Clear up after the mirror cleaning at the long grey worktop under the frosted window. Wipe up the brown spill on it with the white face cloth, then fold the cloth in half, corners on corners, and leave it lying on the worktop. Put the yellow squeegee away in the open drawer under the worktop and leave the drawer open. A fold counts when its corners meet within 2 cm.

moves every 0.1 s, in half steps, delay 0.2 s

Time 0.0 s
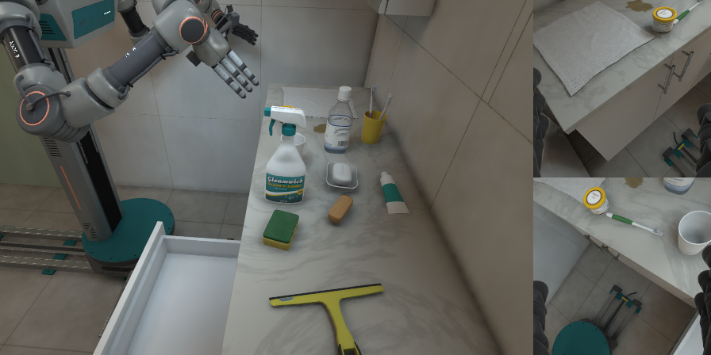C538 R486571459544575550555521419126t500425645i523574647m500574647r477574647e399574398 L481592614564551443429512431126t500576645i523426647m500426647r477426647e370604633

hold
Ri500503499r500503499
Ri500511495r500511495
Ri500520489r500520489
Ri500519489r500519489
Ri500516489r500516489
Ri500511491r500511491
Ri500507494r500507494
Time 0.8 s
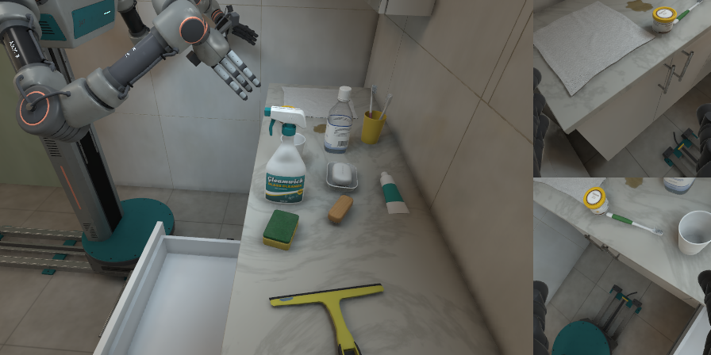C538 R486571459544575550555521419126t500425645i523593636m500574647r477593636e399574398 L481592614564551443429512431126t500576645i523426647m500426647r477426647e370604633

hold
Rt500501500
R499492502500504500500t500506500m500494500 L504496489
R496480507498510499500t500511500m500489500 L508488471500496502500
R491462514495518497500t500511500m500489500 L514478447503494505500
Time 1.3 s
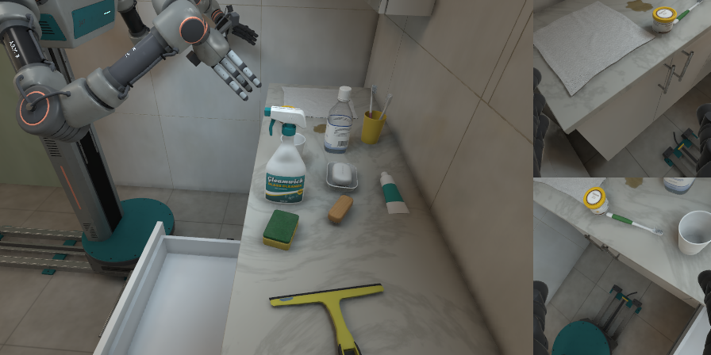C538 R486570459544575550555521419126t500425645i523602629m500573647r477602629e399574398 L481592614564551443429512431126t500576645i523426647m500426647r477426647e370604633

R489446521493526498500t500510499m500490499 L519470425506492507500
R485438524493530498500t500508499m500489499 L524464412504492507500
R484436527493532496500t500506500m500489500e547470515 L525462408504490507500e565506455
R483442523491532496500t500506500m500488500e550470521 L527464405506490507500e571504446
R479450515491532496500t500507500m500487500e544460512 L528468403506490507500
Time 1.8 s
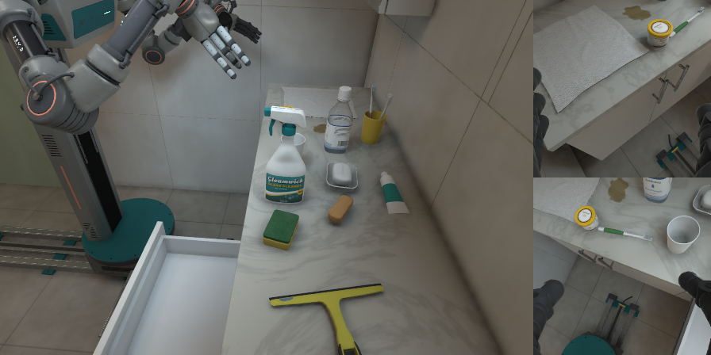C538 R483557463556575535536515408097t500440645i523602629m500555646r477602629e404569398 L486585596565557449433511427126t500576645i523426647m500426647r477426647e379605628

R475462508493532496500t500508500m500488500e533450498 L530478402504490507500
R473474498493532498500t500509500m500488500e524448488 L532488400504490507500
R469486489493532498500t500509500m500488500e515450486 L533500399504490507500
R465498482493532496500t500509500m500489500e504456481 L538512402506492507500
R459510475491532496500t500509500m500495500e496458476 L539522406506492507500
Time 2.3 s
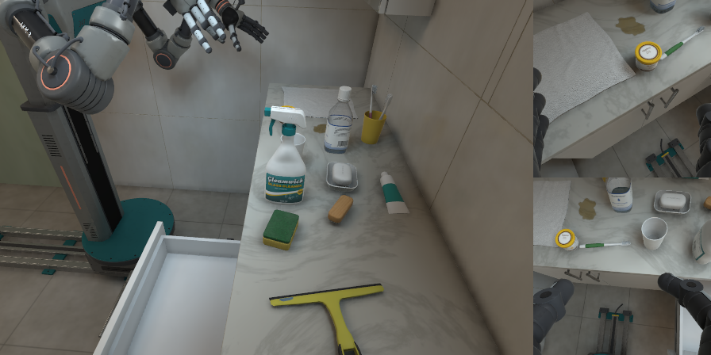C538 R476547465566575509506507400070t500450645i523602629m500537647r477602629e415557400 L494579569565564459440510421126t500576645i523426647m500426647r477426647e399605611

R458520469491532498500t500509500m500496500e489458470 L540530408503490505500
R460524469493530498500t500510500e488462474 L541540412503490505500
R462522470493528498500t500511500e490456474 L539548415503492505500
R469518474494522499500t500503499m500494499e492450477 L540552418503492505500
R479512482496516501500t500511497i500497503m500481494r500497503e496454482 L541556422503492505500
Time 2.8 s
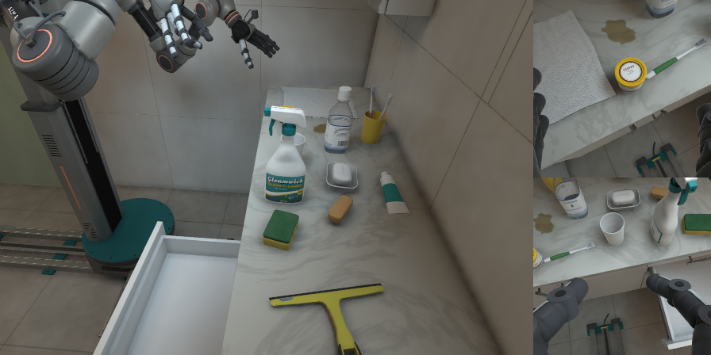C538 R465551457568571484476501403048t500462645i523602629m500528647r477602629e413546393 L505587544564570467446510416126t500576645i523426647m500426647r477426647e409602592

R487508491498508500500t500505500i500501500m500501500r500501500e499472494 L541558422503492505500
Rt500509499i500499501m500494499r500499501e500490498 L541560422503492505500
R500500500500500502500t500500501i500501499m500510503r500501499 L538556427503492505500
Ri500501499r500501499 L534550434503494503500
Ri500504497r500504497 L525540449500496502500
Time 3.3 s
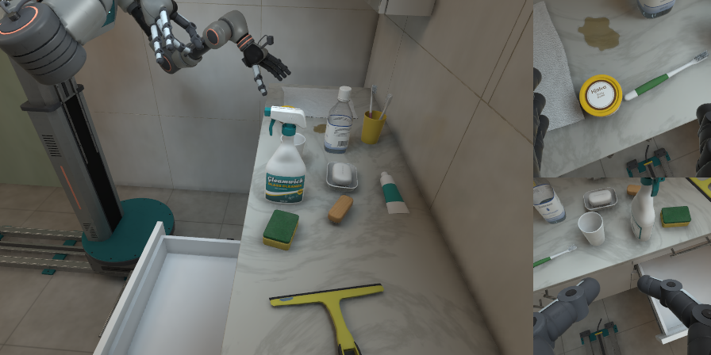C538 R461553454566570475466498406030t500472644i523601631m500520645r477601631e412537389 L516603522562575475452510413126t500576645i523426647m500426647r477426647e414598576

L517526469500496502500
Ri500501499r500501499 L509514486
L503506495
hold
hold
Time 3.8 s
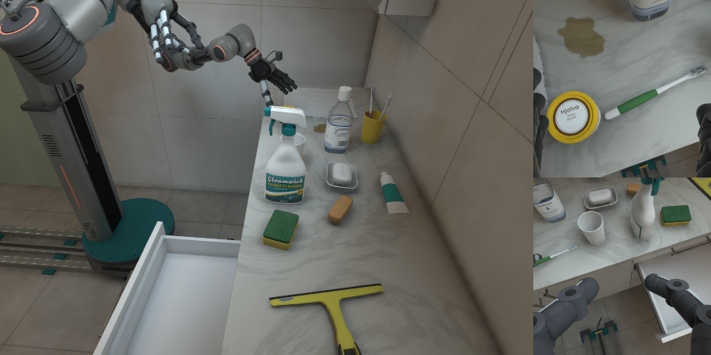C538 R461553454566571475466498406039t500471645i523603629m500527647r477603629e412537389 L521610512561576478455511411126t500576645i523426647m500426647r477426647e418593566

hold
B504500504
B515500513
B529500525
B542499536
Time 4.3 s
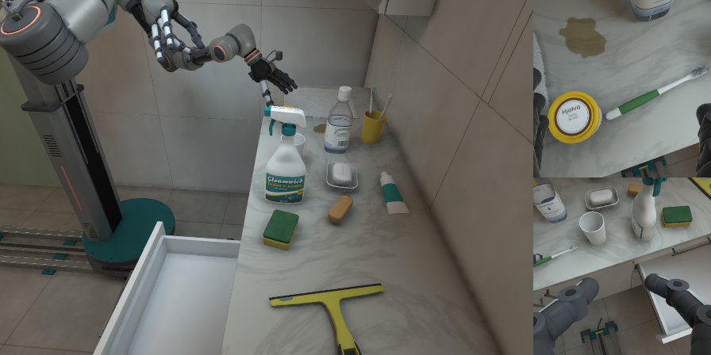C538 R462553454566571475467498406039t500471645i523602629m500527647r477602629e413537390 L522610513561576479456511411126t500576645i523426647m500426647r477426647e418593567

B552497545
B558495550
B559493552
B556492550
B549491544
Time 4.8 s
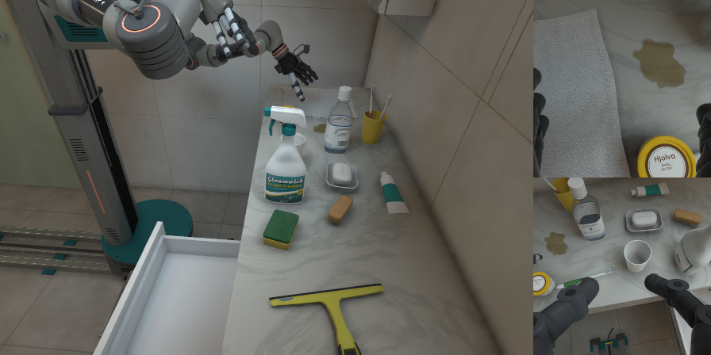C538 R500553472569571486482498402039t500471645i523602629m500527647r477602629e456537400 L549611540564576488470510405126t500576645i523426647m500426647r477426647e435593575

B539490536
B527492526
B514496513
hold
hold
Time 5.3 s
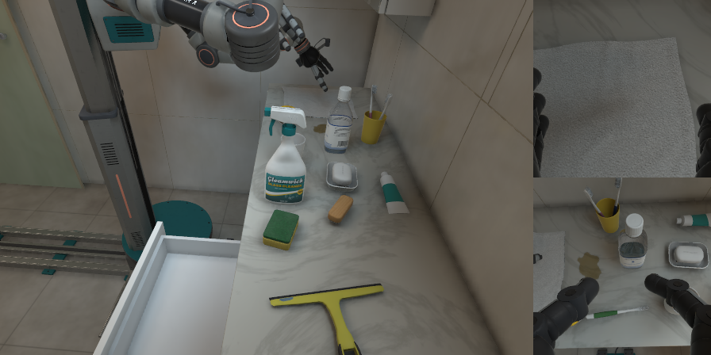C538 R529554490570571496496498400039t500471645i523602629m500527647r477602629e499537413 L569611563564576497484510402126t500576645i523426647m500426647r477426647e452593584

hold
hold
hold
hold
hold
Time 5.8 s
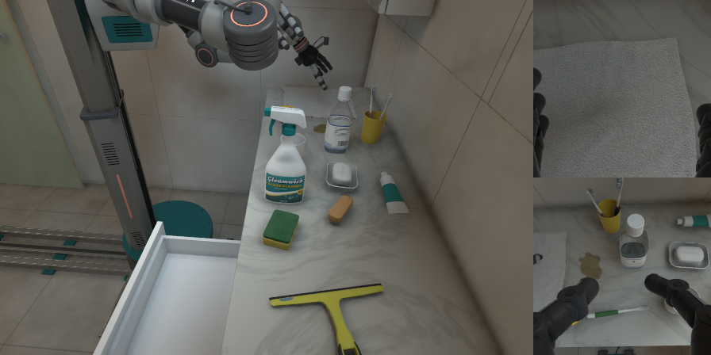C538 R527553490571571496496498400039t500471645i523602629m500527647r477602629e500537414 L567610563565576498484510402126t500576645i523426647m500426647r477426647e452593584

hold
R498500500
hold
R502500500 L502514500
L502532500
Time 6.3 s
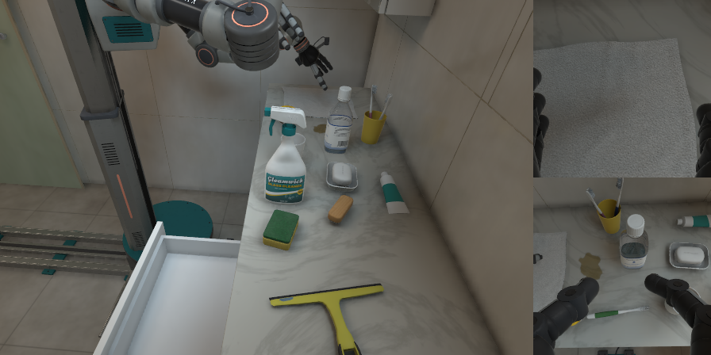C538 R528553490571571496496498400039t500471645i523602629m500527647r477602629e501537414 L568610563565576498484510402126t500576645i523426647m500426647r477426647e452593584

L500550500
L500566500
L502564498
L502550498
L500534500
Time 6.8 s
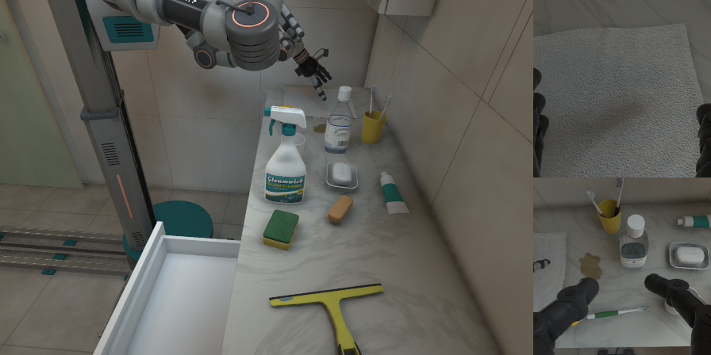C538 R528553490571571496496498400039t500471645i523602629m500527647r477602629e501537414 L568623563565576498484510402126t500576645i523426647m500426647r477426647e450595584

L500526500
L500524500
L500524500
L500524500e500502506
L500524500
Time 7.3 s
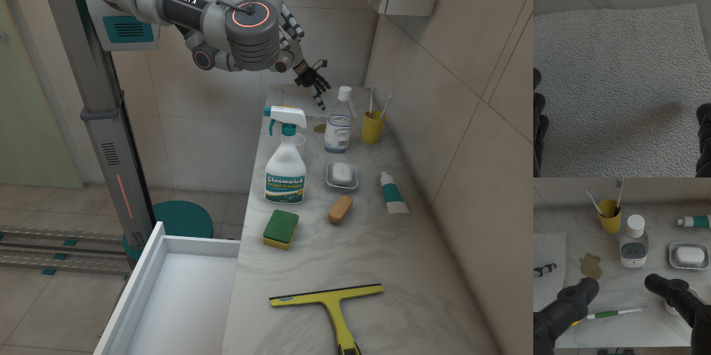C538 R528553490571571496496498400039t500471645i523602629m500527647r477602629e501537414 L568631563565576498484511402126t500576645i523426647m500426647r477426647e449596583

L500516502
L498506500
hold
hold
L500502500
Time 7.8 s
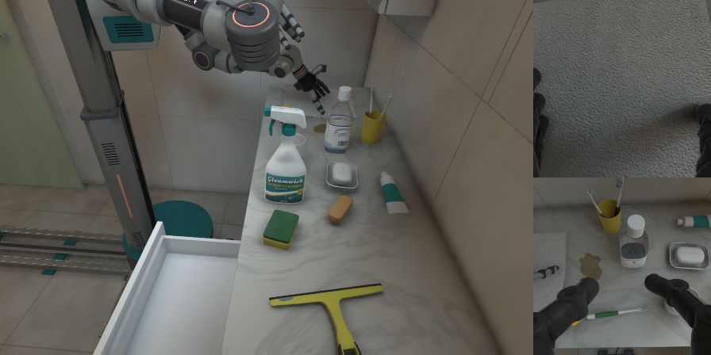C538 R528553490571571496496498400039t500471645i523602629m500527647r477602629e501537414 L568636563565576498484510402126t500576645i523426647m500426647r477426647e449596583

L502506500
L500510500
L500510500
hold
hold
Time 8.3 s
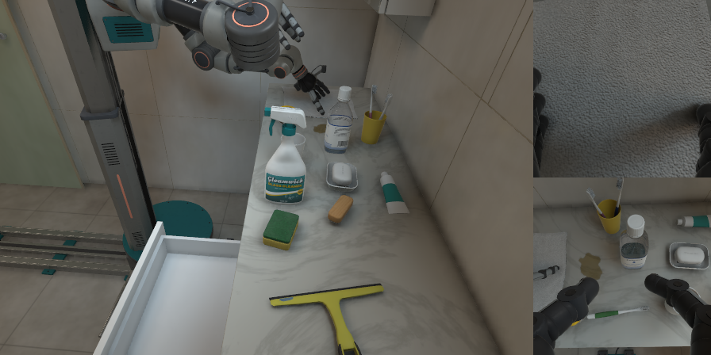C538 R528553490571571496496498400039t500471645i523602629m500527647r477602629e501537414 L568636563565576497484510402126t500576645i523426647m500426647r477426646e448596583

hold
Le503498516
Le511494543
Le516490559
Lr500502501e520484562
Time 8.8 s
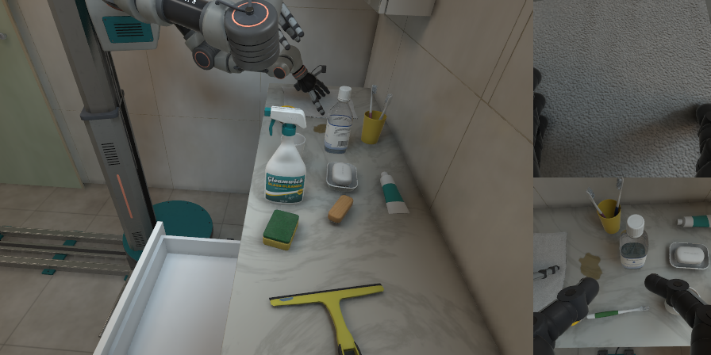C538 R528553490571571496496498400039t500471645i523602629m500527647r477602629e501537414 L568636563565576497484510402126t500576645i523426647m500426647r477425646e449596585

Le522478560
L500506500e526472558
Le528468554
L502508500e528464550
L501508488e522474526
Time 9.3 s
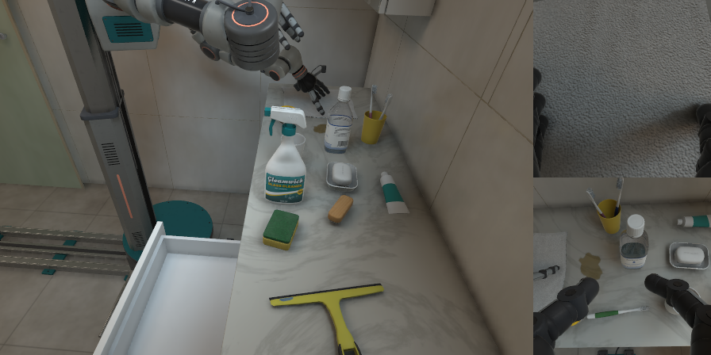C538 R528553490571571496496498400039t500471645i523602629m500527647r477602629e501537414 L568636563565576498484510402126t500576645i523426647m500426647r477425646e454591601

L498506472r500502501e513488493
L499506454e510496469
L500506444r500503501
L501506436
L501506434r500503501
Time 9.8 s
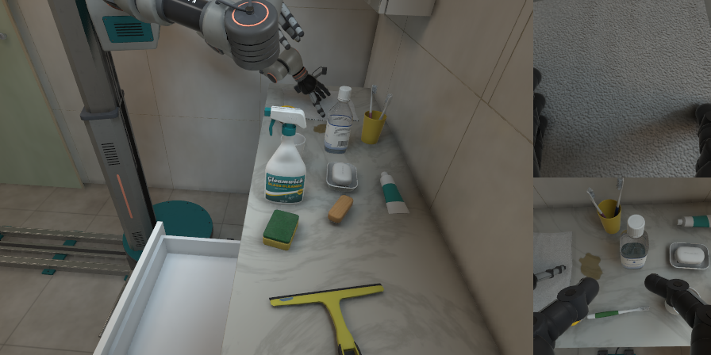C538 R528553490571571496496498400039t500471645i523602629m500527647r477602629e501537414 L568636556565576497484510402126t500575645i523426647m500426647r477425646e459585605

L501506432r500503501
L501506430e510490443
L501506430e512486441
L501506430r500504501e509486436
L509508434t500501500e511480431
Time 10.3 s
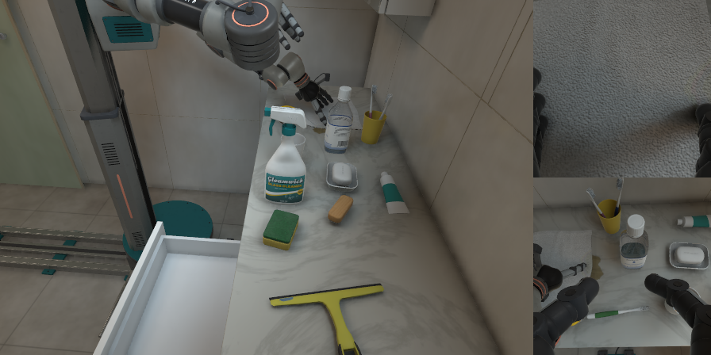C538 R528553490571571496496498400039t500471645i523602629m500527647r477602629e501537414 L568636538565576497484510402126t500575645i523426647m500426647r477425646e462584590

L522508443
L530506478
L529506518
L507506539r500503502
L471506540r500501501
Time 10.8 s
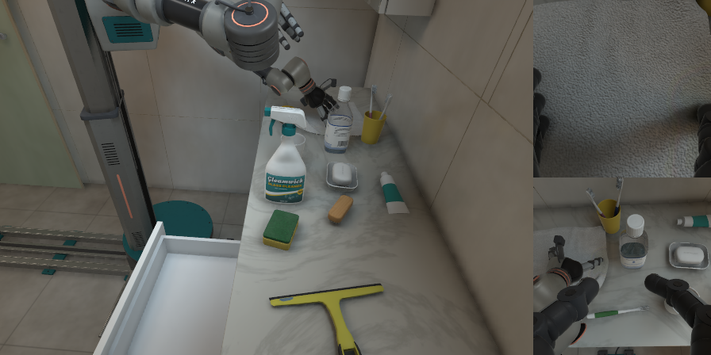C538 R528553489571571496496498400039t500471645i523602629m500527647r477602629e501537414 L573636526565576497484510402126t500577645i523426647m500426647r477427646e465578575

L448506520
L444508494t500498500e474534534
L468508470t500498500r500500501
L505508454t500499500r500500501
L537508463r500502501
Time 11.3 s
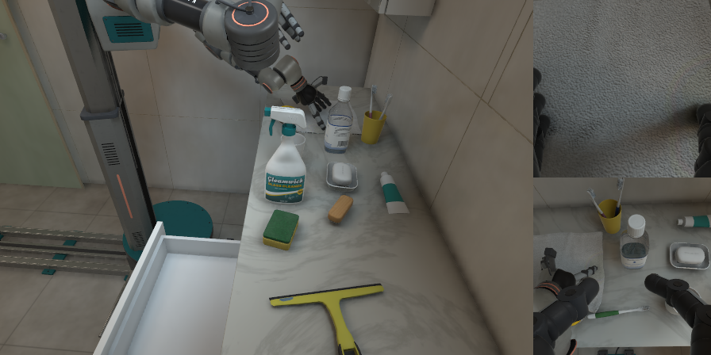C538 R528553490571571496496498400039t500471645i523602629m500527647r477602629e501537414 L564636531565576497484510402126t500575645i523426647m500426647r477427647e461585585

L555508484e530450442
L549506516t500501500r500504501e526462476
L529506544e511490517
L493508548e494520552
L459508535r500501500
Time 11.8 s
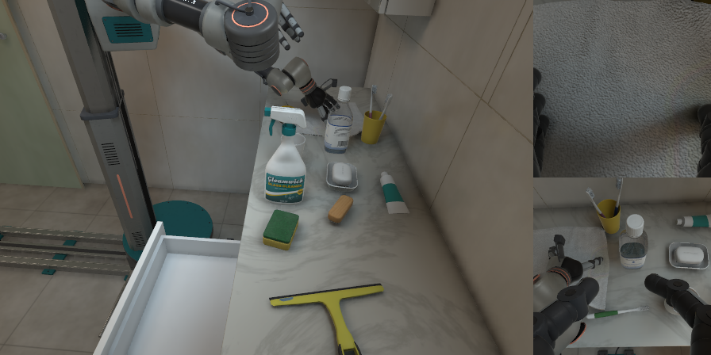C538 R528553489571571496496498400039t500471645i523602629m500527647r477602629e501537414 L573636527565576497484510402126t500577644i523426647m500426647r477427647e466577575

L445506508t500497501
L449506478
L483508463r500501500
L521508463r500501500
L530506494
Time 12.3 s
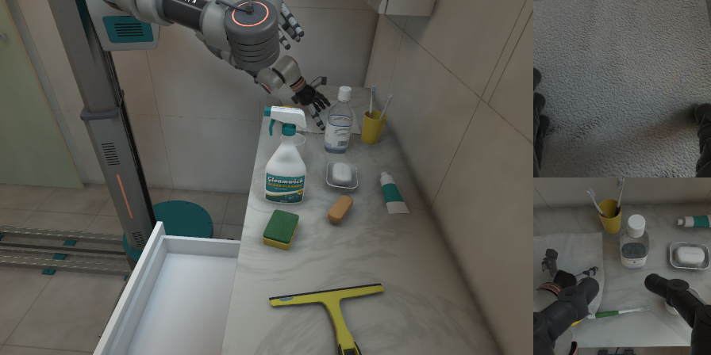C538 R528553490571571496496498400039t500471645i523602629m500527647r477602629e501537414 L563636530565576497484510402126t500574645i523426647m500426647r477426646e461585586

L523506536t500501500
L516506563r500501501e505500546
L507506573
L505506575
L503506570
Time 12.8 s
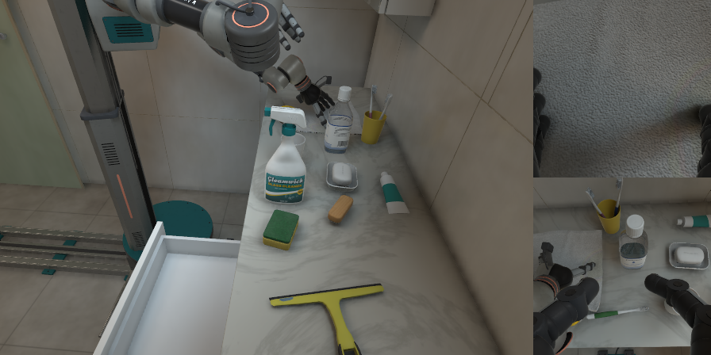C538 R528553489571571496496498400039t500471645i523602629m500527647r477602629e501537414 L569636535565576497484510402126t500578644i523426647m500426647r477427647e463582585

L503508570t500497502r500499500
L505508571e494502556
L505506573t500496502e494498556
L503506574t500495502
L497508570t500495501
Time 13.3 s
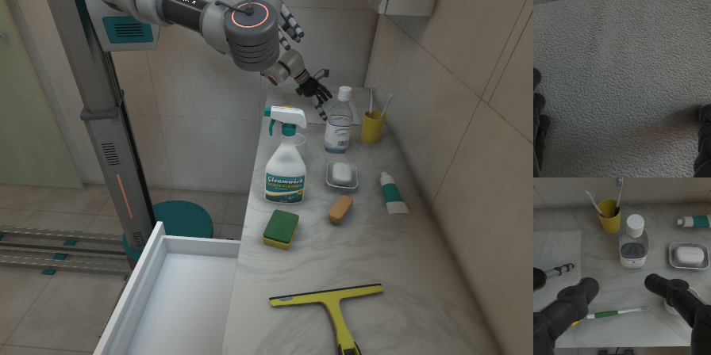C538 R528553489571571496496498400039t500471645i523602629m500527647r477602629e501537414 L569636553565576497484510402126t500578644i523426647m500426647r477427647e462584600

L487508563500502502500r500499499
L472506548500506502500t500496501r500499499
L458506529500510500500e470508558
L449506516502512500500r500499500
L445506510502512500500
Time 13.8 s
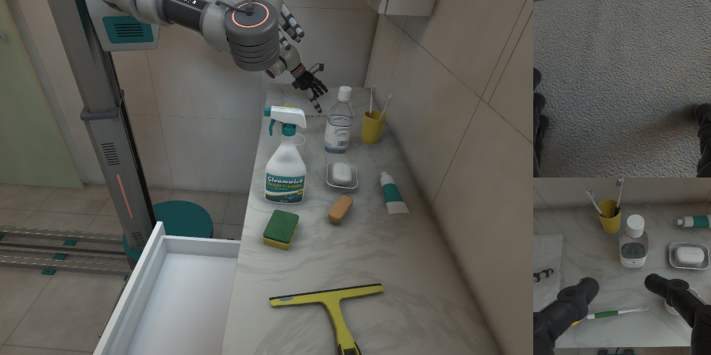C538 R528553489571571496496498400039t500471645i523602629m500527647r477602629e501537414 L565636568565576495481510402126t500574645i523426647m500426647r477426646e457585614

L450506504500512500500t500500501
L456506503500510502500t500501500
L470506502502508502500r500502501
Lt500501499
Lt500502499
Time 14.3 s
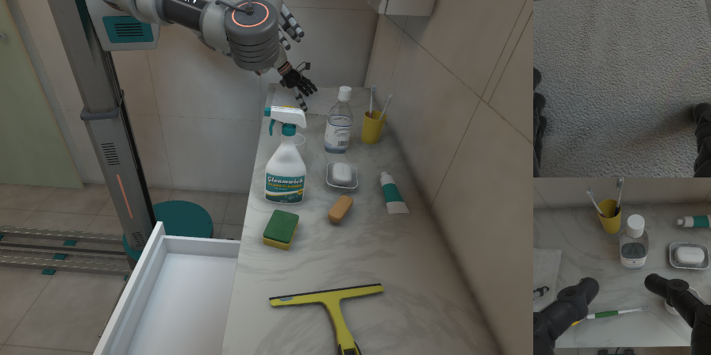C538 R528553490571571496496498400039t500471645i523602629m500527647r477602629e501537414 L553636570564576489472509404126t500573646i523426647m500426647r477424646e448588626

Lr500502501
Lr500502500
Li500497499r500499499
Li500489495r500490495
L498506500i500483491r500486493
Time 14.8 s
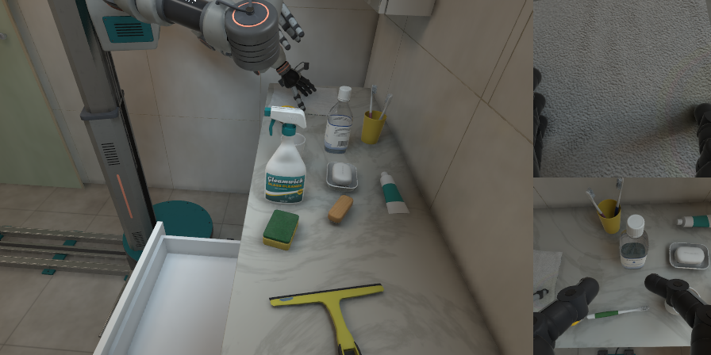C538 R528553490571571496496498400039t500471645i523602629m500527647r477602629e501537414 L552636570564576488471510405126t500574645i523426647m500426647r477425646e447588628

Li500485492r500481489
Li500484489
Li500487490r500488491
Lr500491493
Li500495496
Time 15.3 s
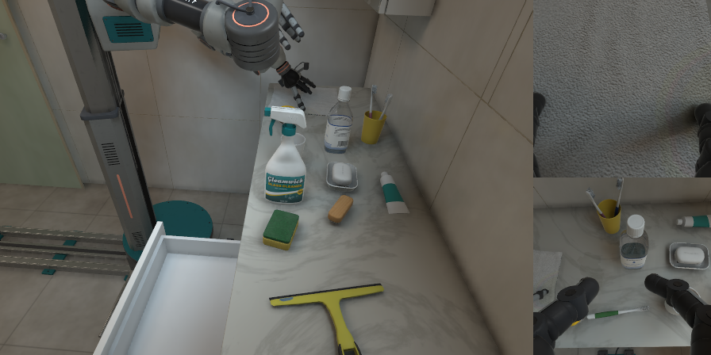C538 R528553490571571496496498400039t500471645i523602629m500527647r477602629e501537414 L552636570564576488471509405126t500574645i523405635m500426647r477405635e447588628

Lt500502499
Le495510490
Le484528475
Lt500502499e475538460
L500504498t500502499e473540454
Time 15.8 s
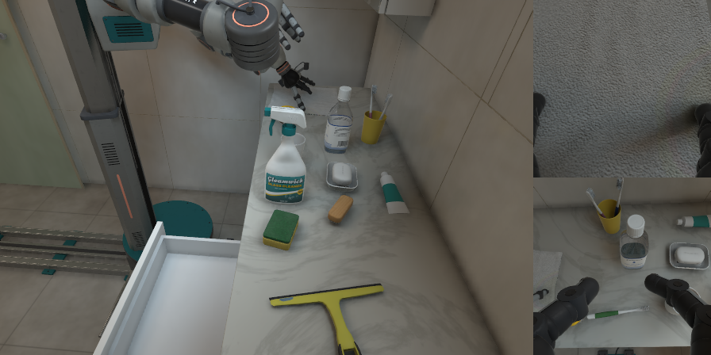C538 R528553490571571496496498400039t500471645i523602629m500527647r477602629e501537414 L552636570564576488471509405126t500575645i523397629m500426647r477397629e446589627

Le475536452
L498504500t500502499
Le491510483
Lt500502500
hold
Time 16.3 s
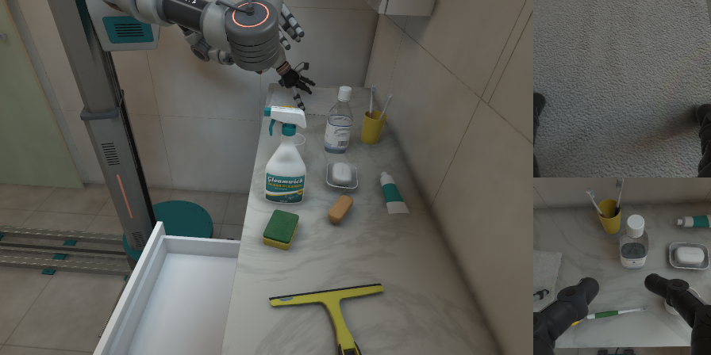C538 R528553490571571496496498400039t500471645i523602629m500527647r477602629e501537414 L552636570564576488471509405126t500576644i523397629m500426647r477397629e441597618

hold
R497512510 L496486500t500498500m500502500
R494526524500500502500e513502521 L492466499t500492500m500508500
R491538537e520500533 L490452505t500488500m500512500
R486546549500500502500e525504544 L487450513t500489500m500511500
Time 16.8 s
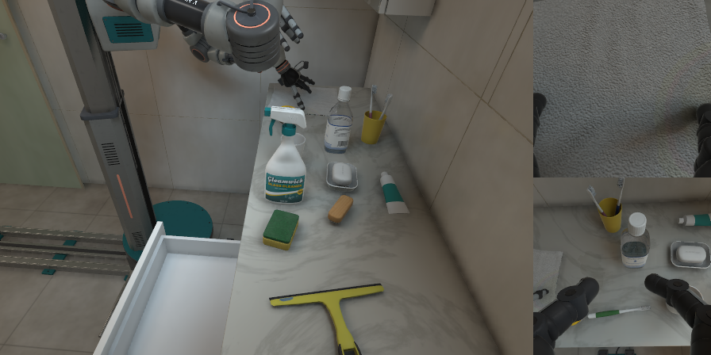C538 R527555491570571496496498400039t500471645i523602629m500527647r477602629e501538415 L551634570564576488471510405126t500575645i523397629m500428647r477397629e440598617

R484552553500500504500e524508552 L480460525500496500500t500491499m500511499
R484552553e524500552 L475472536500492502500t500493499m500511499
R484554551500498504500e524488550 L473486542498490502500t500494500m500511500
R486554551e524482552 L473494544498490502500t500494499m500513500
R486552553500500504500e524486558 L473498546498490502500t500493500m500513501
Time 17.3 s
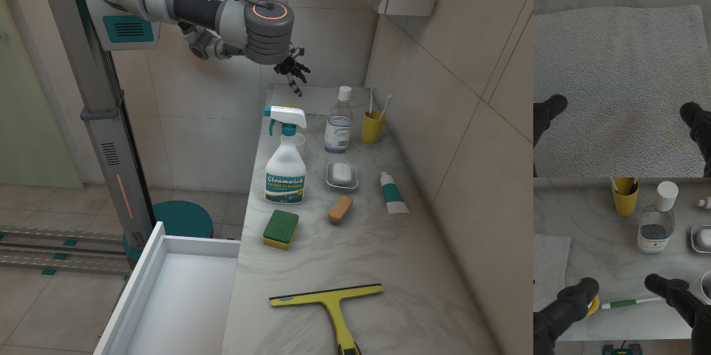C538 R524568505569573496496498400039t500471645i523602629m500527647r477602629e508538427 L546623576564576491474510404096t500560645i523397629m500447646r477397629e438597623

R484552553500500504500e522486562 L472500548498490502500t500492500m500512500
R484552551500498504500e518484563 L472504548500490502500t500491500m500512500
R484552551500498504500e518484561 L473502546500490502500t500491500m500512500
R484552551500500504500e515482571 L473502546498490502500t500490500m500505500
R484552551500500504500e513482569 L472502548498490500500t500490500m500505500
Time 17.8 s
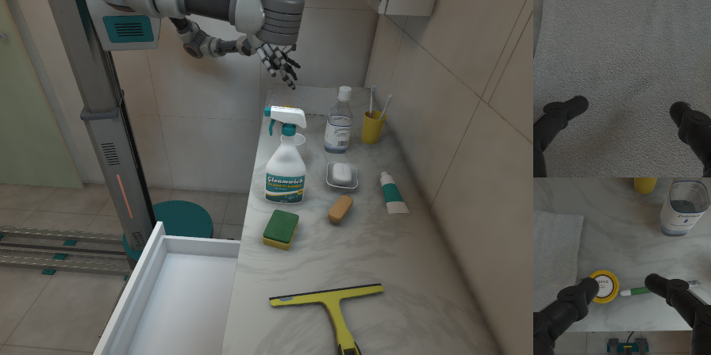C538 R520583519567574495497497400039t500471645i523602629m500527647r477602629e514534444 L538623589563577496484508402068t500550645i523397629m500465647r477397629e429598630

R486552553500498504500e507486573 L472502548498490500500t500491500
R486552553500498504500e505482575 L473500546500490502500t500489500m500503500
R484552551500500506500e501490572 L473502546500490502500t500492500m500501500
R484552551e498516560 L473502546498490502500t500494499i500501501m500512497r500502502
R486554551502498504500e490538553 L472504548498490502500t500498500i500500499m500501500r500501500
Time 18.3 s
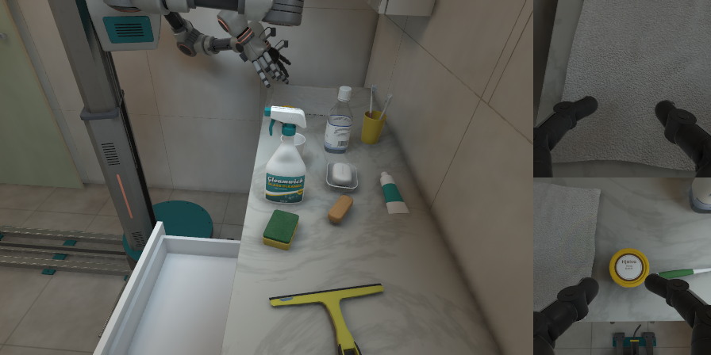C538 R516598534565576495497496400039t500471645i523602629m500527647r477602629e517529464 L530624603563578501493506400048t500537645i523397629m500471647r477397629e420598637

R488552551500498504500e488538551 L475500546498490502500t500497500i500500499m500501500
R492552552500500504500 L477502536500492502500t500496500i500499499m500495501r500499499
R498554554502502502500 L482502529500494500500r500498498
R506554553502506502500 L491502515500496500500
R515550549500510500500 L498500506r500496496
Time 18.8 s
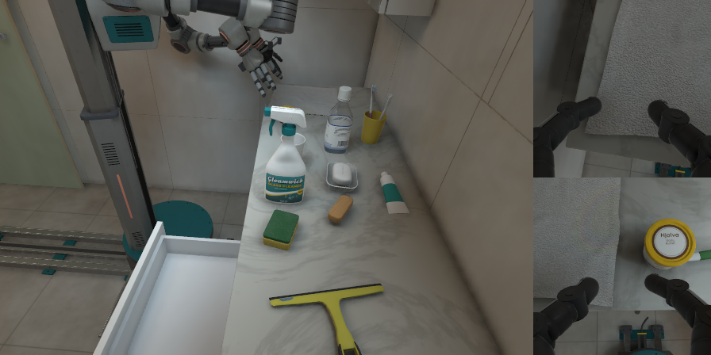C538 R513613548562578494497495400039t500471645i523602629m500527647r477602629e514537481 L524624614562579505502505400040t500531645i523397628m500474646r477401632e412597643

R517540539500510500500 Lr500496496
R514530529502506500500
R507516515502502500500
R502504504
hold
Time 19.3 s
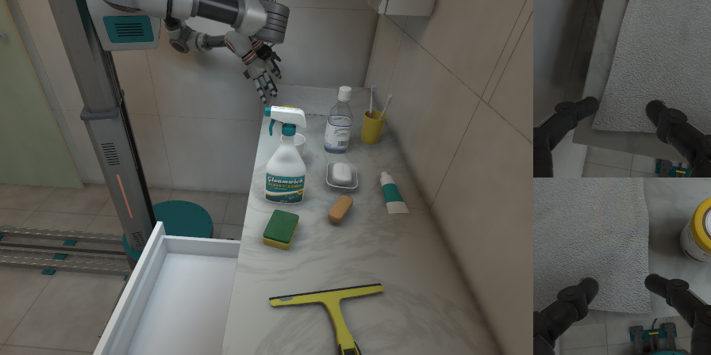C538 R517624559561579490489495401039t500471645i523602629m500527647r477602629e509546492 L523624616562579506503505400040t500530645i523397629m500473646r477401632e410596644

hold
R492516499 L494516502
R486530499 L488530501500502500500e482500505
R484538499 L484538501e477500506
R484538499 L484540501500502500500e478504500
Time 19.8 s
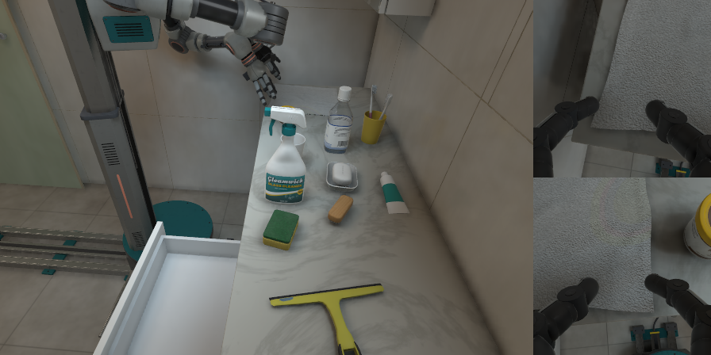C538 R516627559561579490489495401039t500471645i523602629m500527647r477602629e509548493 L522627616561579505503505400040t500530645i523397629m500473646r477401632e409597644

R486536499 L488536501
R492530499 L494530502
R498526500 L498526500
R500524500 L498524498
R500516500 L500516498
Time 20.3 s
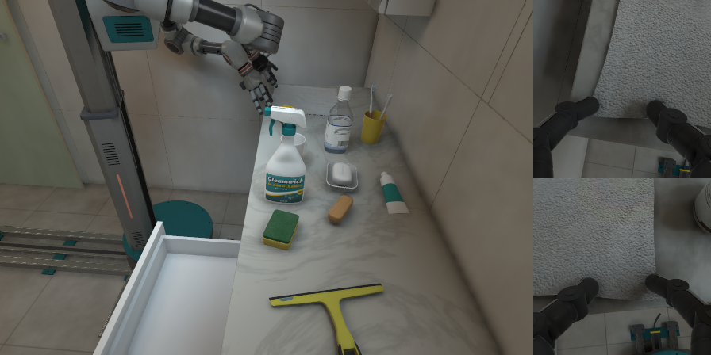C538 R512636559561579490489496401039t500471645i523602629m500527647r477602629e506554495 L519636616562579505502505400040t500530645i523397629m500473646r477401632e404598644

hold
L500510502
hold
Rt500502501m500497500 Lt500498500m500502500r500496497
Rt500504501m500495500 Lt500496500m500505500
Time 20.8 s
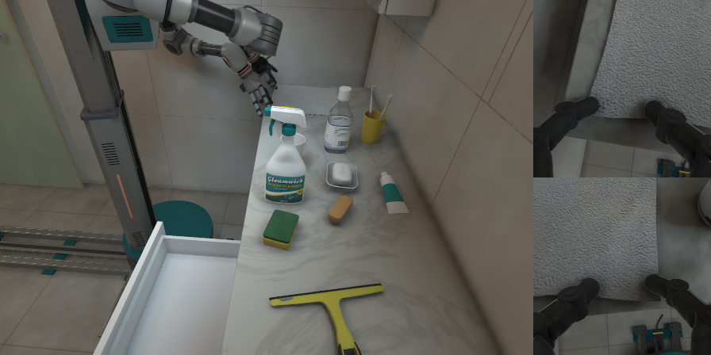C538 R512638559561578491489497401039t500471644i523602629m500527647r477602629e505555495 L519637616562578504502504400038t500528644i523397629m500472646r477401632e404598643

Rm500495500
Rt500505500m500495500 Lm500505500
Rt500506500m500495500 Lt500496500m500505500
Rm500495500 Lm500505500
Rt500501500m500494500 Lm500505500
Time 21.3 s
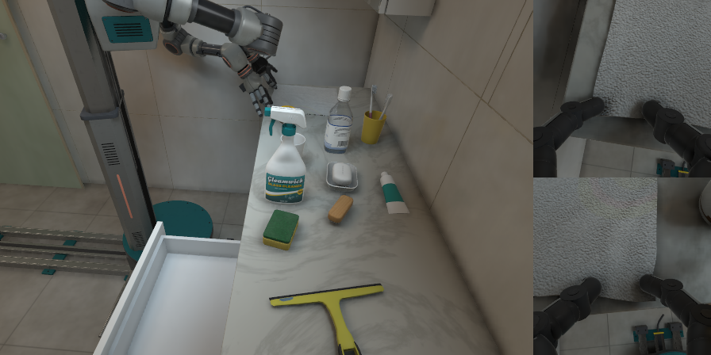C538 R512637559561578491489497401031t500473645i523602629m500522647r477602629e505555495 L519638616562578504502504400031t500526644i523397629m500478646r477398629e403598643

Rm500494500 Lt500496500m500505500
Rm500494500 Lt500501500m500505500
Rm500494500 Lm500505500
Rm500494500 Lm500505500
Rm500494500 Lm500505500
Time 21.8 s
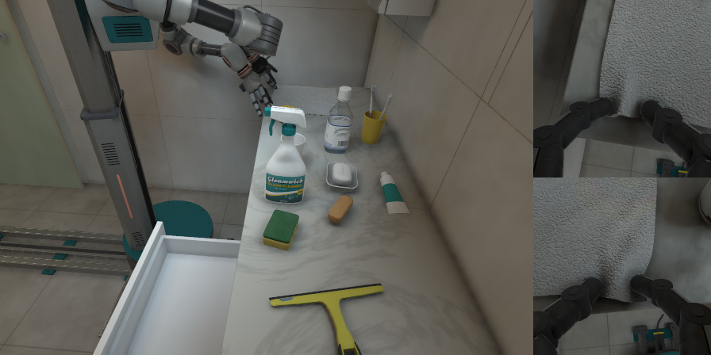C538 R512637559561578491489497401023t500473645i523602629m500514647r477602629e505555495 L519637616562578504502504400023t500526645i523397629m500485647r477397629e403598643

Rm500494500 Lt500501501m500505500
Rm500494500 Lm500505500
Rm500494500 Lm500505500
Rm500494499 Lm500505500
Rt500511497i500498502m500485492r500498502 Lm500505500
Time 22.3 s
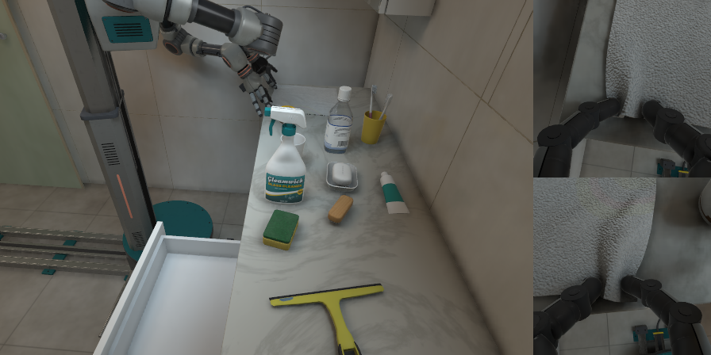C538 R512637559561578491489497401015t500473645i523602629m500506647r477602629e505555495 L519637616562578504502504400018t500527645i523397629m500492647r477397629e403598643

Rt500522493i500495504m500473482r500495504 Lm500506500
Rt500529488i500494505m500467474r500494505 Lt500495499i500501501m500507497
Ri500494505m500471477r500494505 Lt500484495i500505504m500521487r500504503
Ri500494505r500494505 Lt500474490i500506505m500531477r500506505
Ri500494505r500494505 L502508502502500502500t500472488i500506505m500530476r500506505
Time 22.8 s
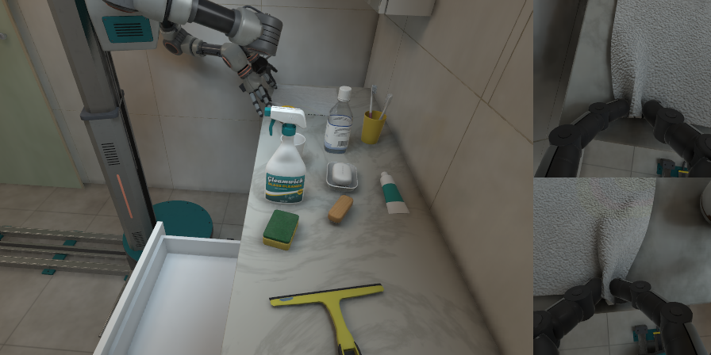C538 R512638559561579491489497401001t500477644i523597634m500496643r477597634e505555495 L519637616562578504502504400008t500526645i523398629m500500645r477398629e403598643

Ri500494504r500494504 Li500506505m500528478r500506505
Lt500474489i500506505r500506505
Ri500497502r500496502 Li500507505r500507505
Ri500496503r500494503 Li500507504r500507504
Rr500493504 Li500505503r500504503
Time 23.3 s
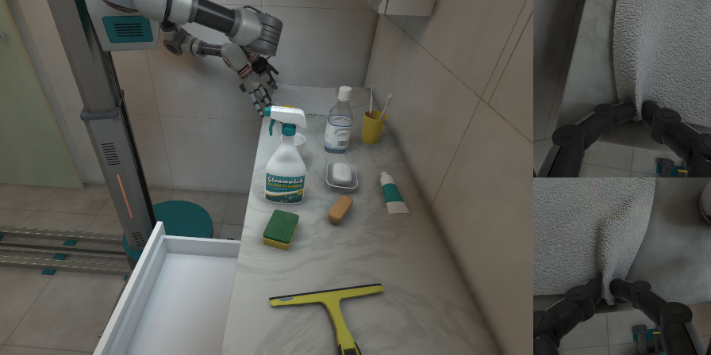C538 R512638559561579491489497401001t500477644i523589640m500496643r477591638e505555495 L519638616562578504501504400001t500524644i523407637m500505642r477406637e404598643

R500504496i500499501r500493504 L498504506i500506503r500505503
R490490497i500502499r500493504 L490490505i500507504r500505503
R480470501r500493504 L479470507r500502501
R476448502t500524490m500474480r500494503 L476448504i500505503r500502501
R480436503t500518494i500499500m500481488r500494503e511454511 L482436505r500502501e500480526
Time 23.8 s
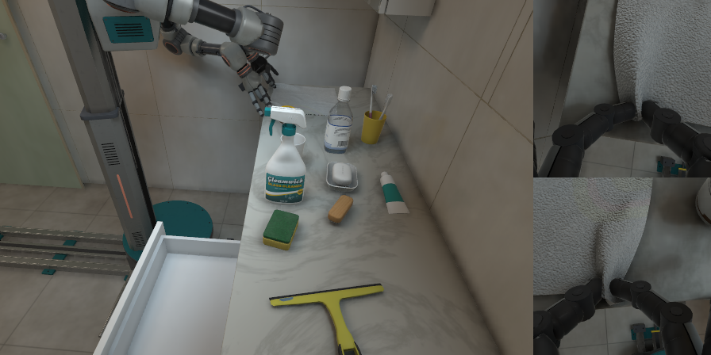C538 R511636559561579490489496401001t500478644i523587641m500496643r477584642e505555495 L517636616562579504501504400001t500523644i523417643m500505642r477415642e403598643

R514440497t500511497m500489494r500495502e520438501 L514444501500502502500
R553450494500502502500i500498501e523444482 L548458497500504504500r500502501
R575462491502502504500t500515495i500496502m500484490 L571468493500504504500i500500499
R581468490502500504500t500514495i500495502m500486491 L577476491500504504500
R579474490502500504500t500517494m500482488 L577482491498506504500i500501500r500501500
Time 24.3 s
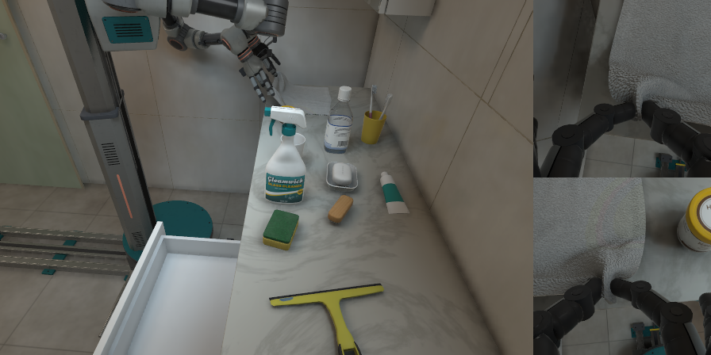C538 R515620559560579490489496401002t500477645i523586641m500497644r477577645e510543495 L521622616561579503499504400001t500523644i523421645m500505642r477417643e408595647

R577482491502500504500t500519493i500496502m500479486r500501500 L575486493498506504500
R577494489502500504500t500522491i500496502m500476482 L575496493500504504500r500502501e572480479
R577504489t500524489m500472479 L575506493500504504500r500503501
R575516489502500502500t500527488m500470476 L573512493500506504500
R571524491504500504500 L567518495500506502500
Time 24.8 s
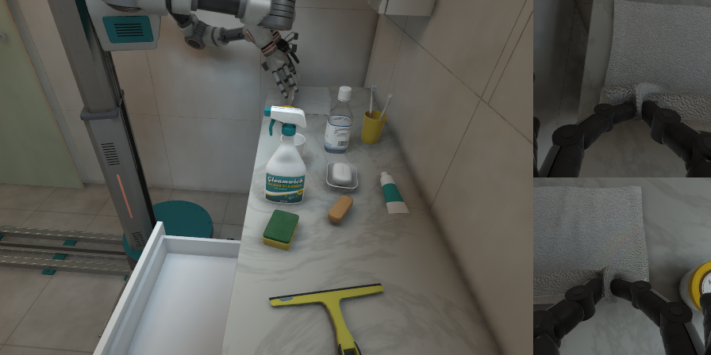C538 R536616556557582491489497401001t500478644i523579645m500496644r477578645e513537485 L542619614557582499494502400001t500523644i523422645m500505642r477419644e429591642

R563530492 L558524496500504502500r500501500
R553534492502500502500t500526488 L548528495498504502500
R543534493 L536528497
R532530496 L526524500500502500500
R516520497 L514514501
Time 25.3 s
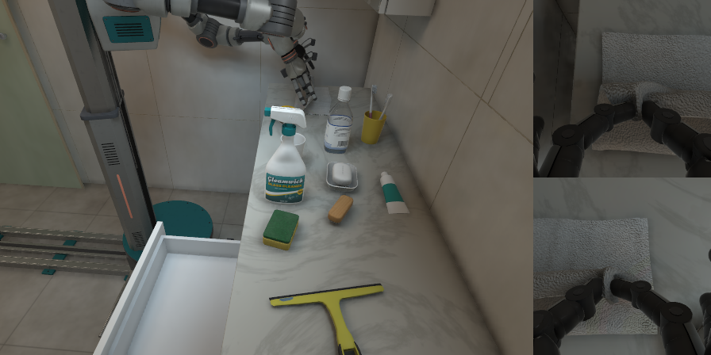C538 R553623554554584492488499401001t500478644i523578645m500496643r477578645e513540483 L558625612554584495490501401001t500523644i523422645m500505642r477423645e444587634

hold
R500502498
Rt500521491i500498500m500476483r500499500
Rt500515495i500496501m500484490r500498501
Rt500512496i500498501m500488493
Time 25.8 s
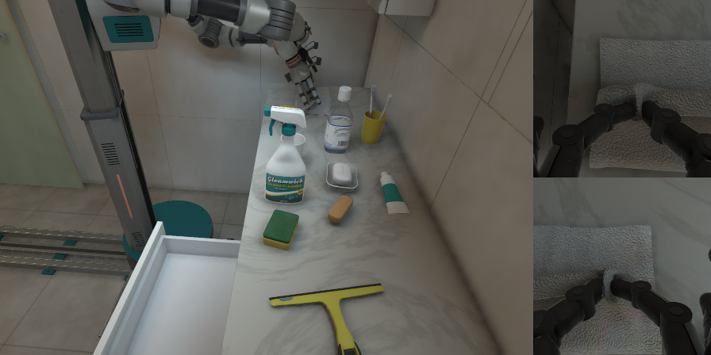C538 R556626554554584493488499401001t500478644i523578645m500496644r477578645e513543483 L561628611554584495489501401001t500523644i523422645m500505642r477423645e446586631

Ri500501500r500499500
R502504498r500500499 L502502500
R506512496r500501499 L506508498
R510518497t500515495i500501499m500484490r500502499 L512514497
R512522495t500518493m500480487 L514516495
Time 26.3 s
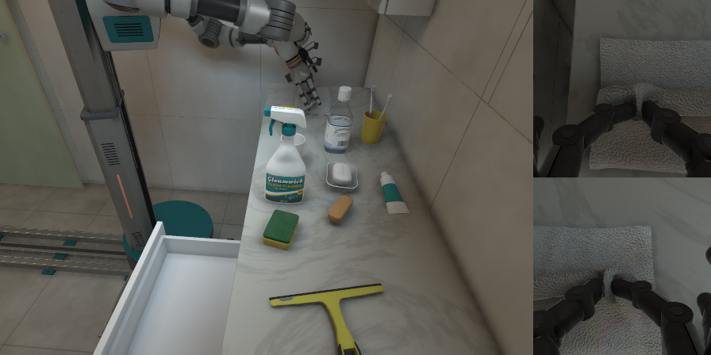C538 R557627554554584493489499401002t500477645i523576646m500497644r477576646e513543483 L561628611554584495489501401001t500523644i523422645m500505642r477423645e446587631

R512520495t500520492m500476484 L514516495
R510518495t500523491i500501500m500473481 L512514497
R508516497t500525489m500471478 L510510497
Rt500527488m500470476 L504506498
hold
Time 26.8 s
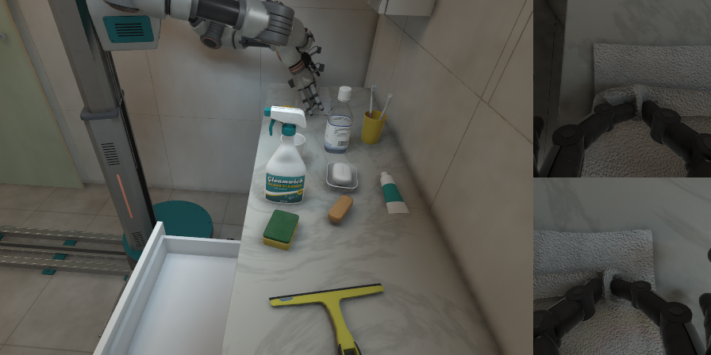C538 R560632552554584493488499401001t500478645i523578645m500496644r477577645e512546484 L565632610554584494489501401001t500523644i523422645m500505642r477423645e449586628

Rt500522491i500499500m500474482
Rt500516494i500497501m500482489r500498501
R500500498t500514495i500498501m500486491 Lt500475490m500526480r500499500
Rt500508497i500508497m500498497r500507497 Lt500484495i500492496m500510492r500491496
Rt500498500i500514493m500519502r500514493 Lt500498499i500486492m500484502r500482490
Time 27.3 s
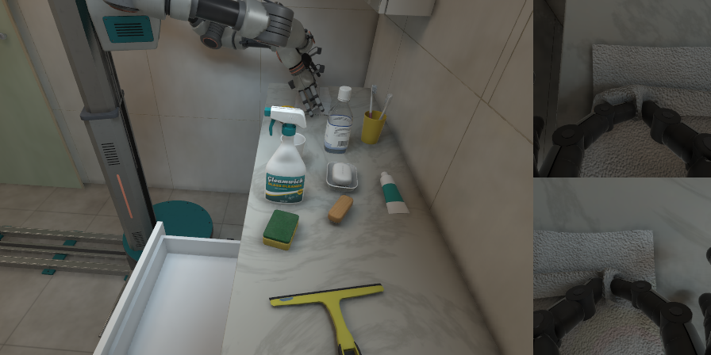C538 R560633552554584493489499401001t500478645i523576646m500497644r477576646e511547484 L565633610554584495489501401001t500523644i523422645m500505642r477422645e449586627

Rt500493500i500517490m500529502r500518490 Lt500506501i500482489m500469504r500485491
Rt500492500i500513491m500529502r500513492 Lt500507501i500484489m500467504r500487491
Ri500513491m500517501r500513490 Lt500507501i500489492m500477502r500490492
Ri500510493r500510492 Li500493495m500492501
Rt500499500m500501500
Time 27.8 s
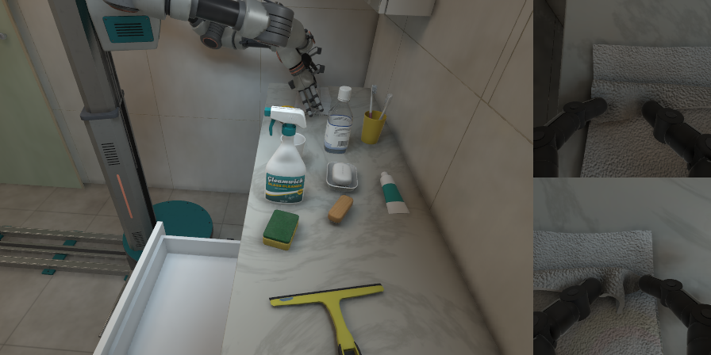C538 R560633552554584493488499401035t500472645i523594636m500525646r477594636e512546484 L565633610554584495489501401034t500527645i523402633m500475646r477403634e449586627

Ri500502498 Lr500498498
Lm500501500
Ri500502498
Ri500503497
hold
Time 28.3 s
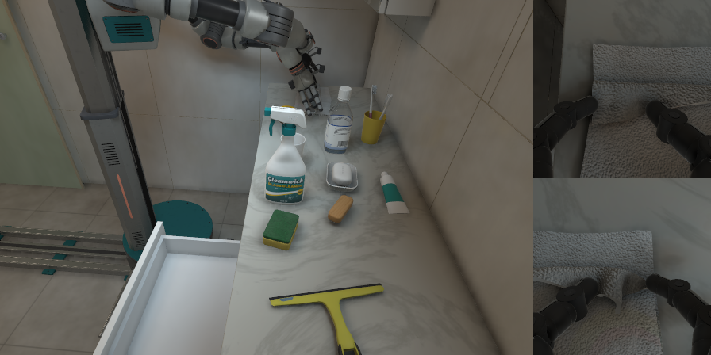C538 R560633552554584493488499401040t500470645i523600632m500528646r477603629e512546484 L565633610554584495489501401041t500530645i523399630m500471647r477398629e449586627

R496498502500498500500 L496498500
R481492507498492496500i500504496 L482492499502502496500e478508521
R467488510495488492500i500503498 L468488498505504490500e460516529
R459488511495484490500 L458490495505506486500
R459498511495484490500 L458500495503504488500
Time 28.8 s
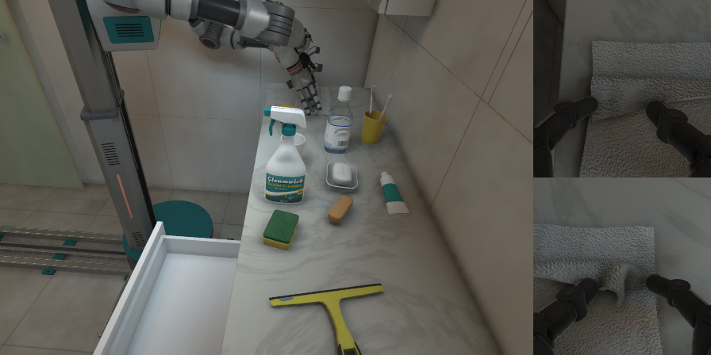C538 R557632553556582494493498400040t500470645i523600631m500528646r477603629e512546483 L563632610556583495488503401041t500530645i523399630m500471647r477398629e448587629

R469520508496492494500 L468520498
R488534503498498498500 L486532499500502498500
R518522499 L516524499
R538506497 L540508495
R546500495 L549498493
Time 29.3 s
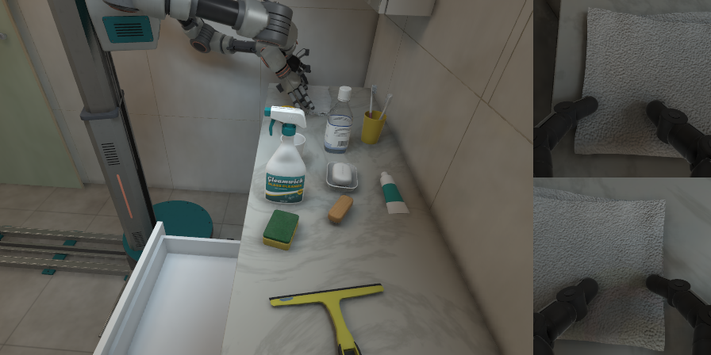C538 R550635555562579497501495400040t500470645i523602629m500528646r477603629e511546485 L555635609562579495485506401041t500530645i523399630m500471647r477398629e437592633

R546498495 L546498495
R546496495 L546496495
R548496495 L546494495e544474479
R548494495 L548492497
R544484495 L544484497
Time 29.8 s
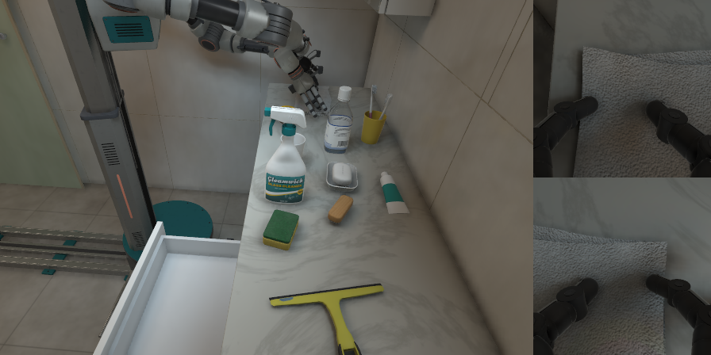C538 R563635554562579496501495400040t500470645i523602629m500528646r477603629e511547485 L568635608561579495485505401041t500530645i523399630m500471647r477398629e448589626

R526466498 L524466496
R502446500 L500446500
R476430502 L478430502
R464426503 L464428503
R470442502 L468442504e483498535
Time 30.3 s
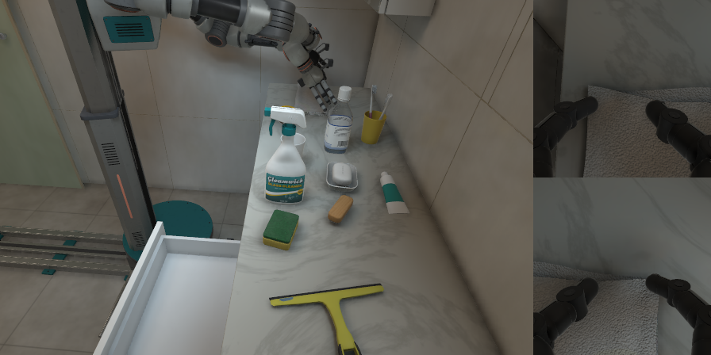C538 R570625553562579497501495400040t500470645i523602629m500528646r477603629e512543484 L575625607562579495485505401041t500530645i523399630m500471647r477398629e455583623

R480464503 L480464503e490494525
R492484501 L494484502
hold
hold
L498500500
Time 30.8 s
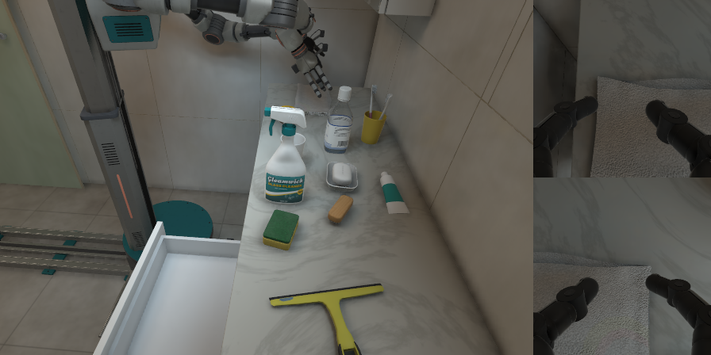C538 R564614554562579497501495400040t500470645i523602629m500528646r477603629e515535480 L569614608562579495485506401041t500530645i523399630m500471647r477398629e451582630

R498496496t500495500m500505500 L494498498
R499486486500502500500 L482494493498498500500
R500470474500504500500 L465488485498496500500
R499452458500506498500 L444480476498494498500
R498438444502508496500 L430472469498494496500
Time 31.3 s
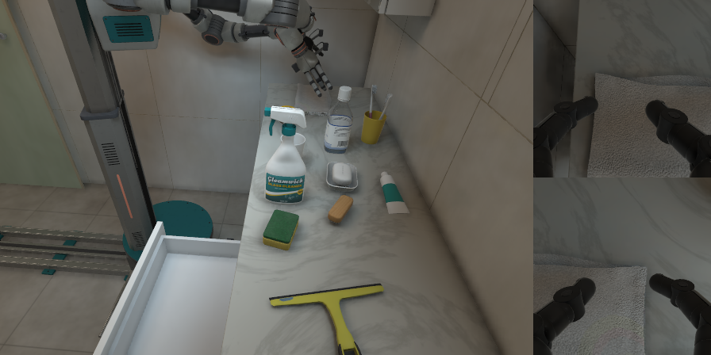C538 R564612552562579496500495400047t500467645i523602629m500532646r477603629e515534479 L566613607562579495486505401041t500530645i523399630m500471647r477398629e450583631

R497432436502510498500 L420468464498494496500e455526515
R499428432500510498500 L416468464498492498500e457524513
R501428432500510498500 L416470464496492498500e458524505
R499428432502510498500 L418468464496492498500e460524501
R499426432502512496500 L418468464498494498500e464522497
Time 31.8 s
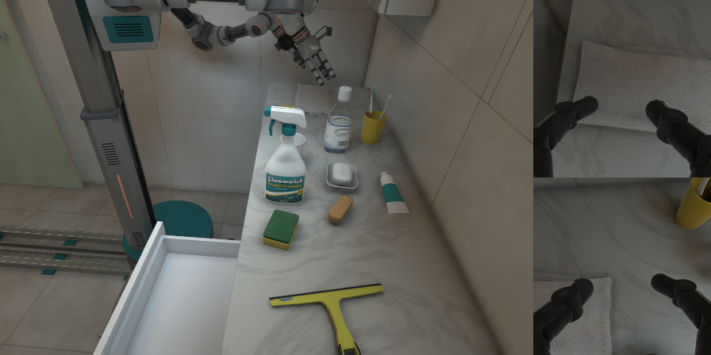C538 R563594535564577493492497400050t500466644i523602629m500533646r477603629e517523464 L545605598565576498493503400041t500530645i523399630m500472647r477398629e438591634

R499426432500512496500 L418470464498494498500e468522494
R499426434500510498500 L426472467498492500500e475518490
R499430436500510498500 L438476473498494500500e481514489
R500438440500510498500 L457484481498496500500e487512491
R502448450500508498500 L475492488e494508494
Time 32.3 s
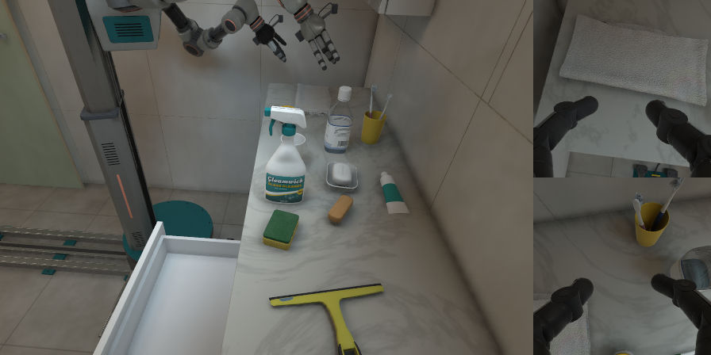C538 R563574517565575488483499401050t500466644i523602629m500533646r477603629e515511445 L524597589567574500500501400041t500530645i523399630m500472647r477398629e428597633

R500464466500506500500
R501480482500504500500 L498500498
R500492494
R500498498
hold
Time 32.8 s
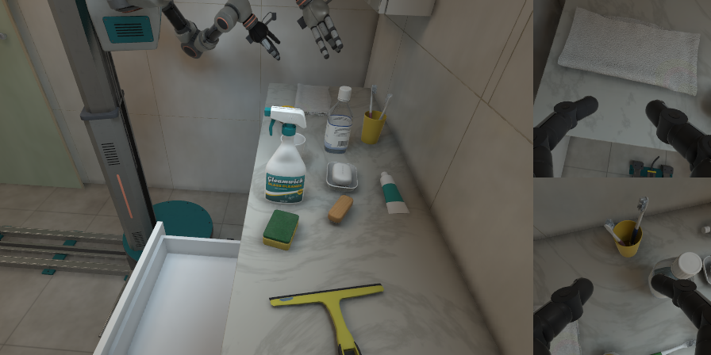C538 R562563507565574485478500403050t500466644i523602629m500533646r477603629e511505435 L519595587567574501501500400041t500530645i523399630m500472647r477398629e426598632

hold
B501500498
B504499489
B508497474
B513496457
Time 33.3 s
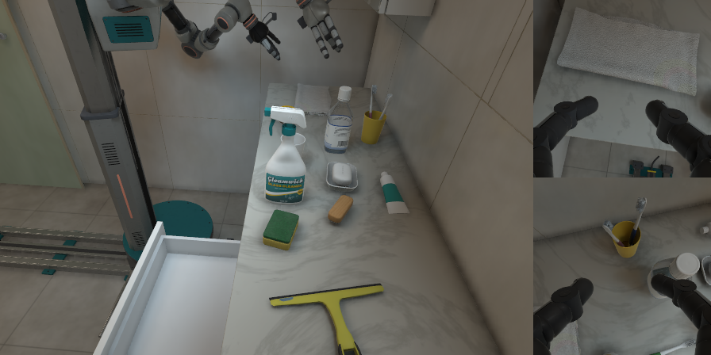C538 R562563506565574485477500403050t500466644i523602629m500533646r477603629e511505435 L519595586567575500501500400041t500530645i523399630m500472647r477398629e427598632

B518495445
B521495437
B523496433
B522497434
R498498502 B520498440
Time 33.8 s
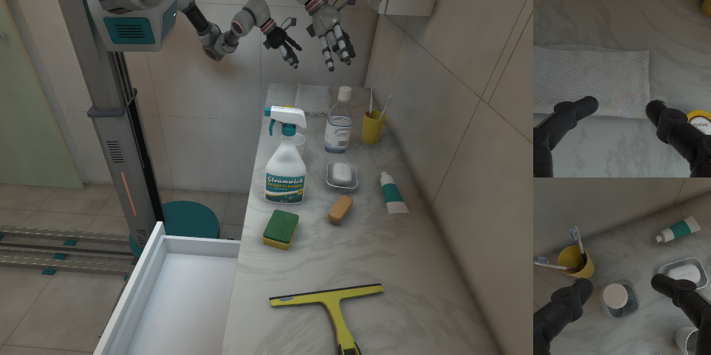C538 R566564473561574473459500409050t500466644i523602629m500533646r477603629e502505415 L539595559565575488482500402041t500530645i523399630m500472647r477398629e453598624

B517499449
B513500462
B507500478
hold
hold
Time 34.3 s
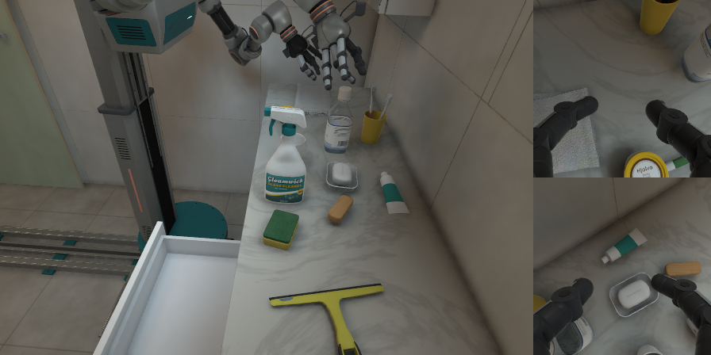C538 R562564441555574462442500418050t500466644i523602629m500533646r477603629e487505395 L553595531562575476463500407041t500530645i523399630m500472647r477398629e483598609

hold
hold
hold
R503500478500504500500
R500498456498510501500
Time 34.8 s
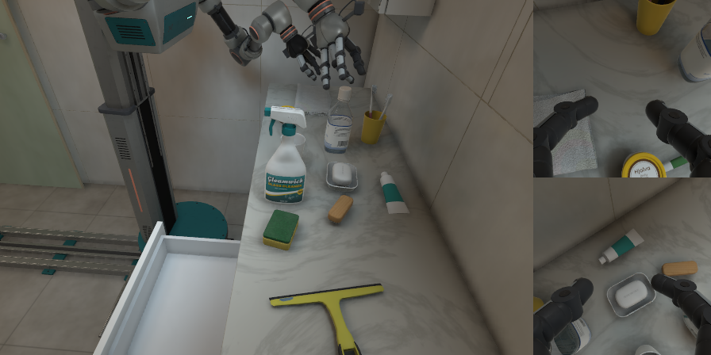C538 R562563441554574461442500419050t500466644i523602629m500533646r477603629e486505394 L552595531562575475463500407041t500530645i523399630m500472647r477398629e484598608

R500496430499516503500
R500496411499518503500
R502498398497520503500
R500500394497522503500
R499508397496522501500
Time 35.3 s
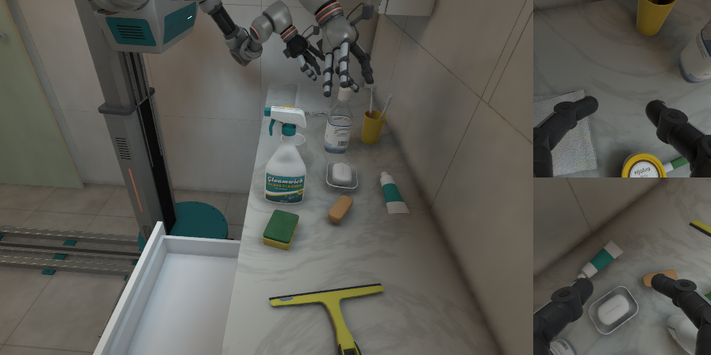C538 R562563423548575454432498427050t500466644i523602629m500533646r477603629e481506389 L552595531562575475462500407041t500530645i523399630m500472647r477398629e484598608

R495520398496522501500
R492530401499520503500e470512474
R488538403499516503500e471512476
R487544405501516502500
R487550410503516501500
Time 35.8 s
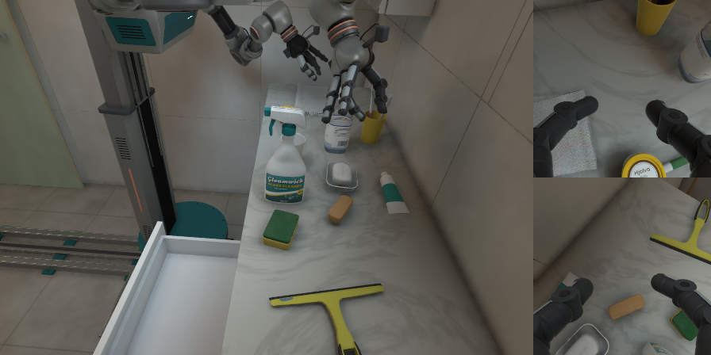C538 R560568395536575444419495442050t500466644i523602629m500533646r477603629e473509381 L552595531562575475462500407041t500530645i523399630m500472647r477398629e484598609

R485554412504514501500
R483558413505514503500
R482560415505512503500
R481562420503512501500
R481564420503512501500
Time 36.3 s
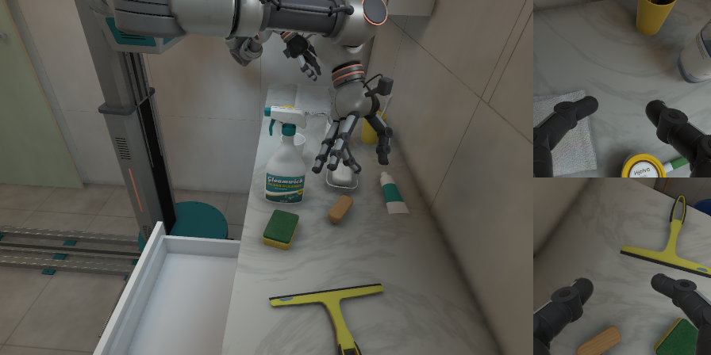C538 R556583370526578442412495453050t500466644i523602629m500533646r477603629e466515375 L552595531562575475463500407041t500530645i523399630m500472647r477398629e485599608

R481566420503510501500
R481566420504510501500
R481566420504512501500
R481564420503512501500
R481564424503510501500
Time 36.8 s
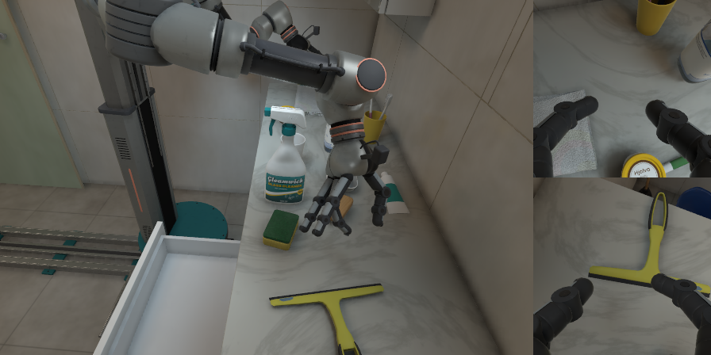C538 R551601347518580443407495463050t500466644i523602629m500533646r477603629e463524373 L552595531562575475463500407041t500530645i523399630m500472647r477398629e485599608

R483558432502510499500
R487548441502508499500
R490534459502504499500
R494520477500502500500
R499506492500502500500
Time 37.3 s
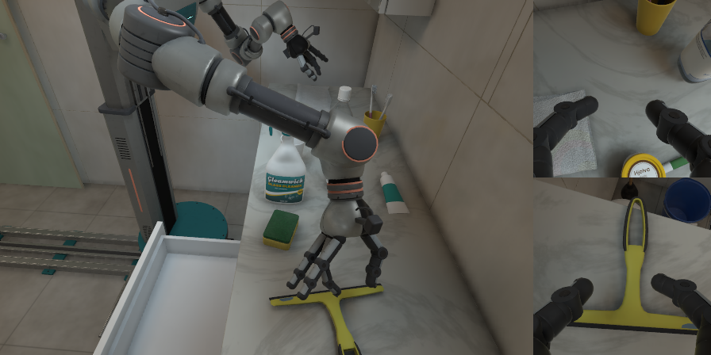C538 R546616328512582444404494472050t500466644i523602629m500533646r477603629e465533375 L553595531562575475463500407041t500530645i523399630m500472647r477398629e485599608

hold
R501500502
hold
R500504500
R497516499500498500500
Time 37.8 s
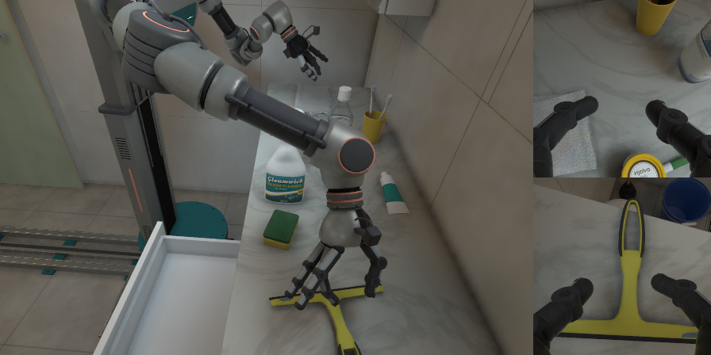C538 R545618326511582444404495473050t500466644i523602629m500533646r477603629e465535376 L553595531562575475463500407041t500530645i523399630m500472647r477398629e485599608

R496532499500496500500
R491544499500496500500
R491550497500494500500
R493544498e503518508
R493536498e507514508
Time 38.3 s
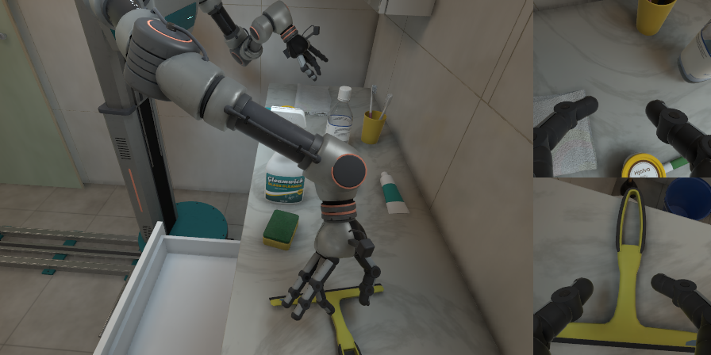C538 R544626326512582444405495471050t500466644i523602629m500533646r477603629e466538376 L552595531562575475463500407041t500530645i523399630m500472647r477398629e485599608

R496532501
R498530501
R500526500
R500524500
R500514500
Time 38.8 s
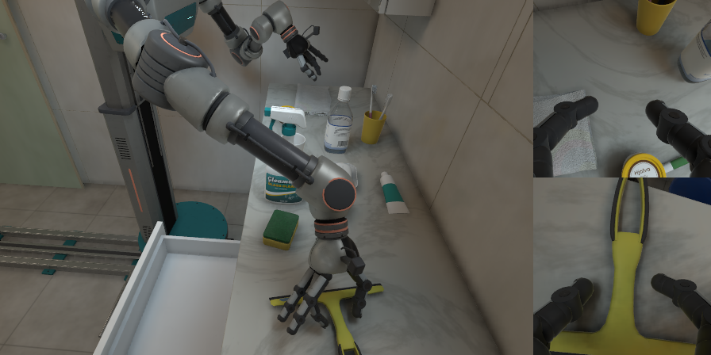C538 R543635326513582444405494470050t500466644i523602629m500533646r477603629e468543379 L553595531562575475463500407041t500530645i523399630m500472647r477398629e485599608

hold
Rt500499501
hold
Rt500502501m500498501
Rt500504500m500495500
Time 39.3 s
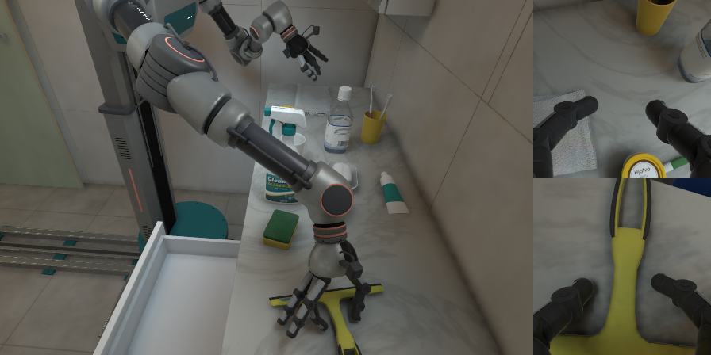C538 R543637326514582444405495469049t500466644i523602629m500533646r477603629e468545380 L552595531562575475463500407041t500530645i523399630m500472647r477398629e485599608

R499506498t500505500m500495500
Rt500505500m500495500
Rt500505500m500495500
Rt500505500m500495500
Rt500505500m500495500
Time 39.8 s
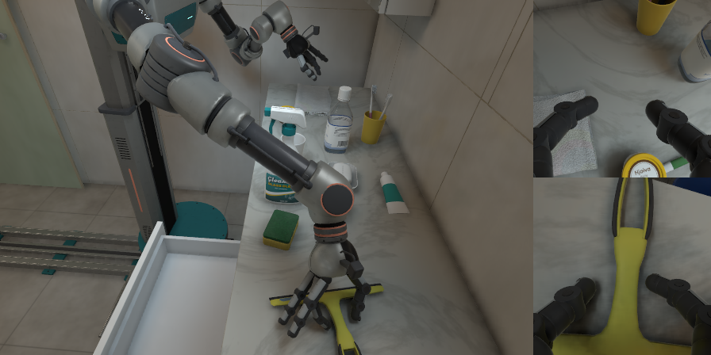C538 R543637326514582444405496469042t500468645i523602629m500527647r477603629e468545380 L552595531562575475463500407041t500530645i523399630m500472647r477398629e485599608

Rt500505500m500495500
Rt500506500m500495500
Rm500495500
Rt500506500m500495500
Rt500506500m500495500
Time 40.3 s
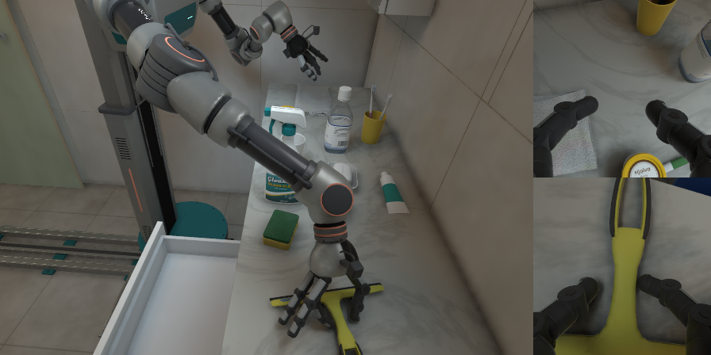C538 R543637326514582444405496469032t500471645i523602629m500520647r477603629e468545380 L552595531562575475463500407041t500530645i523399630m500472647r477398629e485599608

Rt500506500m500494500
Rt500507500m500494500
Rt500507499m500494499
Rt500507499m500494499
Rt500507498m500492497r500499501
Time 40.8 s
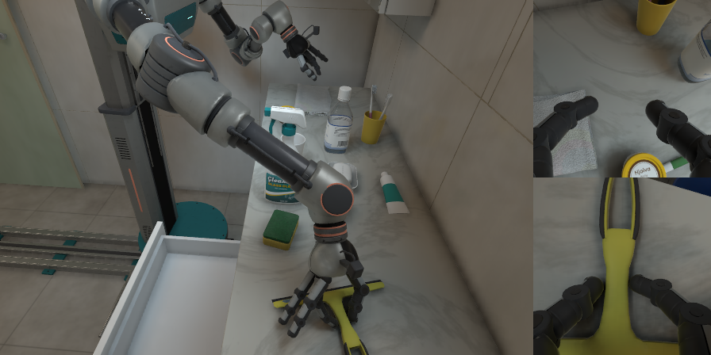C538 R543637326514582444405496469021t500475646i523602629m500513647r477603629e468545380 L552595531562575475463500407041t500530645i523399630m500472647r477398629e485599608

Rt500517494i500495504m500477489r500497503
Rt500527488i500494505m500465478r500494505
Rt500529486i500494505m500463475r500493506
Ri500494505r500494505
Ri500494505r500494505
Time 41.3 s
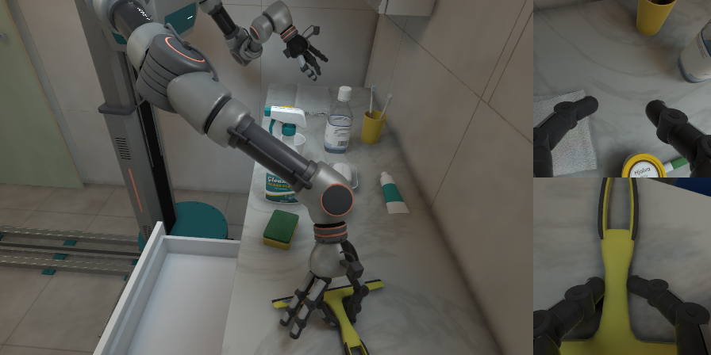C538 R543637326514582444405496469016t500477645i523598633m500511646r477599633e468545380 L552595531562575475463500407041t500530645i523399630m500472647r477398629e485599608

Rt500527488i500493505r500493505
Ri500493504
hold
R496502499i500494504r500497502
R494482500i500493504r500496502
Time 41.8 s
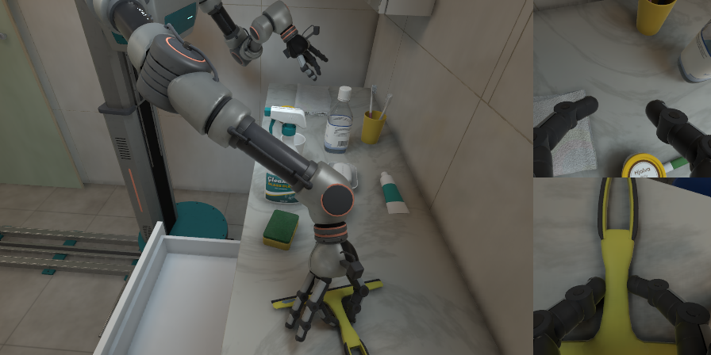C538 R543637326514582444405495469016t500478645i523588640m500511646r477590639e469545380 L552595531562575475463500407041t500530645i523399630m500472647r477398629e485599608

R492458503
R489436506t500525490i500498501m500466479r500497502
R484426510t500519493i500497501m500473485r500495503
R471428514t500520493r500496502
R454440520500498500500t500522491m500469482r500499500
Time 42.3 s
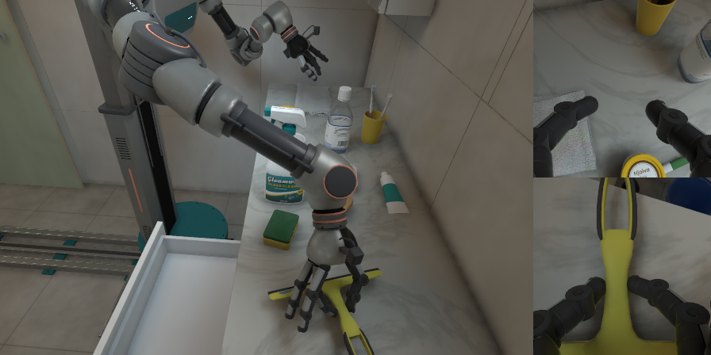C538 R541627327514582444405495469016t500478645i523582644m500511646r477586642e464539376 L553595531562575475462500407041t500530645i523399630m500472647r477398629e485599608

R429462528t500525489i500498501m500466478r500499500
R408482535t500528487m500463475r500498501
R401492538r500497501
R399500538501500502500t500527488r500497501
R399502538501498502500
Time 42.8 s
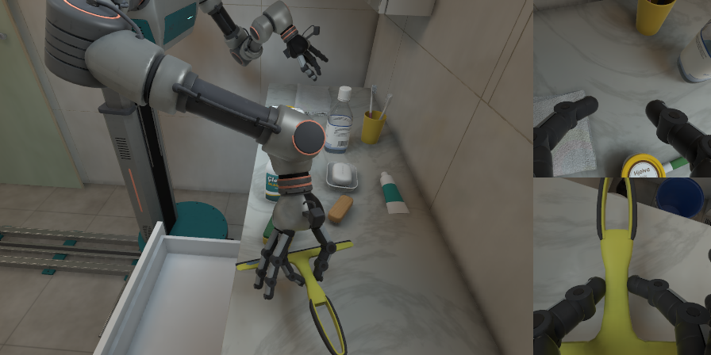C538 R523616334515581444405495468016t500478644i523578645m500511646r477581644e444529366 L553595531562575475462500407041t500530645i523399630m500472647r477398629e485599608

R399504538
R399504538
R399504538
R399502538501498502500
R399506538
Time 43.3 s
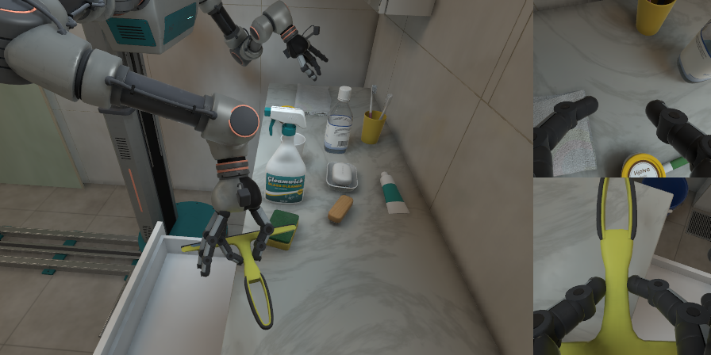C538 R496616345515581444406495467016t500478644i523577646m500511646r477579645e420526361 L553595531562575475462500407041t500530645i523399630m500472647r477398629e485599608

R405516543
R412532546e446498510
R432554550t500522492i500499500m500469482r500498501
R455572553502498499500t500516495i500497501m500477489r500496502
R473586551t500514496i500498500m500479490r500497501
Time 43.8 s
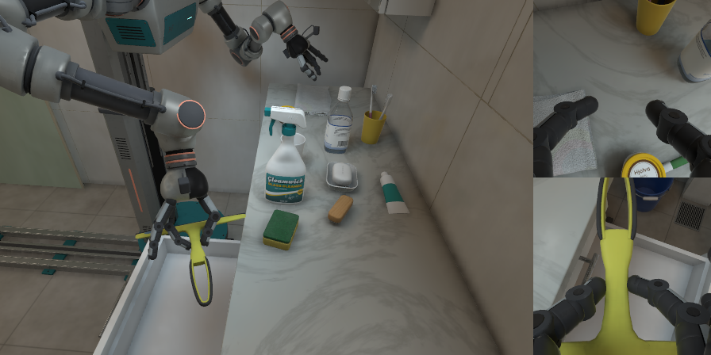C538 R470621357516581444406495466016t500478644i523577646m500511646r477579645e400524363 L552595531562575475462500407041t500530645i523399630m500472647r477398629e485599608

R489592548501500502500t500517494i500501500m500475487r500499500e601530492
R495594548t500520492m500472484r500501499e616540499
R497594547t500523491i500502499m500468481e611552509
R495596548t500525489m500465478e604564520
R494596546t500527488m500462475r500501500e594568528
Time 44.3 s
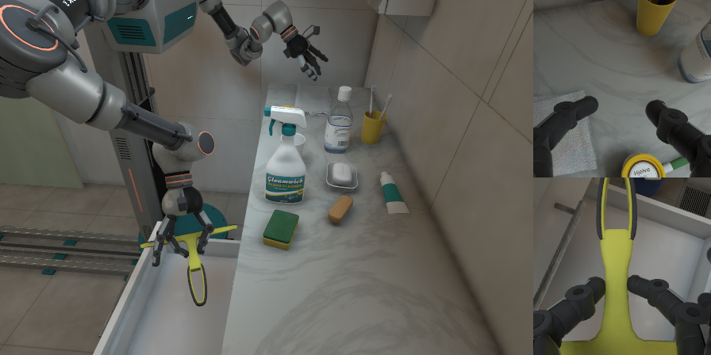C538 R465646371516582445406495465016t500477645i523577646m500511646r477576645e420531362 L553595531562575475463500407041t500530645i523399630m500472647r477398629e485598608

R496596539500498500500e577576535
R498598532e562578540
R498602520e551576544
R499604509e543574547
R499602503e538572551
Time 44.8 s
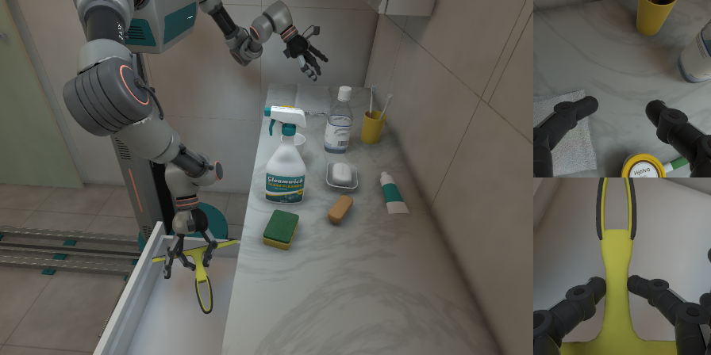C538 R464674381517581444407495465016t500478645i523577645m500511646r477577645e444552370 L553595531562575475463500407041t500530645i523399630m500472647r477398629e485598608

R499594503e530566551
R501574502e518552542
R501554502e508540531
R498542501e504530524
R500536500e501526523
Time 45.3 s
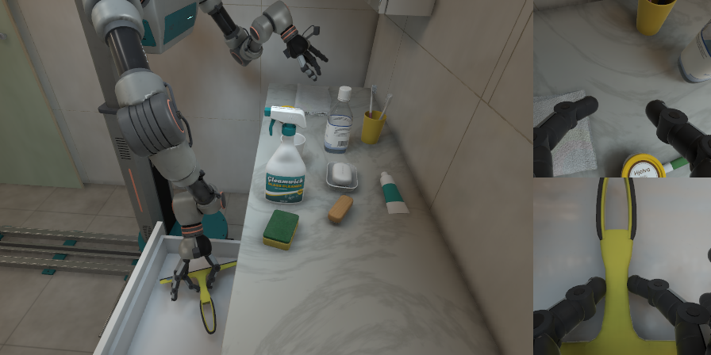C538 R464699382517581444407495465016t500478645i523577645m500511646r477577645e453571384 L553595531562575475463500407041t500530645i523399630m500472647r477398629e485598608

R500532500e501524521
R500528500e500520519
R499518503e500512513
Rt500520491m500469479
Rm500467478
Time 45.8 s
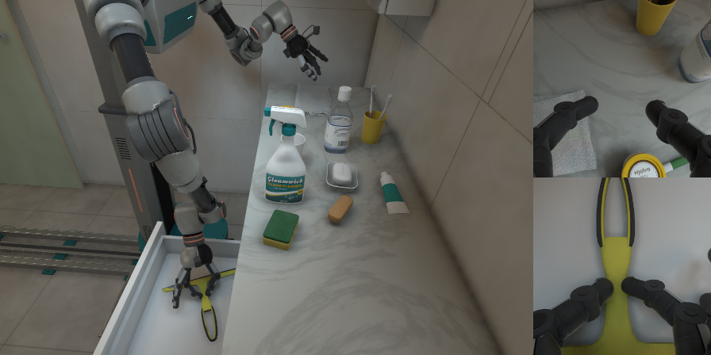C538 R464706381517581444407495465004t500485642i523577645m500507645r477577645e454578390 L552595531562574475463500407041t500530645i523399630m500472647r477398629e485598608

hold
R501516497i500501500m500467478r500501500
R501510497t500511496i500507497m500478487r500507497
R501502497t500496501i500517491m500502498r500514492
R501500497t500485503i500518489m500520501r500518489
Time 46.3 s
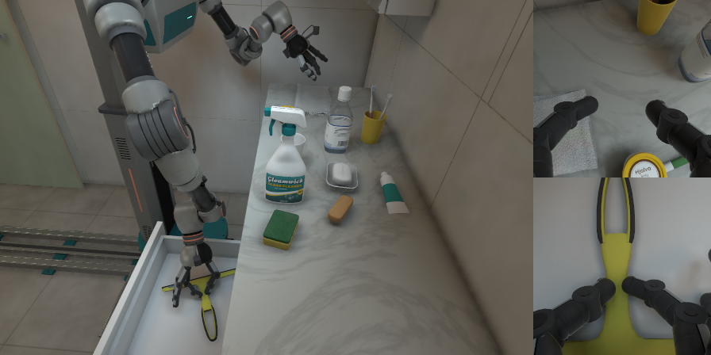C538 R464706382517581444407495465005t500485642i523578645m500507645r477578645e454578390 L552595532562574475463500407041t500530645i523399630m500472647r477398629e484598609

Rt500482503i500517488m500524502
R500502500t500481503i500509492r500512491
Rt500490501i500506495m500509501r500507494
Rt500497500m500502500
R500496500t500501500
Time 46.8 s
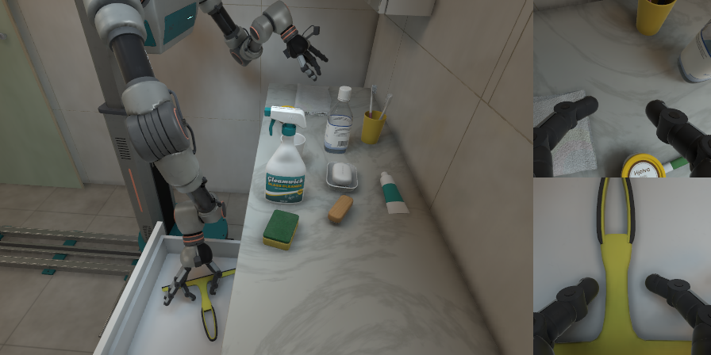C538 R464706382517582445407495464043t500468645i523600631m500529646r477600632e454578390 L553595531562575475463500407041t500530645i523399630m500472647r477398629e485599608

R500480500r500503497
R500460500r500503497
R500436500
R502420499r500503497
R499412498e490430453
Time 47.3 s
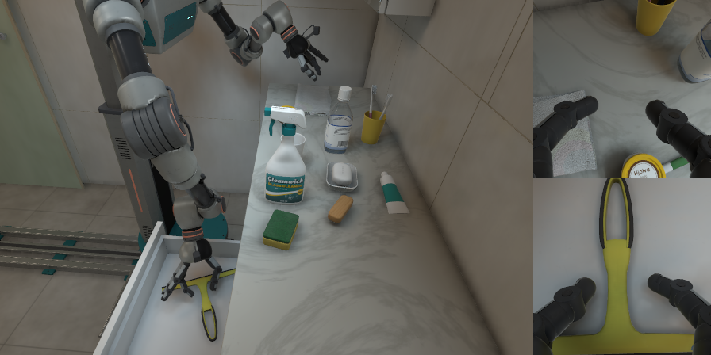C538 R464700382516582445407495464044t500468645i523603629m500530646r477600631e453574387 L553595531562575475463500407041t500530645i523399630m500472647r477398629e484598608

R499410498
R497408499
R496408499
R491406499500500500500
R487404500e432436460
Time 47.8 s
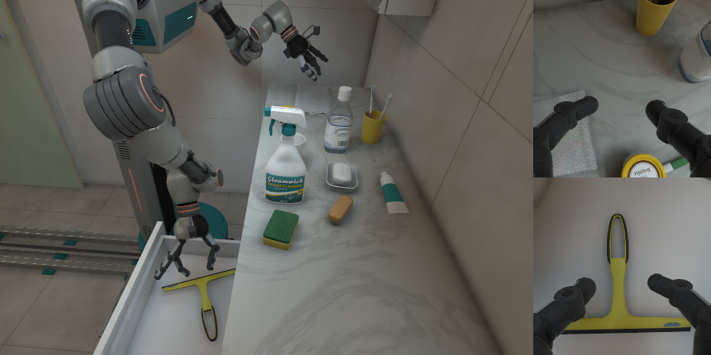C538 R464675382516582445407495464044t500468645i523603629m500530646r477600631e448556374 L553595531562575475462500407041t500530645i523399630m500472647r477398629e484598608

R483406499
R483414499
R487436500
R492458501
R497478499
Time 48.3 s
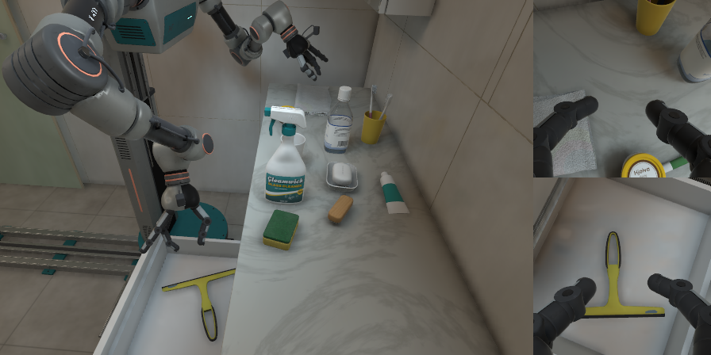C538 R460650382516582445407495464044t500468645i523603629m500530646r477600631e431539364 L552595531562575475462500407041t500530645i523399630m500472647r477398629e484598609

hold
hold
hold
hold
hold
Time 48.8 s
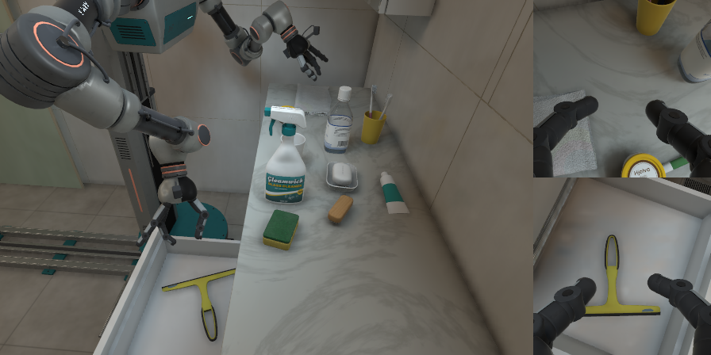C538 R459646382516582445407495464044t500468645i523603629m500530646r477600631e426536363 L553595531562575475463500407041t500530645i523399630m500472647r477398629e484598608

hold
hold
hold
hold
hold
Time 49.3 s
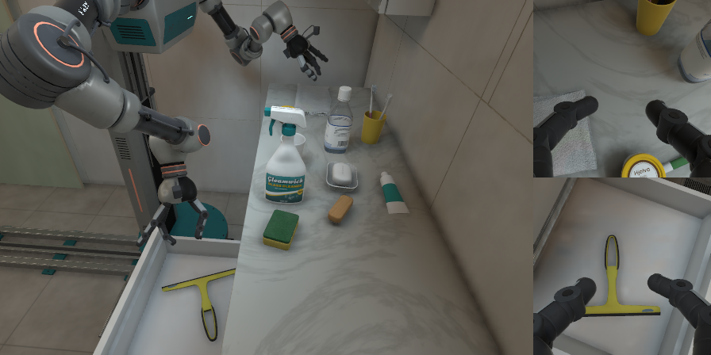C538 R459646382516582445407495464044t500468645i523603629m500530646r477600631e426536363 L553595531562575475463500407041t500530645i523399630m500472647r477398629e484598608

hold
hold
hold
hold
hold
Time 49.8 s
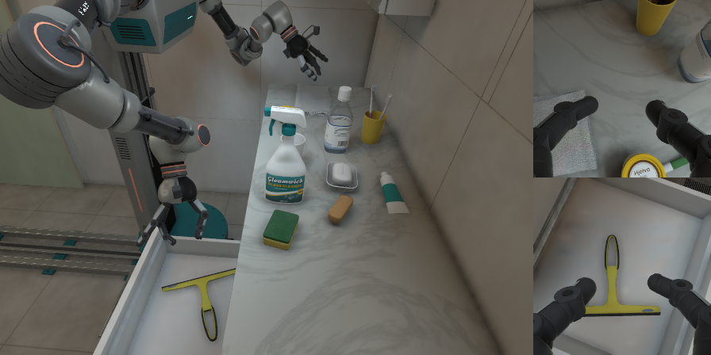C538 R459646382516582445407495464044t500468645i523603629m500530646r477600631e426536363 L552595531562575475463500407041t500530645i523399630m500472647r477398629e484598608

hold
hold
hold
hold
hold
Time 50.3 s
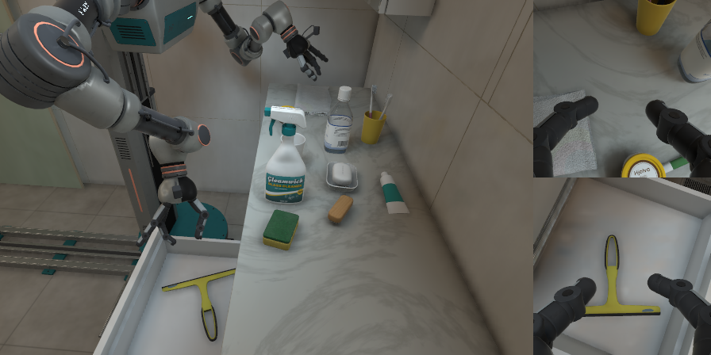C538 R459646382516582445407495464044t500468645i523603629m500530646r477600631e426536363 L552595531562575475463500407041t500530645i523399630m500472647r477398629e484598608

done
